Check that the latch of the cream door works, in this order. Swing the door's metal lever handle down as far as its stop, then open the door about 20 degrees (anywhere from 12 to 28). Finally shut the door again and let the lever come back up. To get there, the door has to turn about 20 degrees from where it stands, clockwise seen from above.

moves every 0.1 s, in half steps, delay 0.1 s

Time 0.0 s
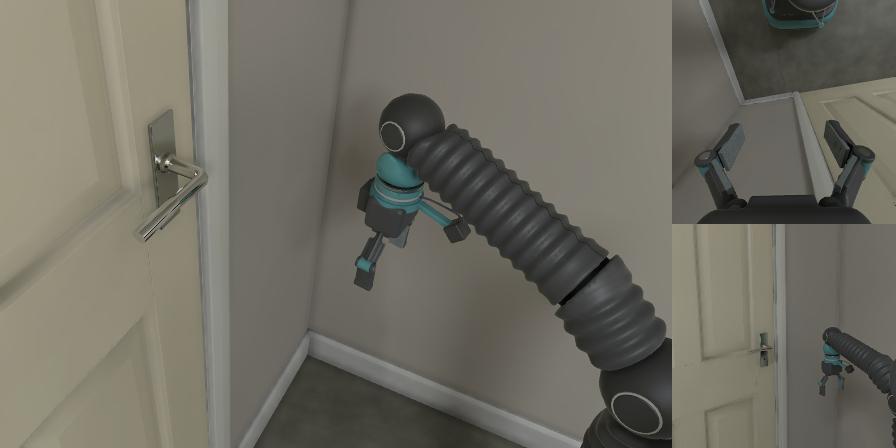C541 R533651405500600500449500414096e598625341

hold
R496494494498504504500
R489482485498510510500
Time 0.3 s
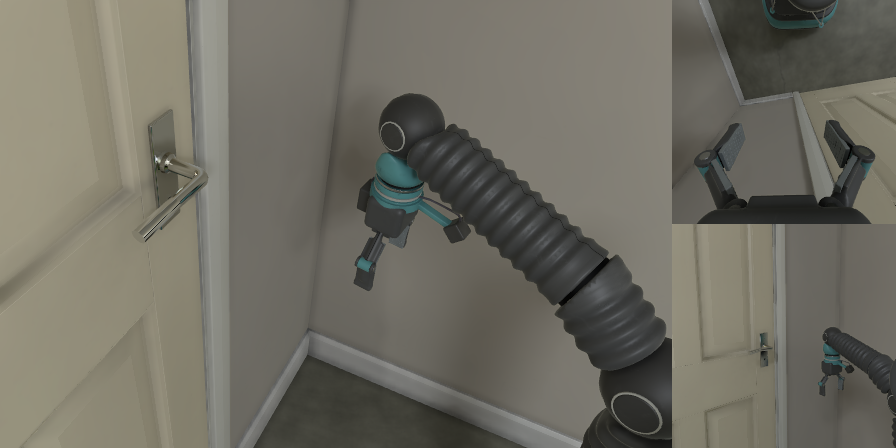C541 R533651405500600500449500414096e598625341

R481468474497518516500
R472456464495524522500
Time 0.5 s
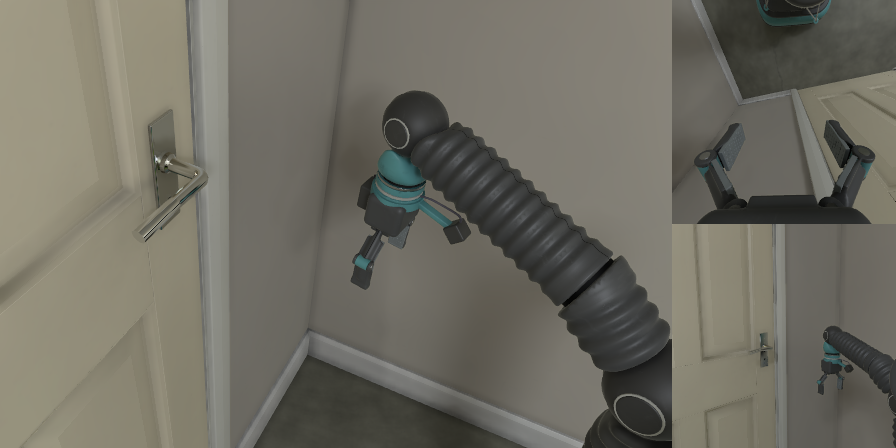C541 R532649403496600499445497417096e599625341

R464448458493528525500
R461444455493530525500
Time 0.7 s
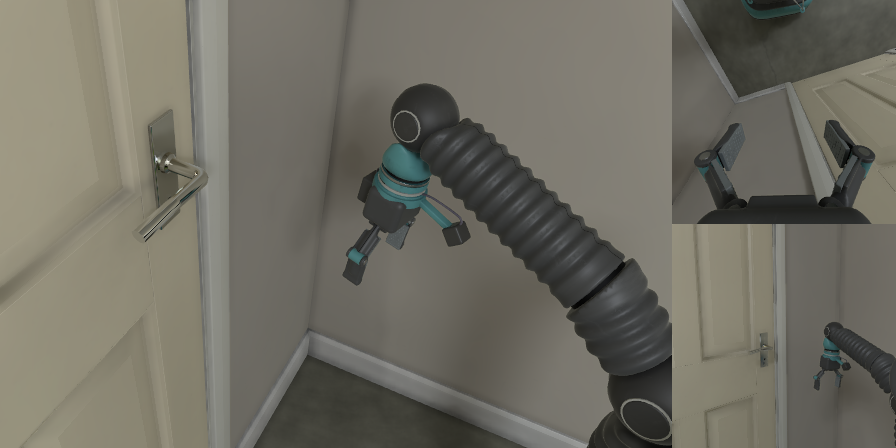C541 R529644399487599498438491422096e600625339

R460442452493530525500
R458442451493530527500
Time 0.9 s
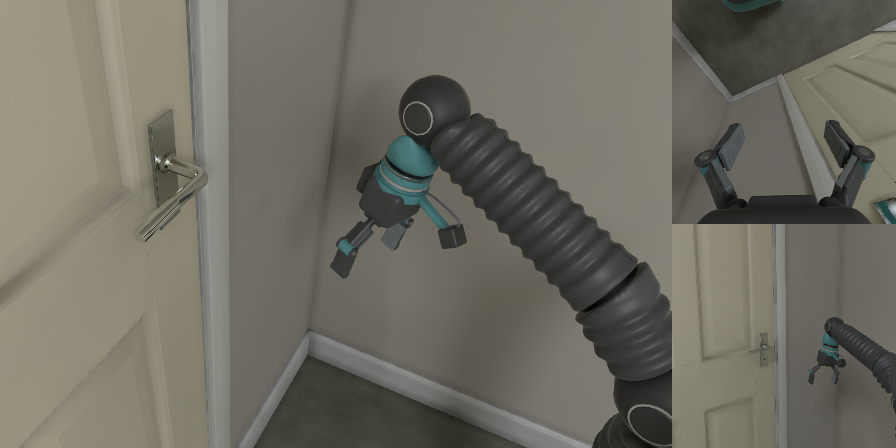C541 R524638394478598498431483430096e601625338

R455444452493528527500
R454446454493528527500
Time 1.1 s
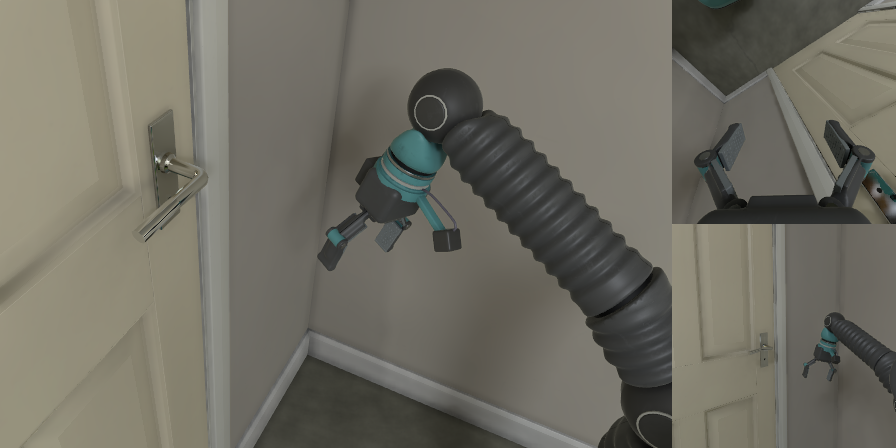C541 R521633390471596498427477436096e602625336

R454444456493528527500
R451444457493530527500
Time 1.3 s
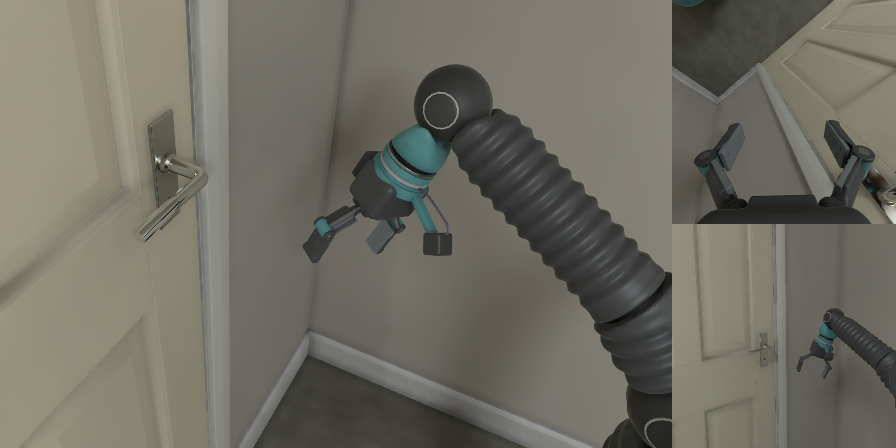C541 R515626384460592499423466447096e603624335

R448448458493530525500
R448450458495528526460
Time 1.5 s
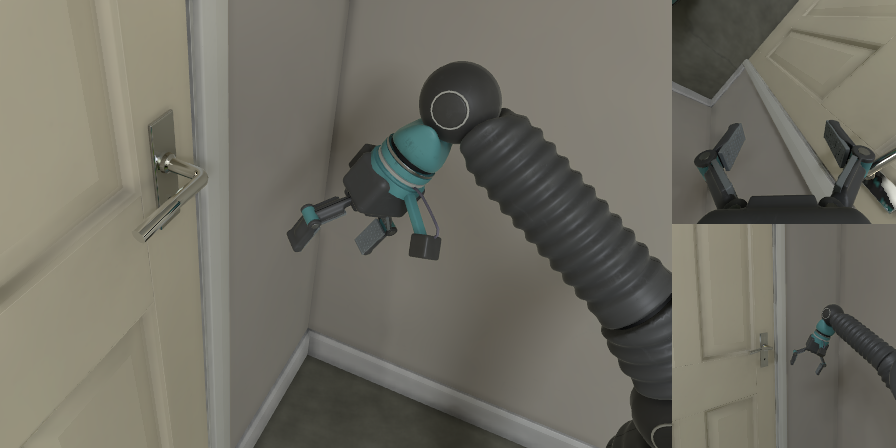C541 R510620380452588502421458456096e604624334

R445450461494528528460
R442450462493530527460
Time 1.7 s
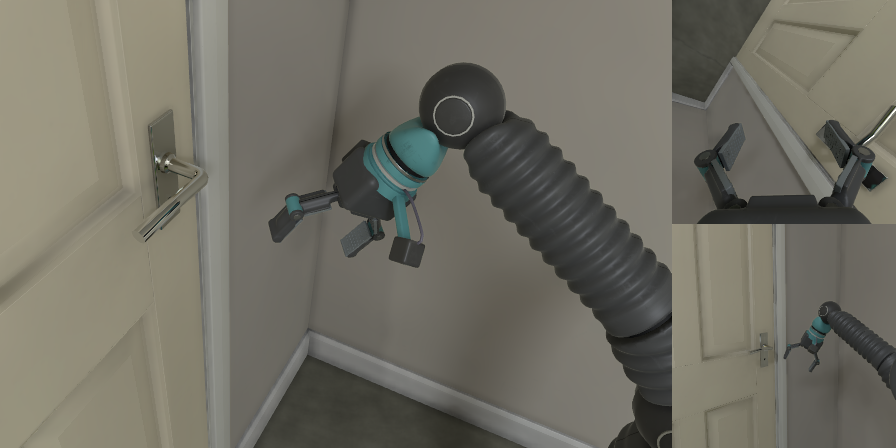C541 R505615375445583506421450465096e604624333

R437454464493530527500
R434458467494528528461
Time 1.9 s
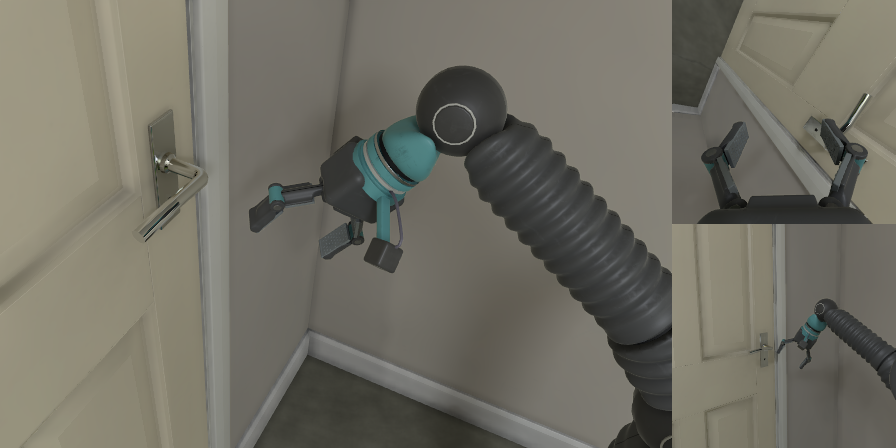C541 R498610371438578510423442475082e604624333

R429466472494528528500
R425472477493528527500
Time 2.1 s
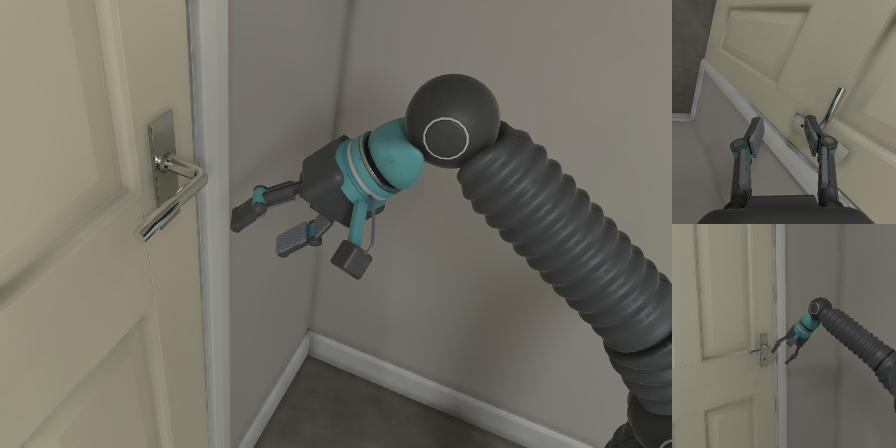C541 R493607369433573514425436482052e602624333

R419480485493530525500
R418490493495530526500
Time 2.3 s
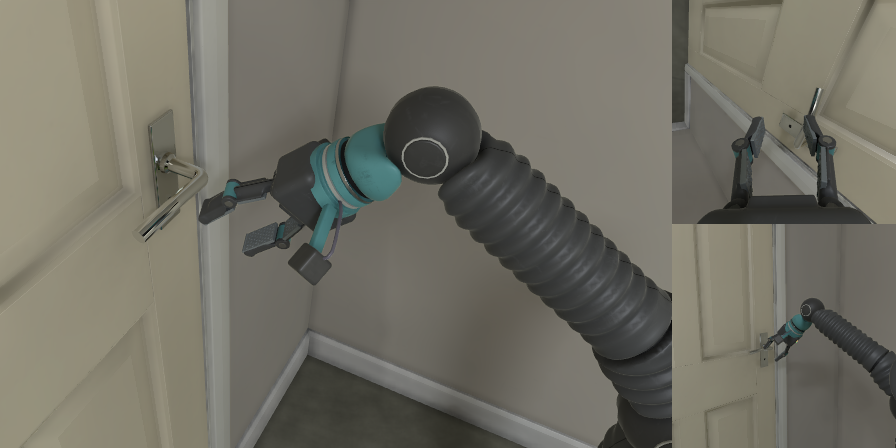C541 R484603366428566521432427494050e600625333

R420502503495528526500
R433512510495526526500
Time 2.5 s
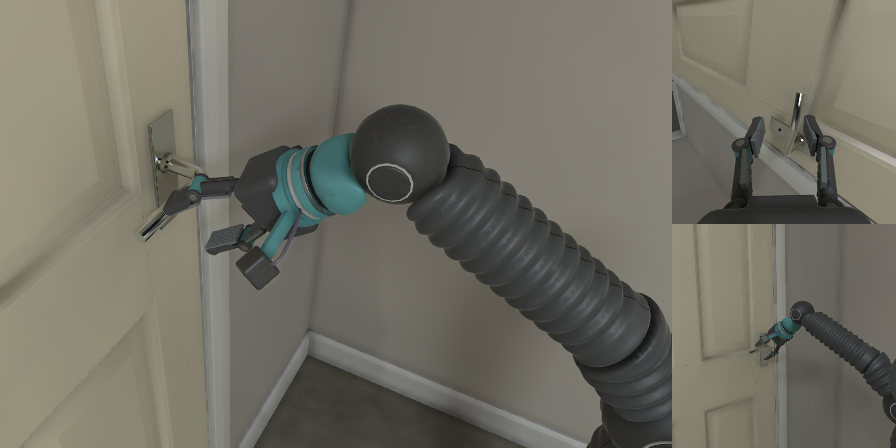C541 R475603365425560528438421502050e595625333

R448516515495522522500
R462516512496516515500
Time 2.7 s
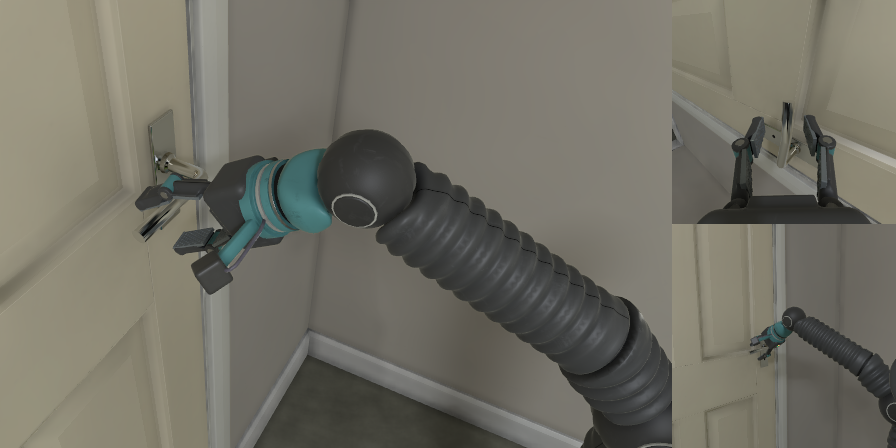C541 R468604366423554533446416509050e593625333

R476512511498510510500
R483510508
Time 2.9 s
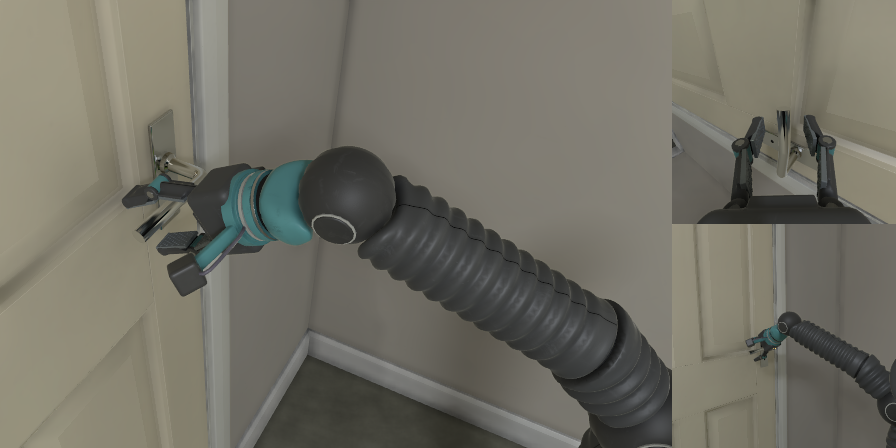C541 R465606367422551537450414513050e592626333

hold
hold
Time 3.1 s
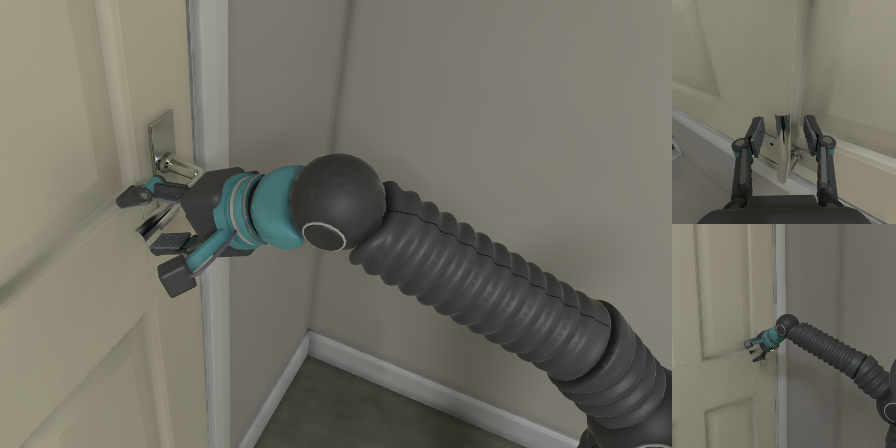C541 R463606368422550537452414514050e591626333

hold
hold
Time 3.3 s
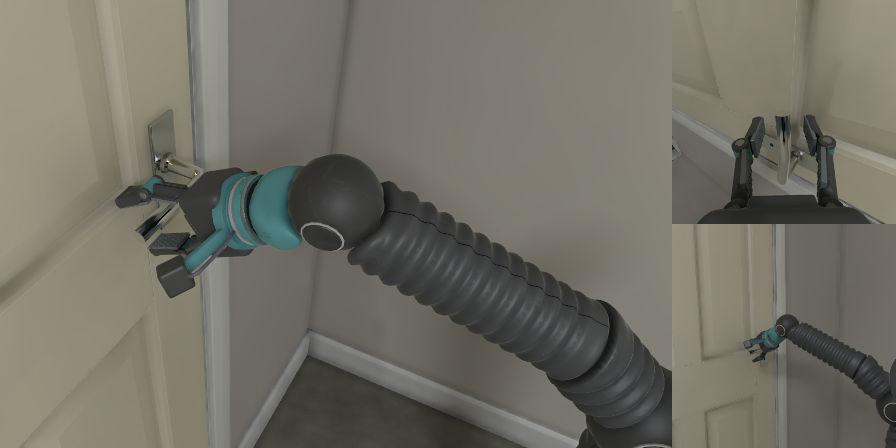C541 R463607368422550537452414513050e591626333

R500500500500500500460
R500500500500500500460
R500500500500500500460
hold
R500500500500500500460
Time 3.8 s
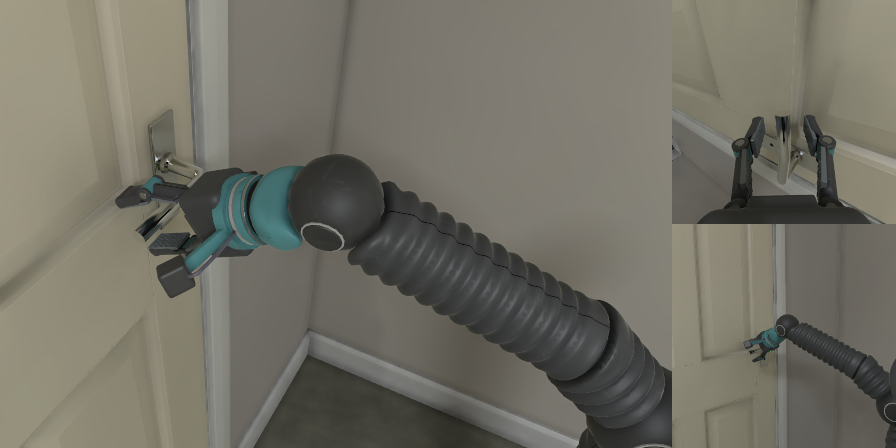C541 R463607368422550537452414513048e591626333

R500500500500500500465
hold
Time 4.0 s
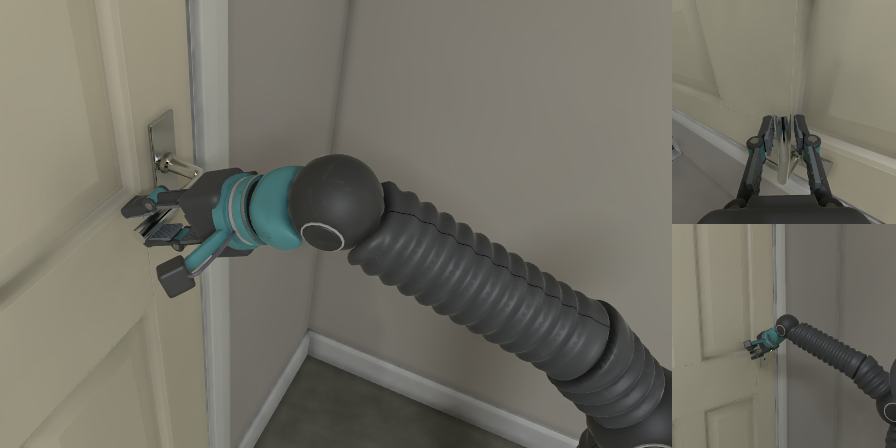C541 R463607368422550537452414513015e591626333

hold
hold
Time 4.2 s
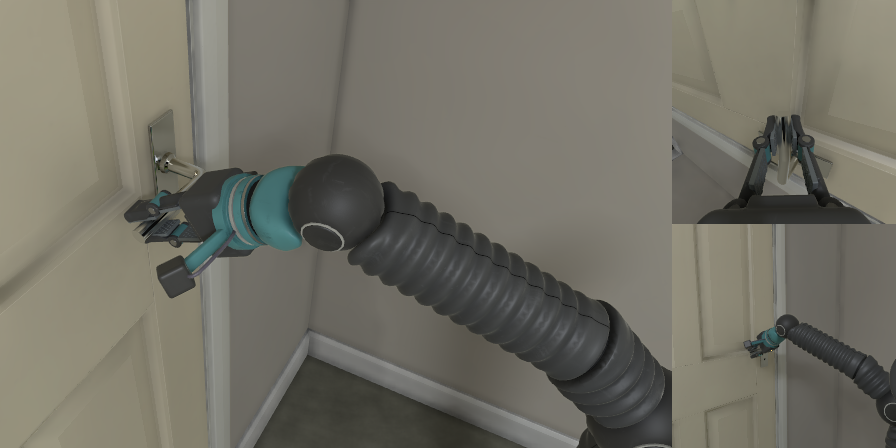C541 R463607368422550537452414513014e591626333

R501506503506500496500
R501514503517500492500
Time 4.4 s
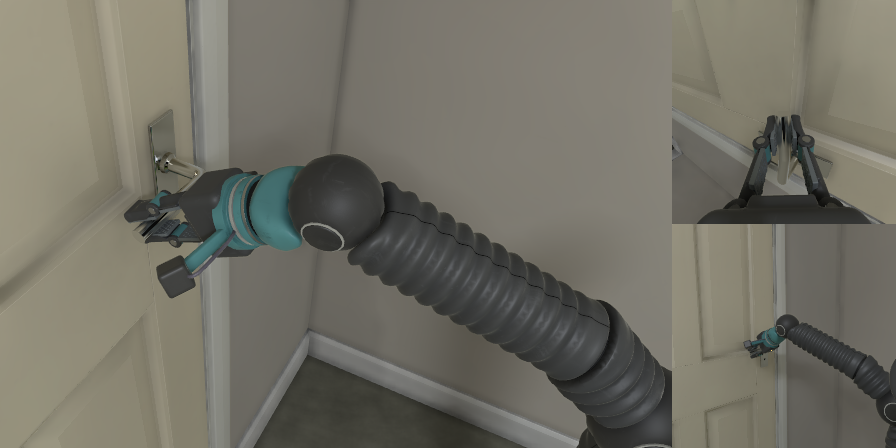C541 R463607368422550537452414513014e591626333

R502526505528500486500
R503534508536500483500
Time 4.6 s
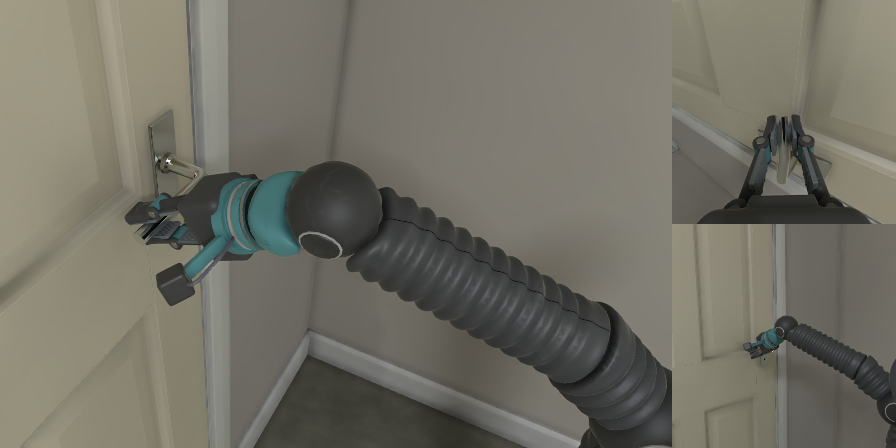C541 R463608368423549541450414508014e592626332

R504536511539500480500
R503536512539500480500
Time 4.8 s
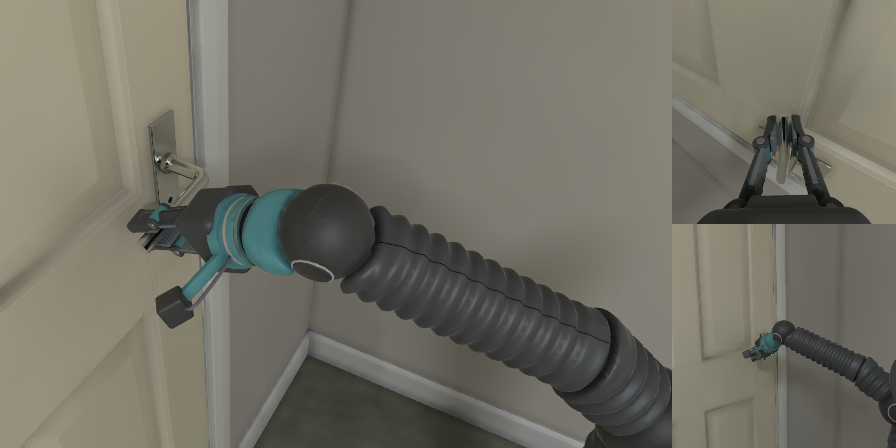C541 R464610368425548545446416500014e593625332

R504536515539500480500
R506536518541500481500
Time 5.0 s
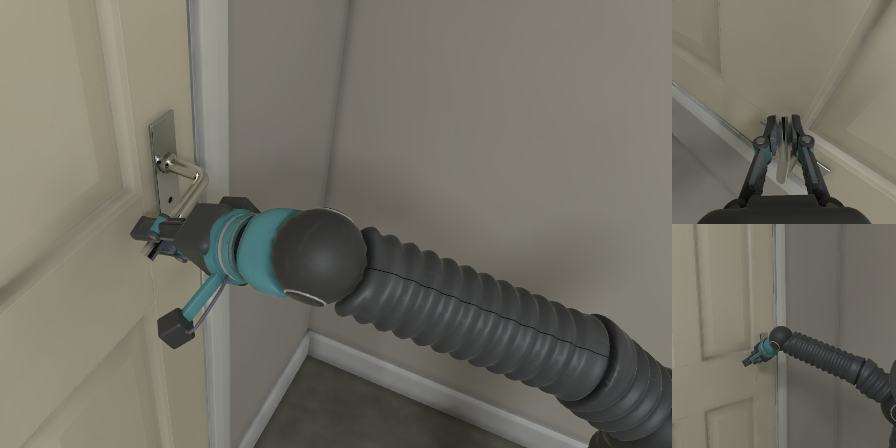C541 R464614370428544553441421486014e594625331

R508536521542500479500
R509536524540500478500
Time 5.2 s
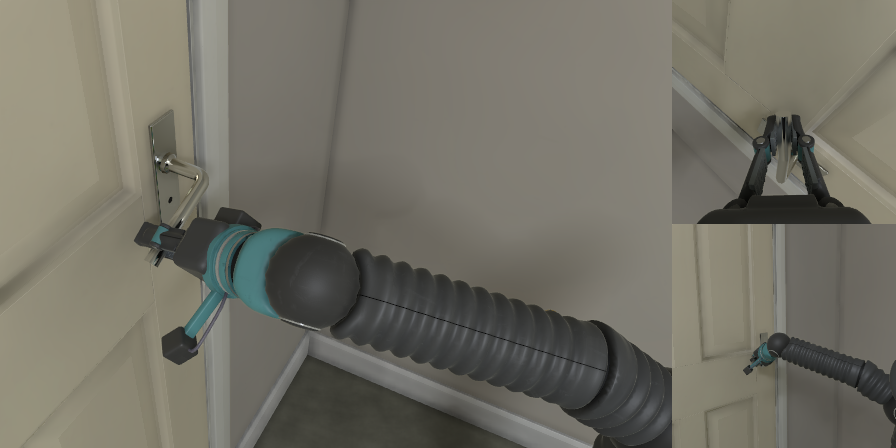C541 R465616371430540559437426475014e596625331

R508530521535500480500
R507524520527500483500
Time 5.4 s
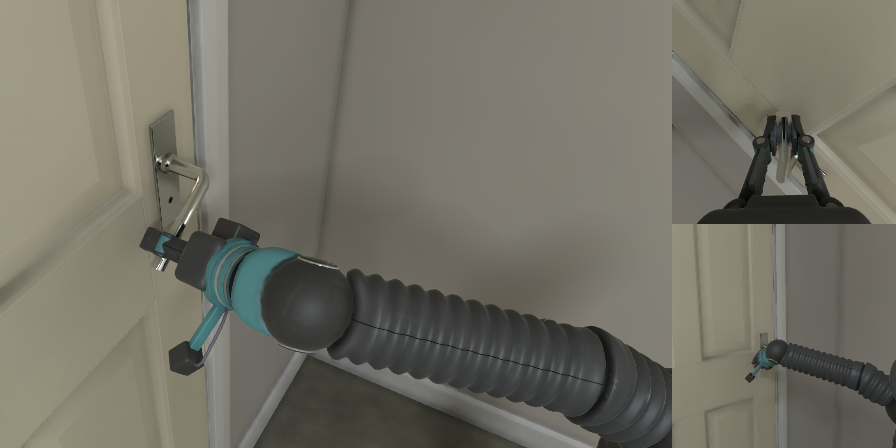C541 R465619372432536564433434466014e597625330

R504518515518500488500
R503514512
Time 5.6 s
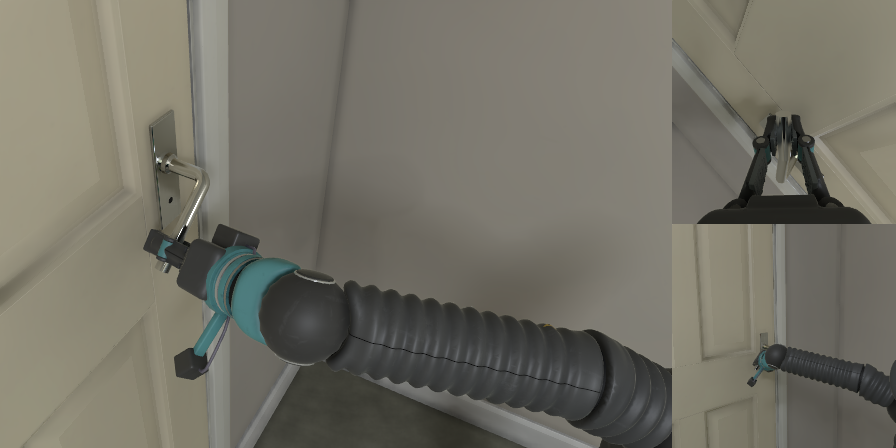C541 R466620373433534566431438462014e598625330

hold
hold
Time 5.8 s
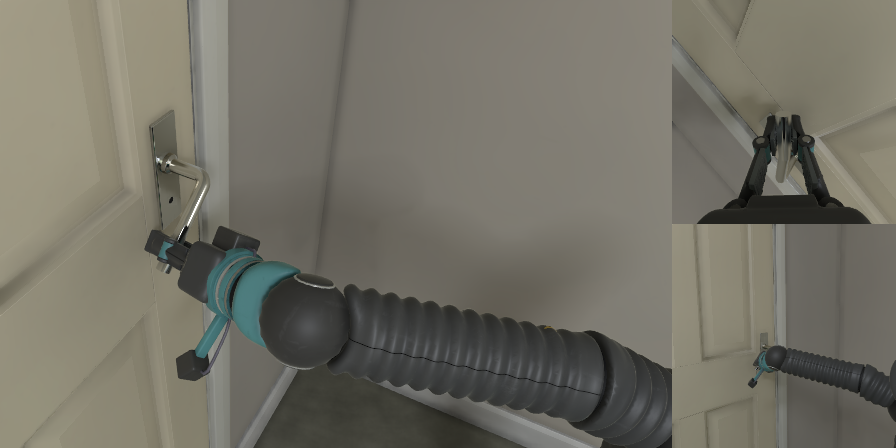C541 R466620373433532567431440461014e598625330

R502514512508502491500
R505514513511502489500
R514516508
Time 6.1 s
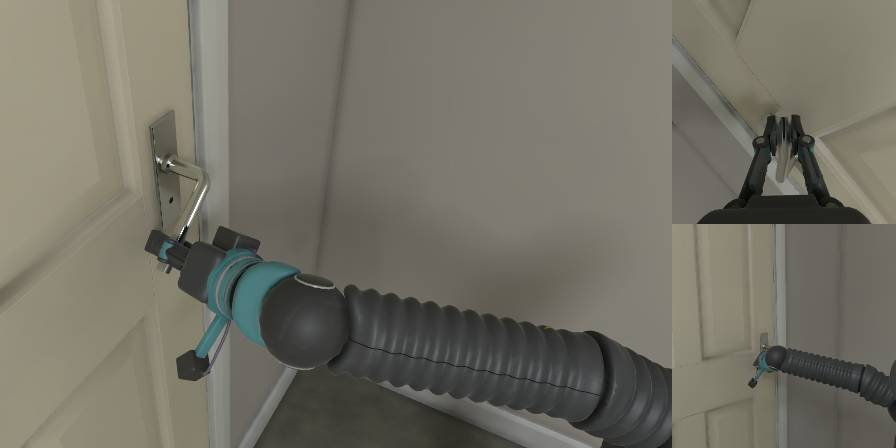C541 R466620373434532568430440460015e598625330

R528516501506506492500
R549516488505510493500
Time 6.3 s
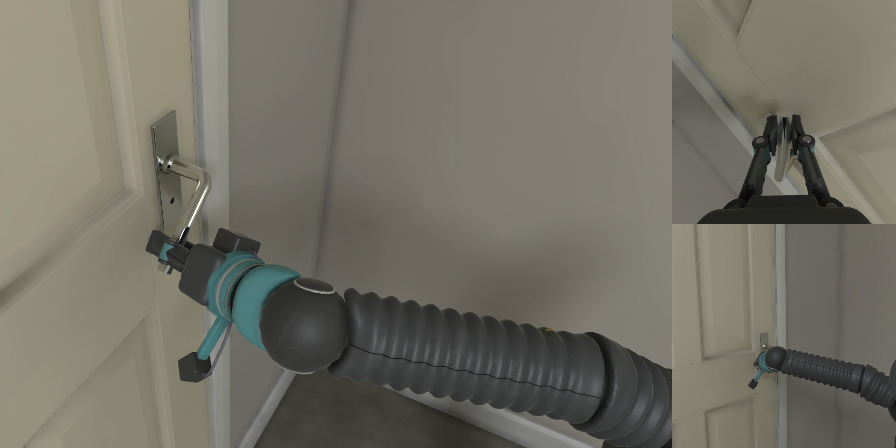C541 R467620373434531568430442459015e599625330

R569516477503514493500
R582516466503518493500
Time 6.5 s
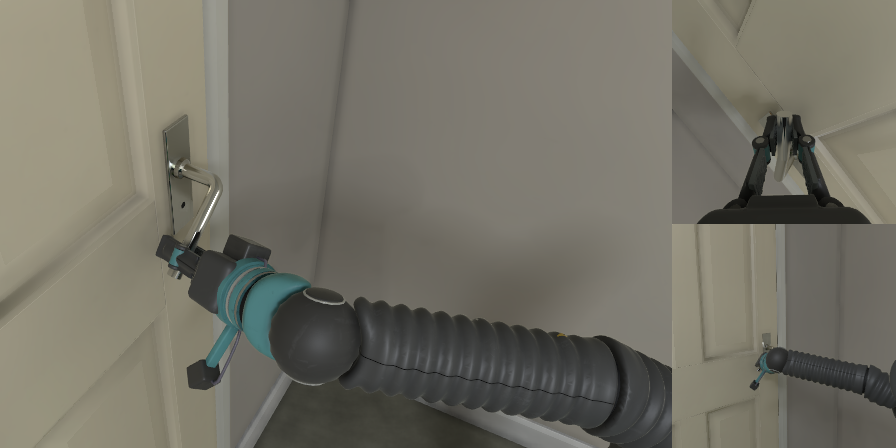C541 R471620371436531571429442461015e602624330

R587516459501518492500
R586516456501518492500
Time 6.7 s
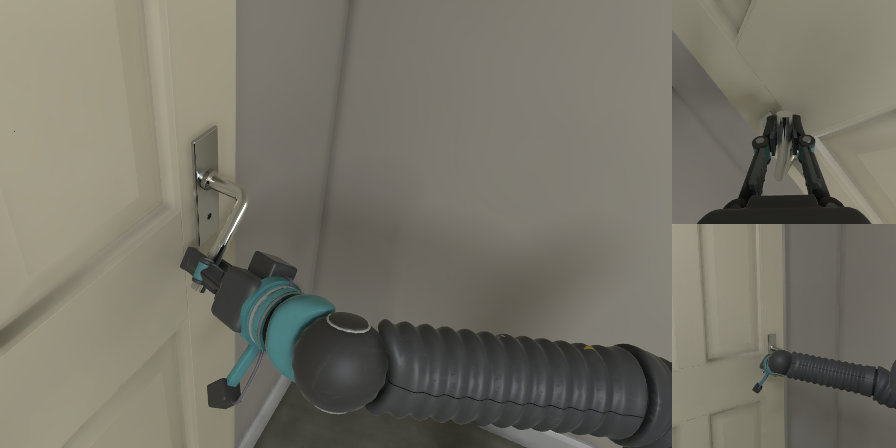C541 R479620366441531574426442465015e608624329

R585516454501518492500
R581516452503518493500
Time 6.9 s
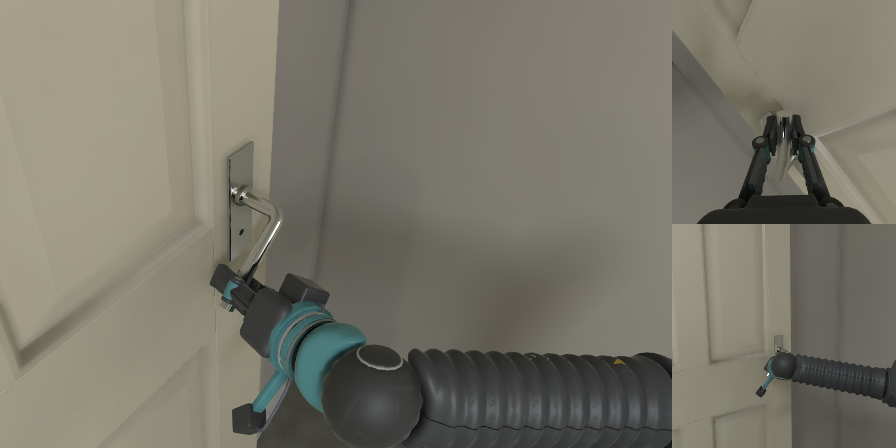C541 R488620360445531578424442470015e613624330

R580516450501518492500
R576516450501518492500
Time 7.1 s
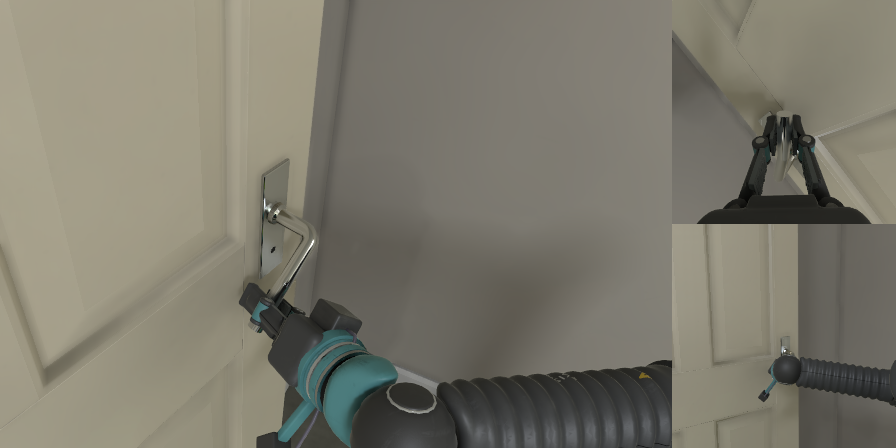C541 R497620354450531581422442474015e616624331

R571516452501518494500
R554516465501514494500
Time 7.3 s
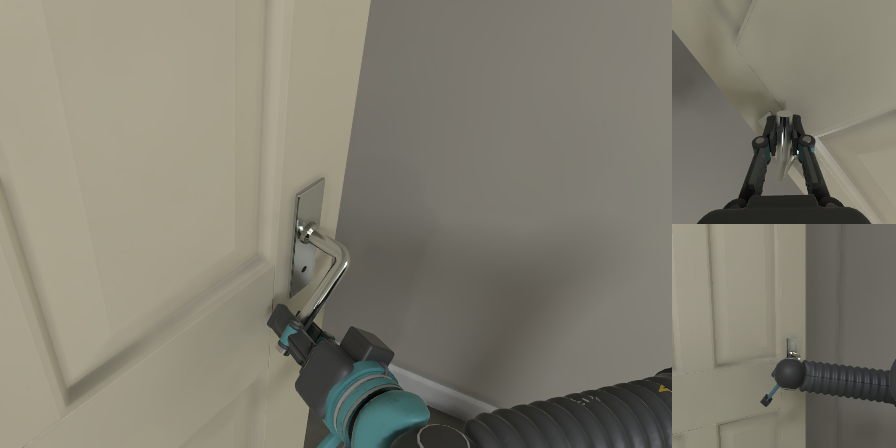C541 R504620347455531584421442479015e618624333

R538516482501510492500
R520516498501506492500
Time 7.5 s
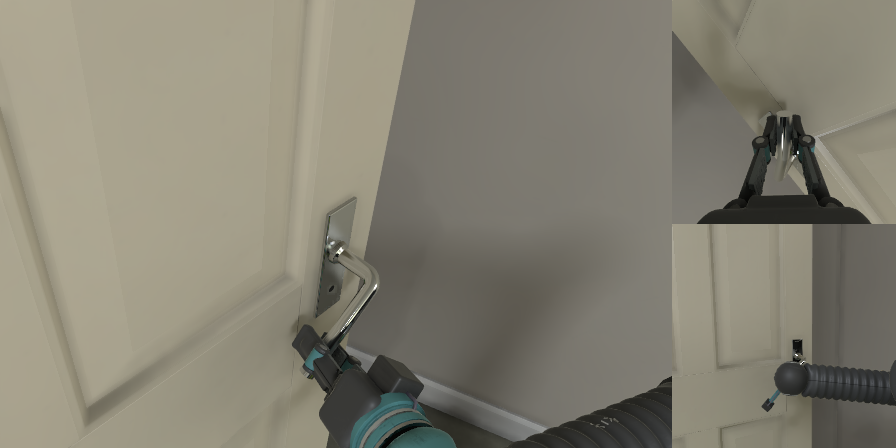C541 R510620341460531586420442483015e618624333

hold
hold
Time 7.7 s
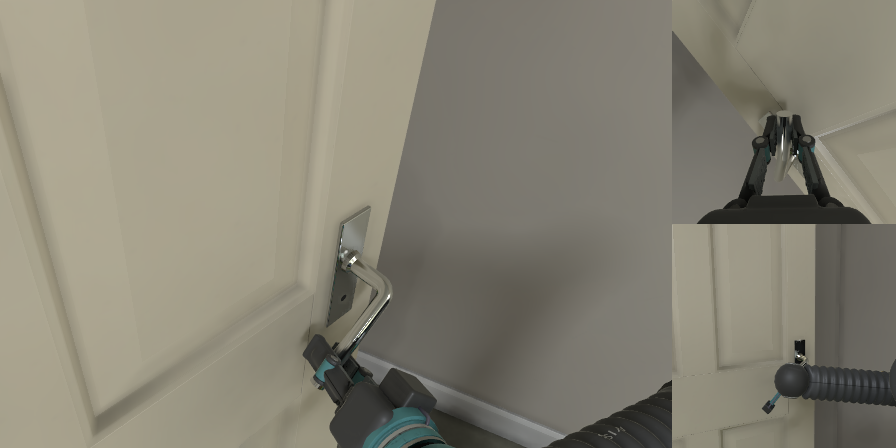C541 R512620339461531587420442485015e617624334

hold
hold
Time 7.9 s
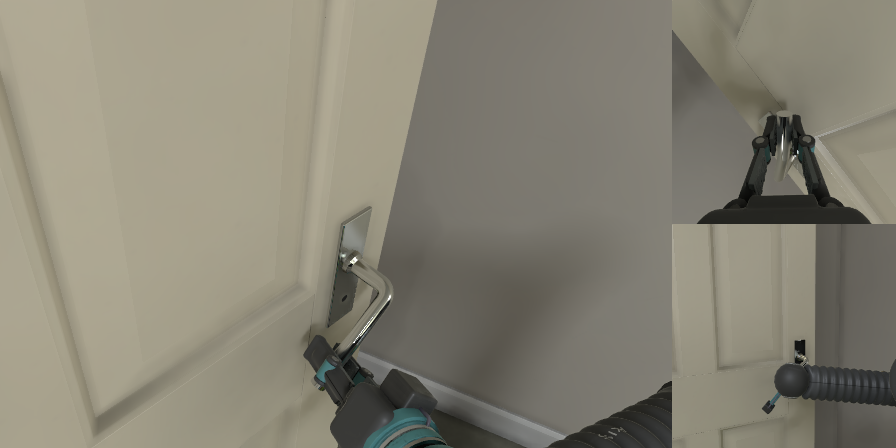C541 R512620339461531587420442485015e617624334

R496516524501500492500
R483516539501496492500
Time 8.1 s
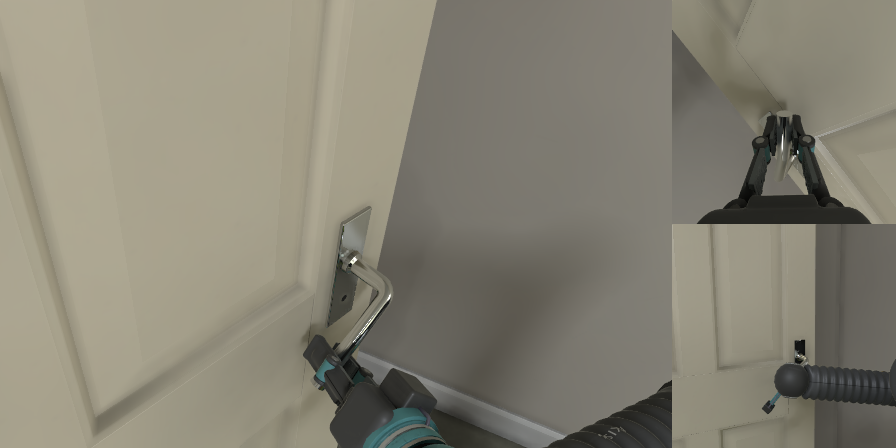C541 R512620339461531587420442485015e617624334

R463516556501492492500
R449516567503488493500
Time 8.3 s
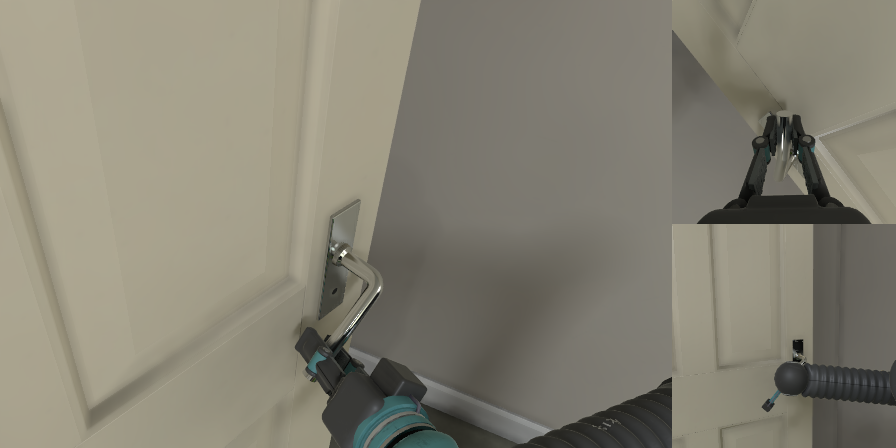C541 R510620341459531586420442483015e618624333

R440516574503486493500
R435516576503486493500
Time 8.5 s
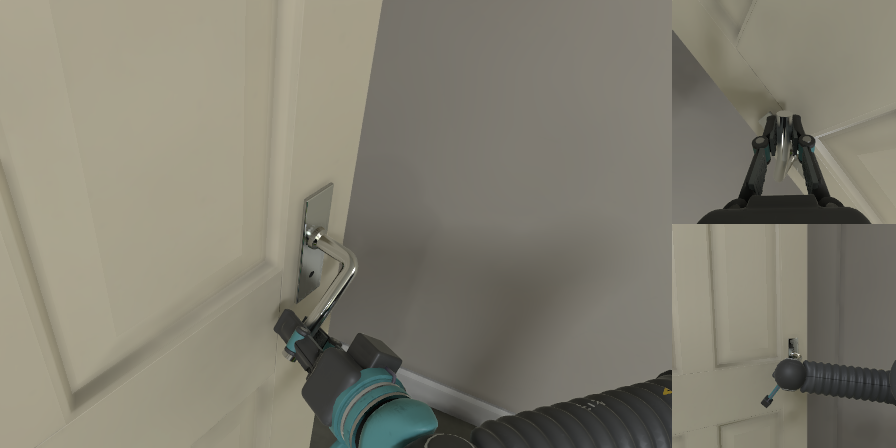C541 R502620349454531583421442478015e618624333

R432516573502486494500
R428516571502486494500
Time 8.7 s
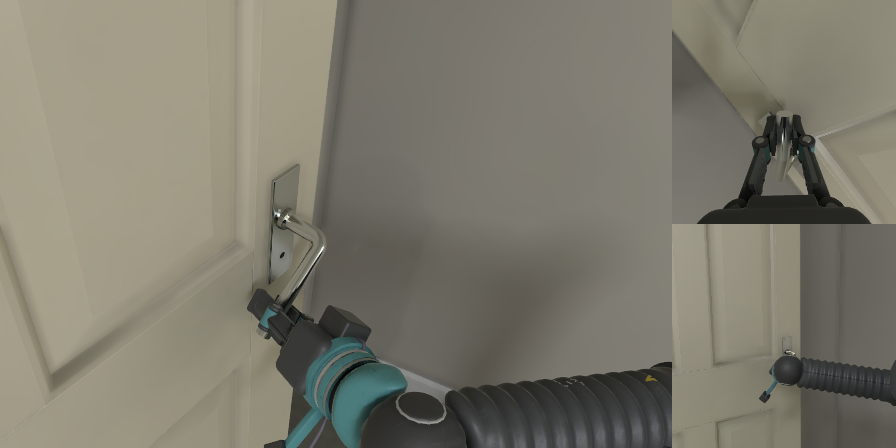C541 R495620355449532580423442474015e616624331

R427516569503486493500
R425516568505486493500
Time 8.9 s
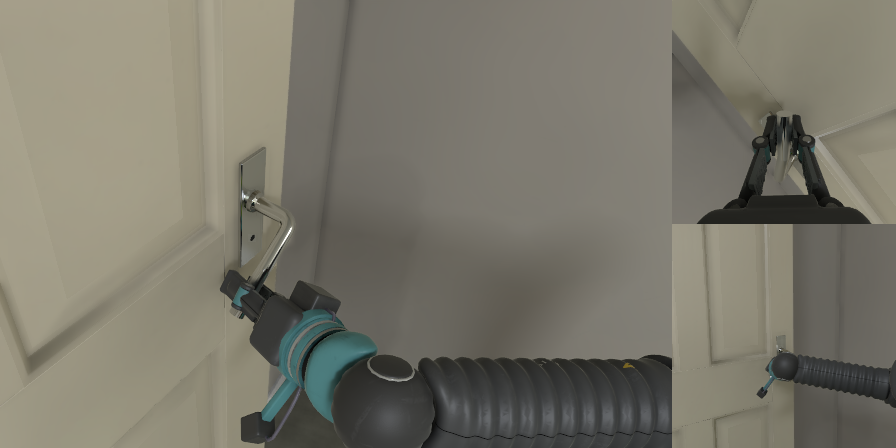C541 R487620361445532577424442469015e613624330

R425516564505486493500
R429516559505486493500
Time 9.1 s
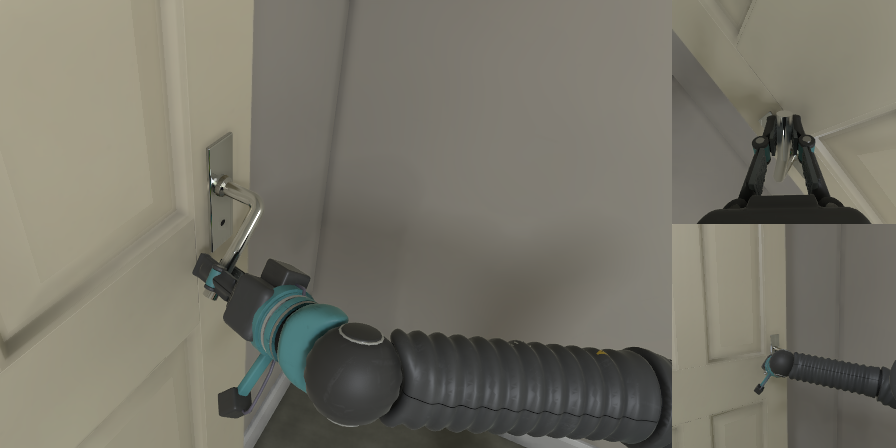C541 R479620367440531574426442465015e609624329

R442516549502490494500
R455516539502492494500
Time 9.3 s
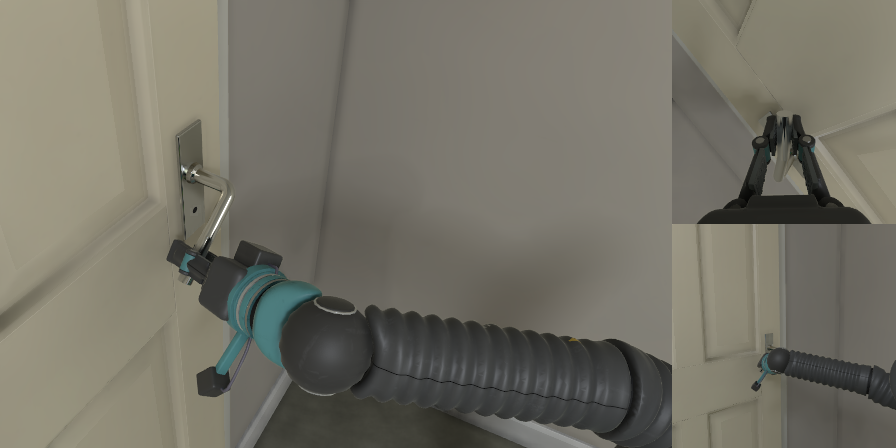C541 R471620371436531570428442461015e603624329

R472516529
R482514523502498494500
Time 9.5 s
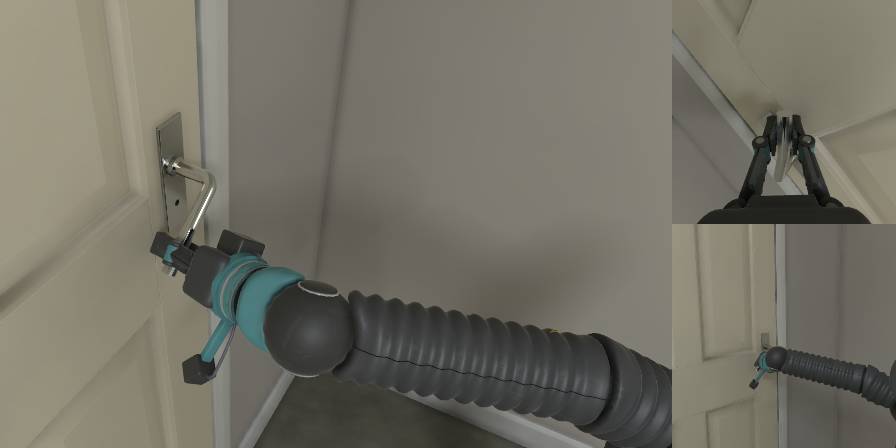C541 R467620373434532568429442459015e599625330

R489508511491500501500
R491500501478500506500
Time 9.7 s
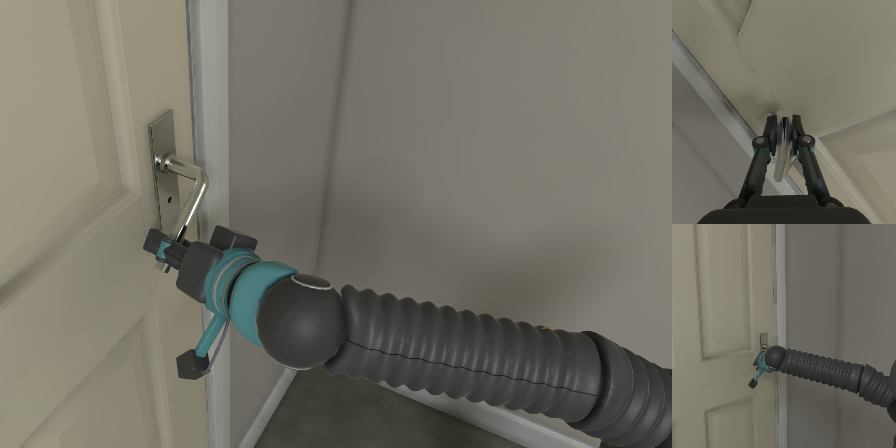C541 R466620374434532568430442459015e598625330

R490490493469500511500
R490486493467500512500
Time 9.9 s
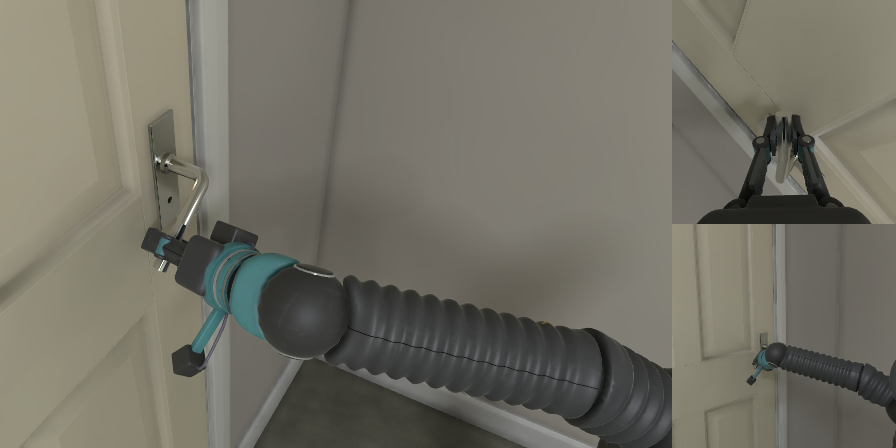C541 R465619373433536564432435466014e597625330

R490484493467500512500
R490482493467498512500
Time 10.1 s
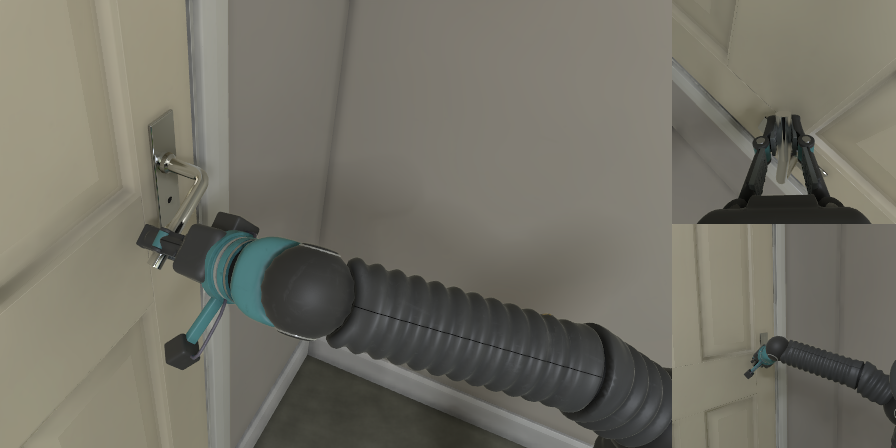C541 R465617372431540561435429473014e596625330

R490480493467498512500
R491480496467498512500
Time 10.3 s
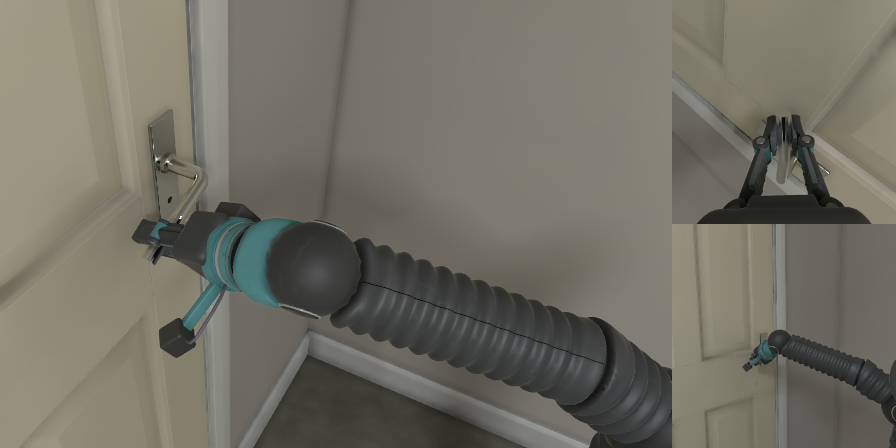C541 R464615370429544555439423482014e595625331

R493478497467498512500
R495478496468500513500
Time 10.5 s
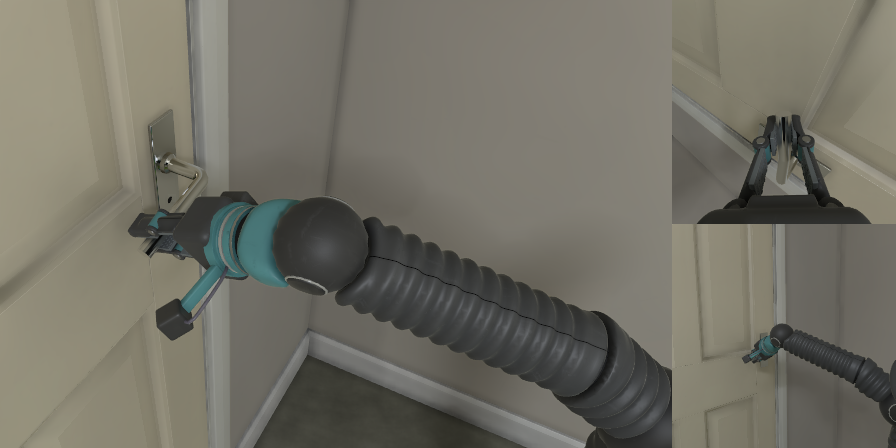C541 R463612369426547549443418493014e593625331

R496480498471500512500
R498484499476500509500
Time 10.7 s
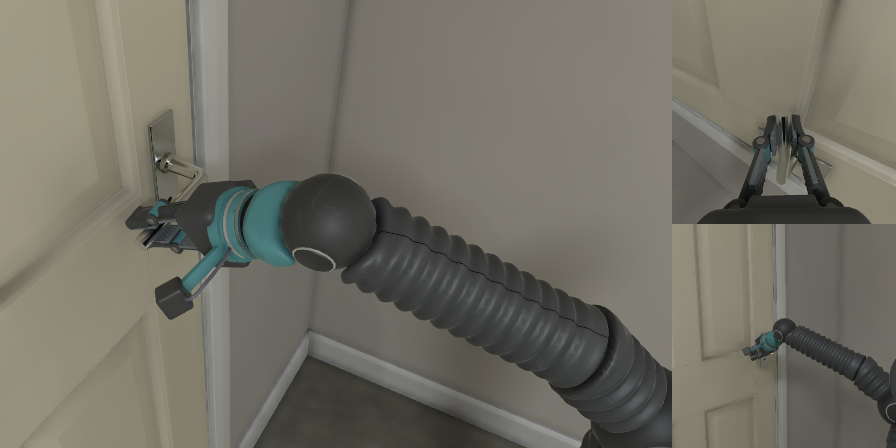C541 R463609368424549543447415503014e592626332

R500492500
hold
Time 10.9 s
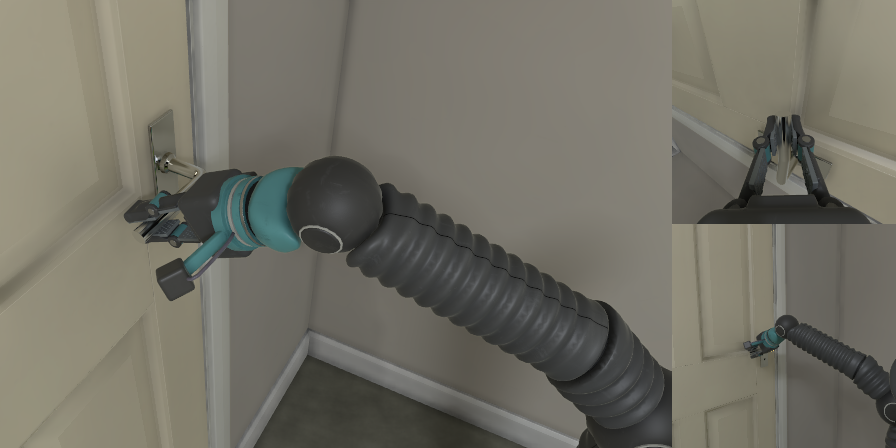C541 R463607368422550538451414512014e591626333

R499502502500500500500
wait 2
R500502500500500500515
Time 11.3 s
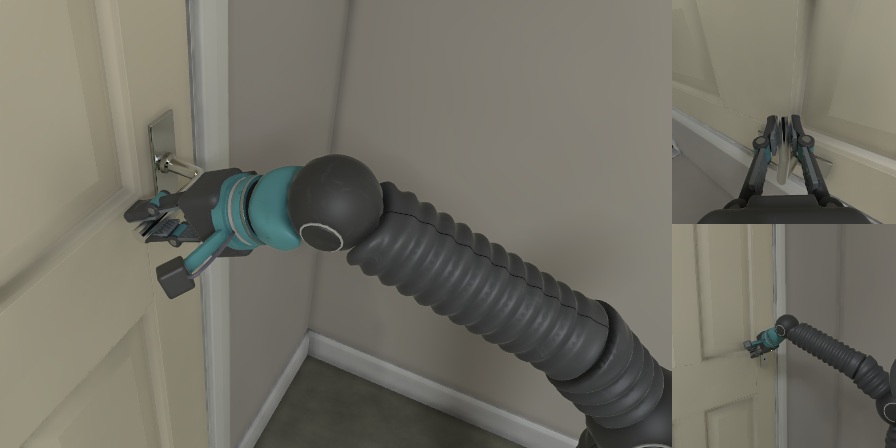C541 R463607368422550538451414512014e591626333

hold
hold
hold
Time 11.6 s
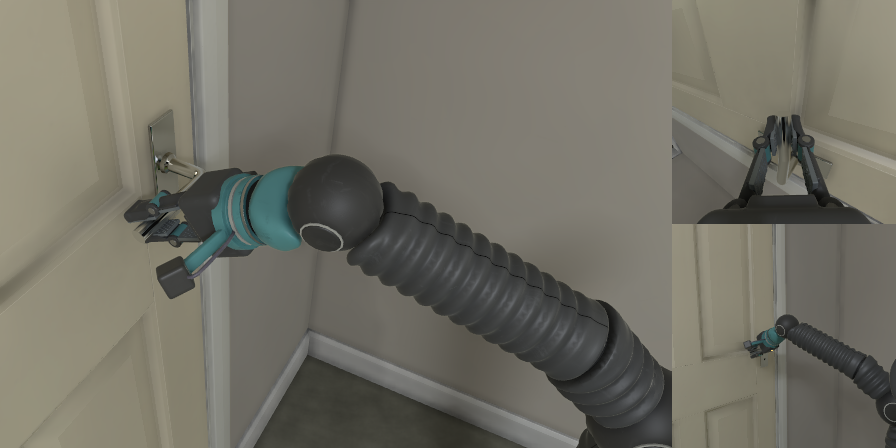C541 R463607368422550538451414513016e591626333

hold
hold
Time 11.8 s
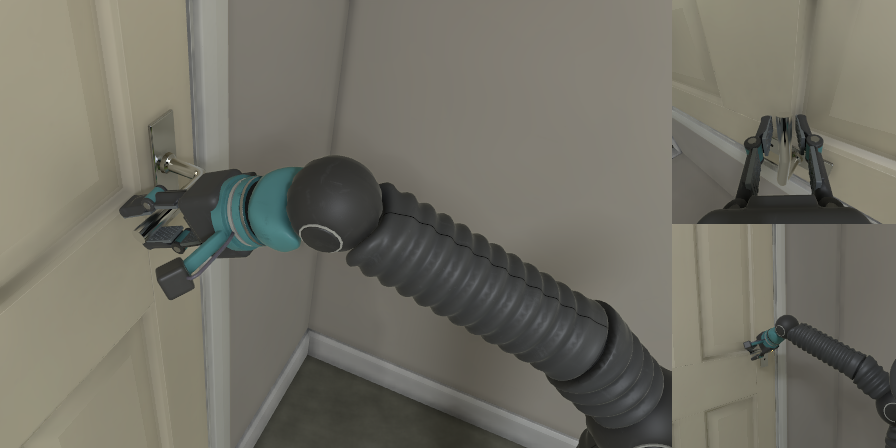C541 R463607368422550538451414513029e591626333

R511494496500500500531
R527482488
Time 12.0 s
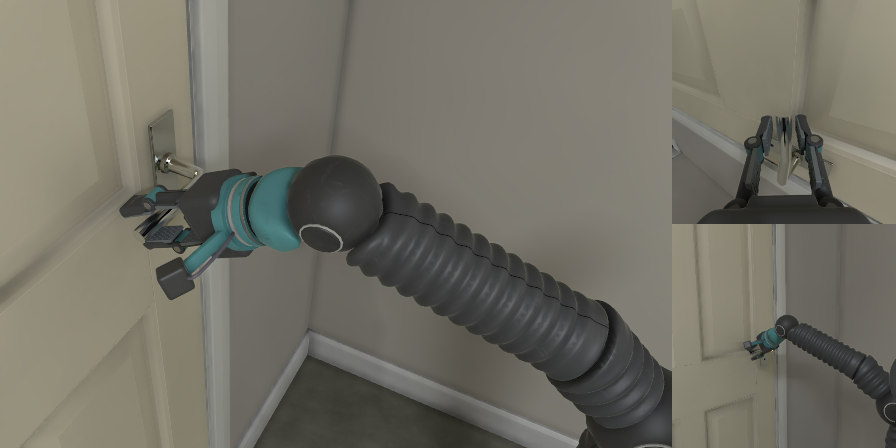C541 R463607368422550538451414512029e591626333

R550466476
R569456466
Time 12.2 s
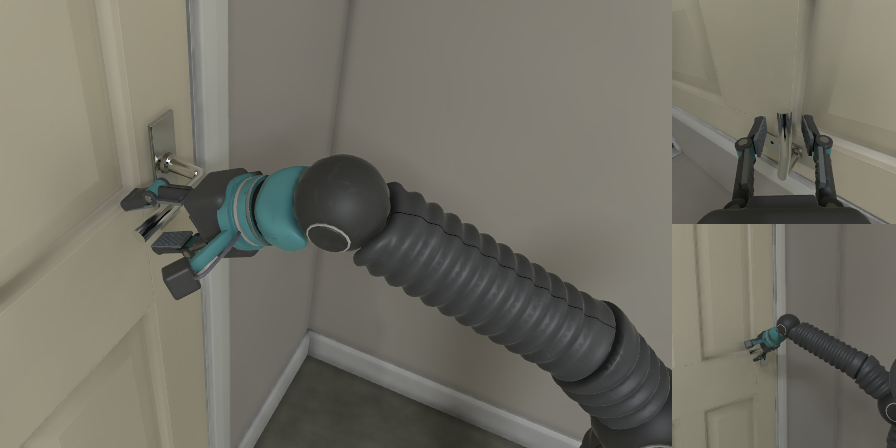C541 R464606368422550538451414512045e593625332

R582448461
R580450460
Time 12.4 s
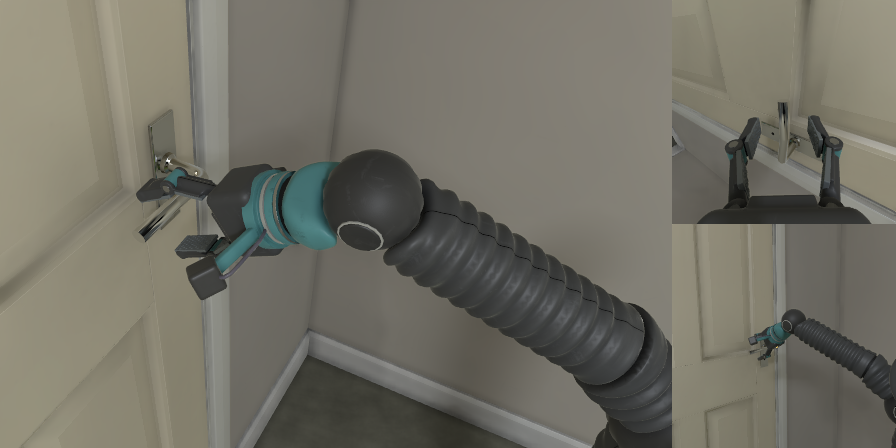C541 R472601364422550538451414512060e598625331

R566458467
R546470478
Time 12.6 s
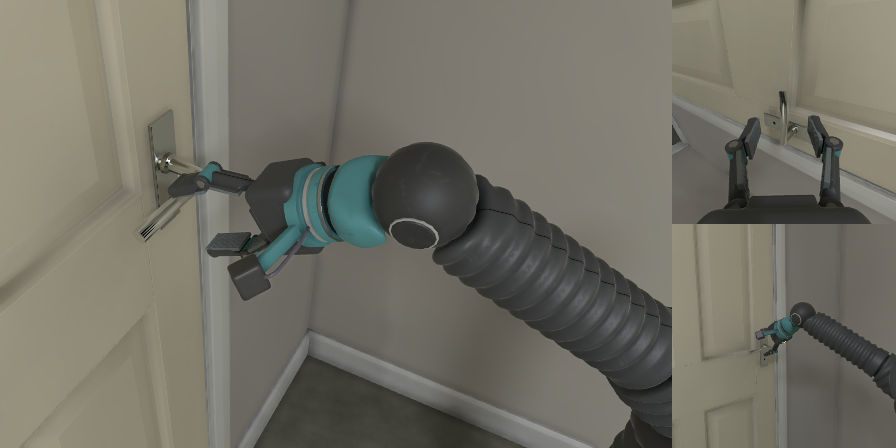C541 R481596360422549538451413512060e604624330

R527484488
hold
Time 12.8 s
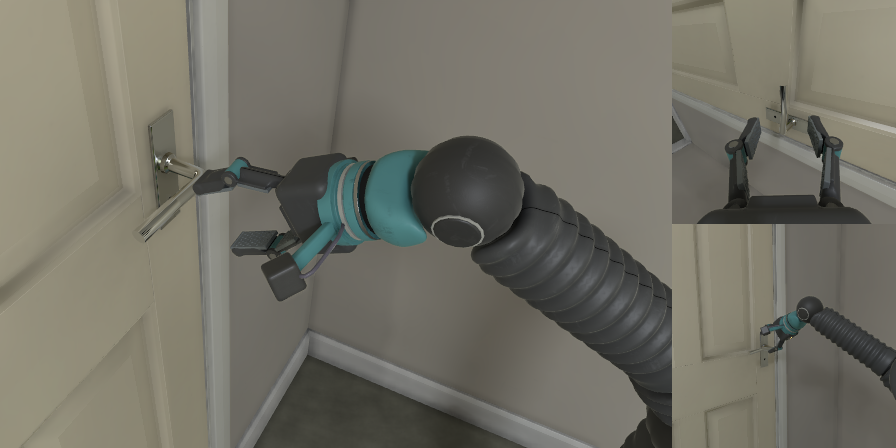C541 R486592357422550538451414512060e606624330

R503498499
hold
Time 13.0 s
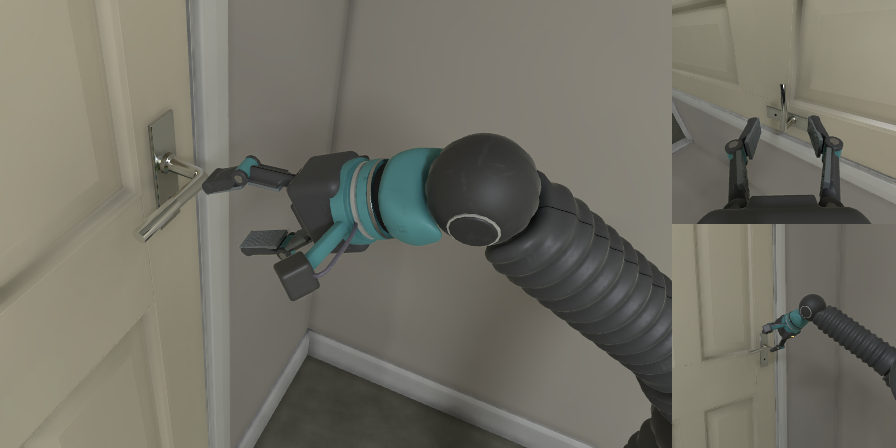C541 R488591357422550538451414512060e607624330

hold
hold
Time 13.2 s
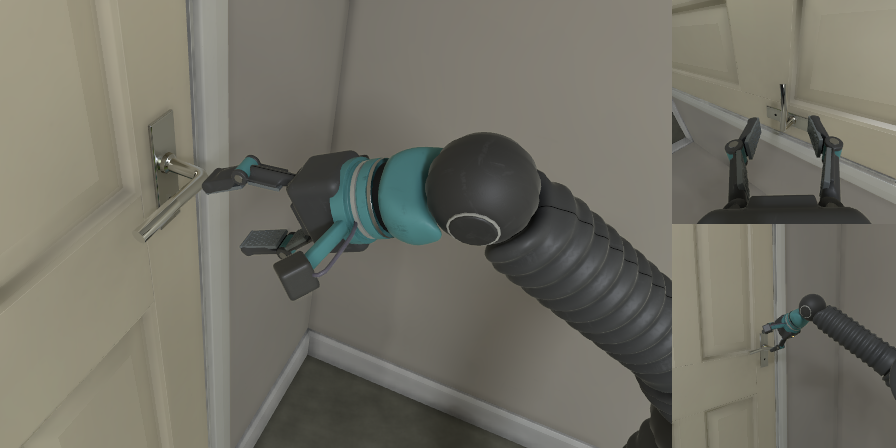C541 R488591357422550538451414512060e607624330

hold
hold
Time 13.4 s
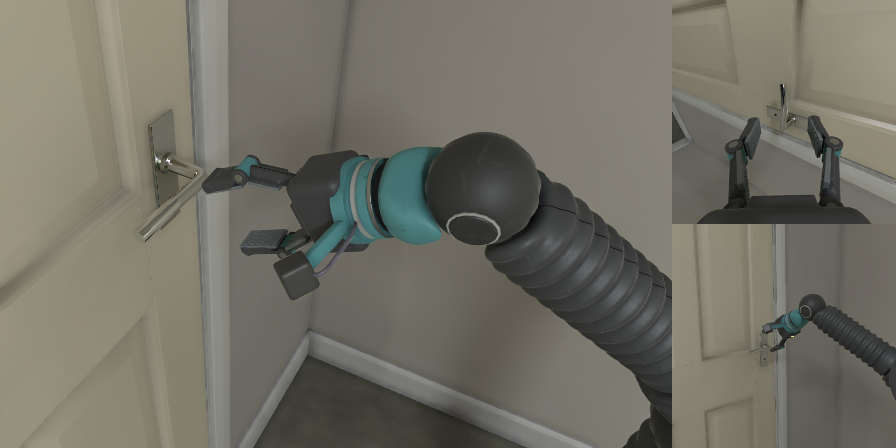C541 R488591357422550538451414512060e607624330

hold
hold
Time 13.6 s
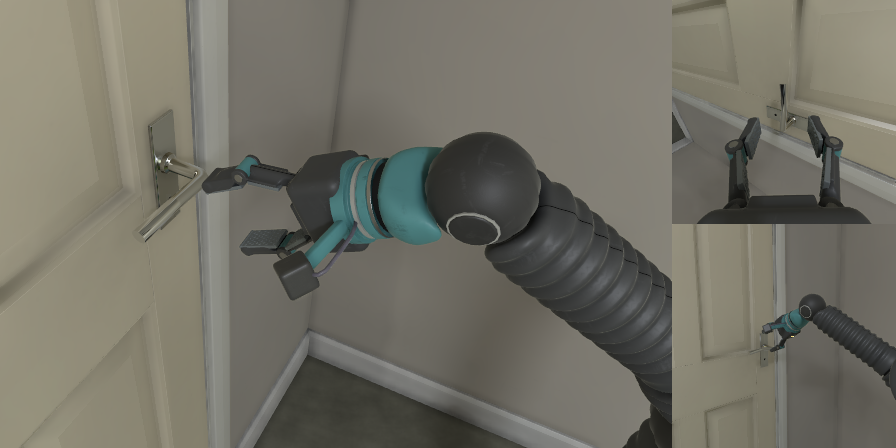C541 R488591357422550538451414512060e607624330

hold
hold
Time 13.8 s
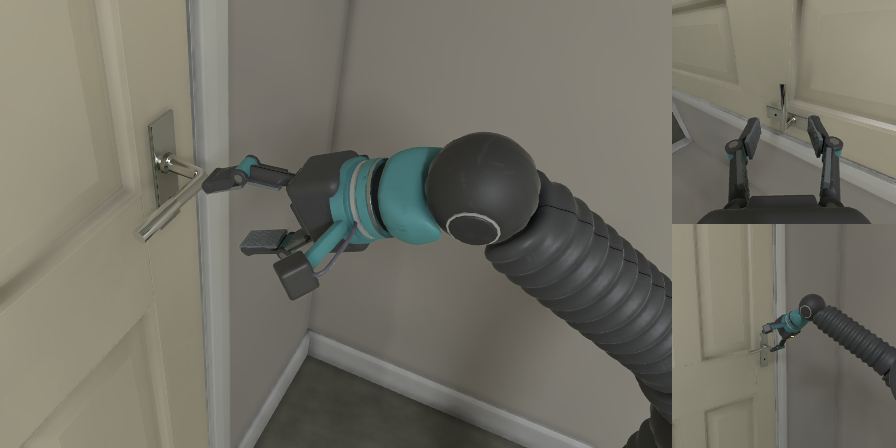C541 R488591357422550538451414512060e607624330

done
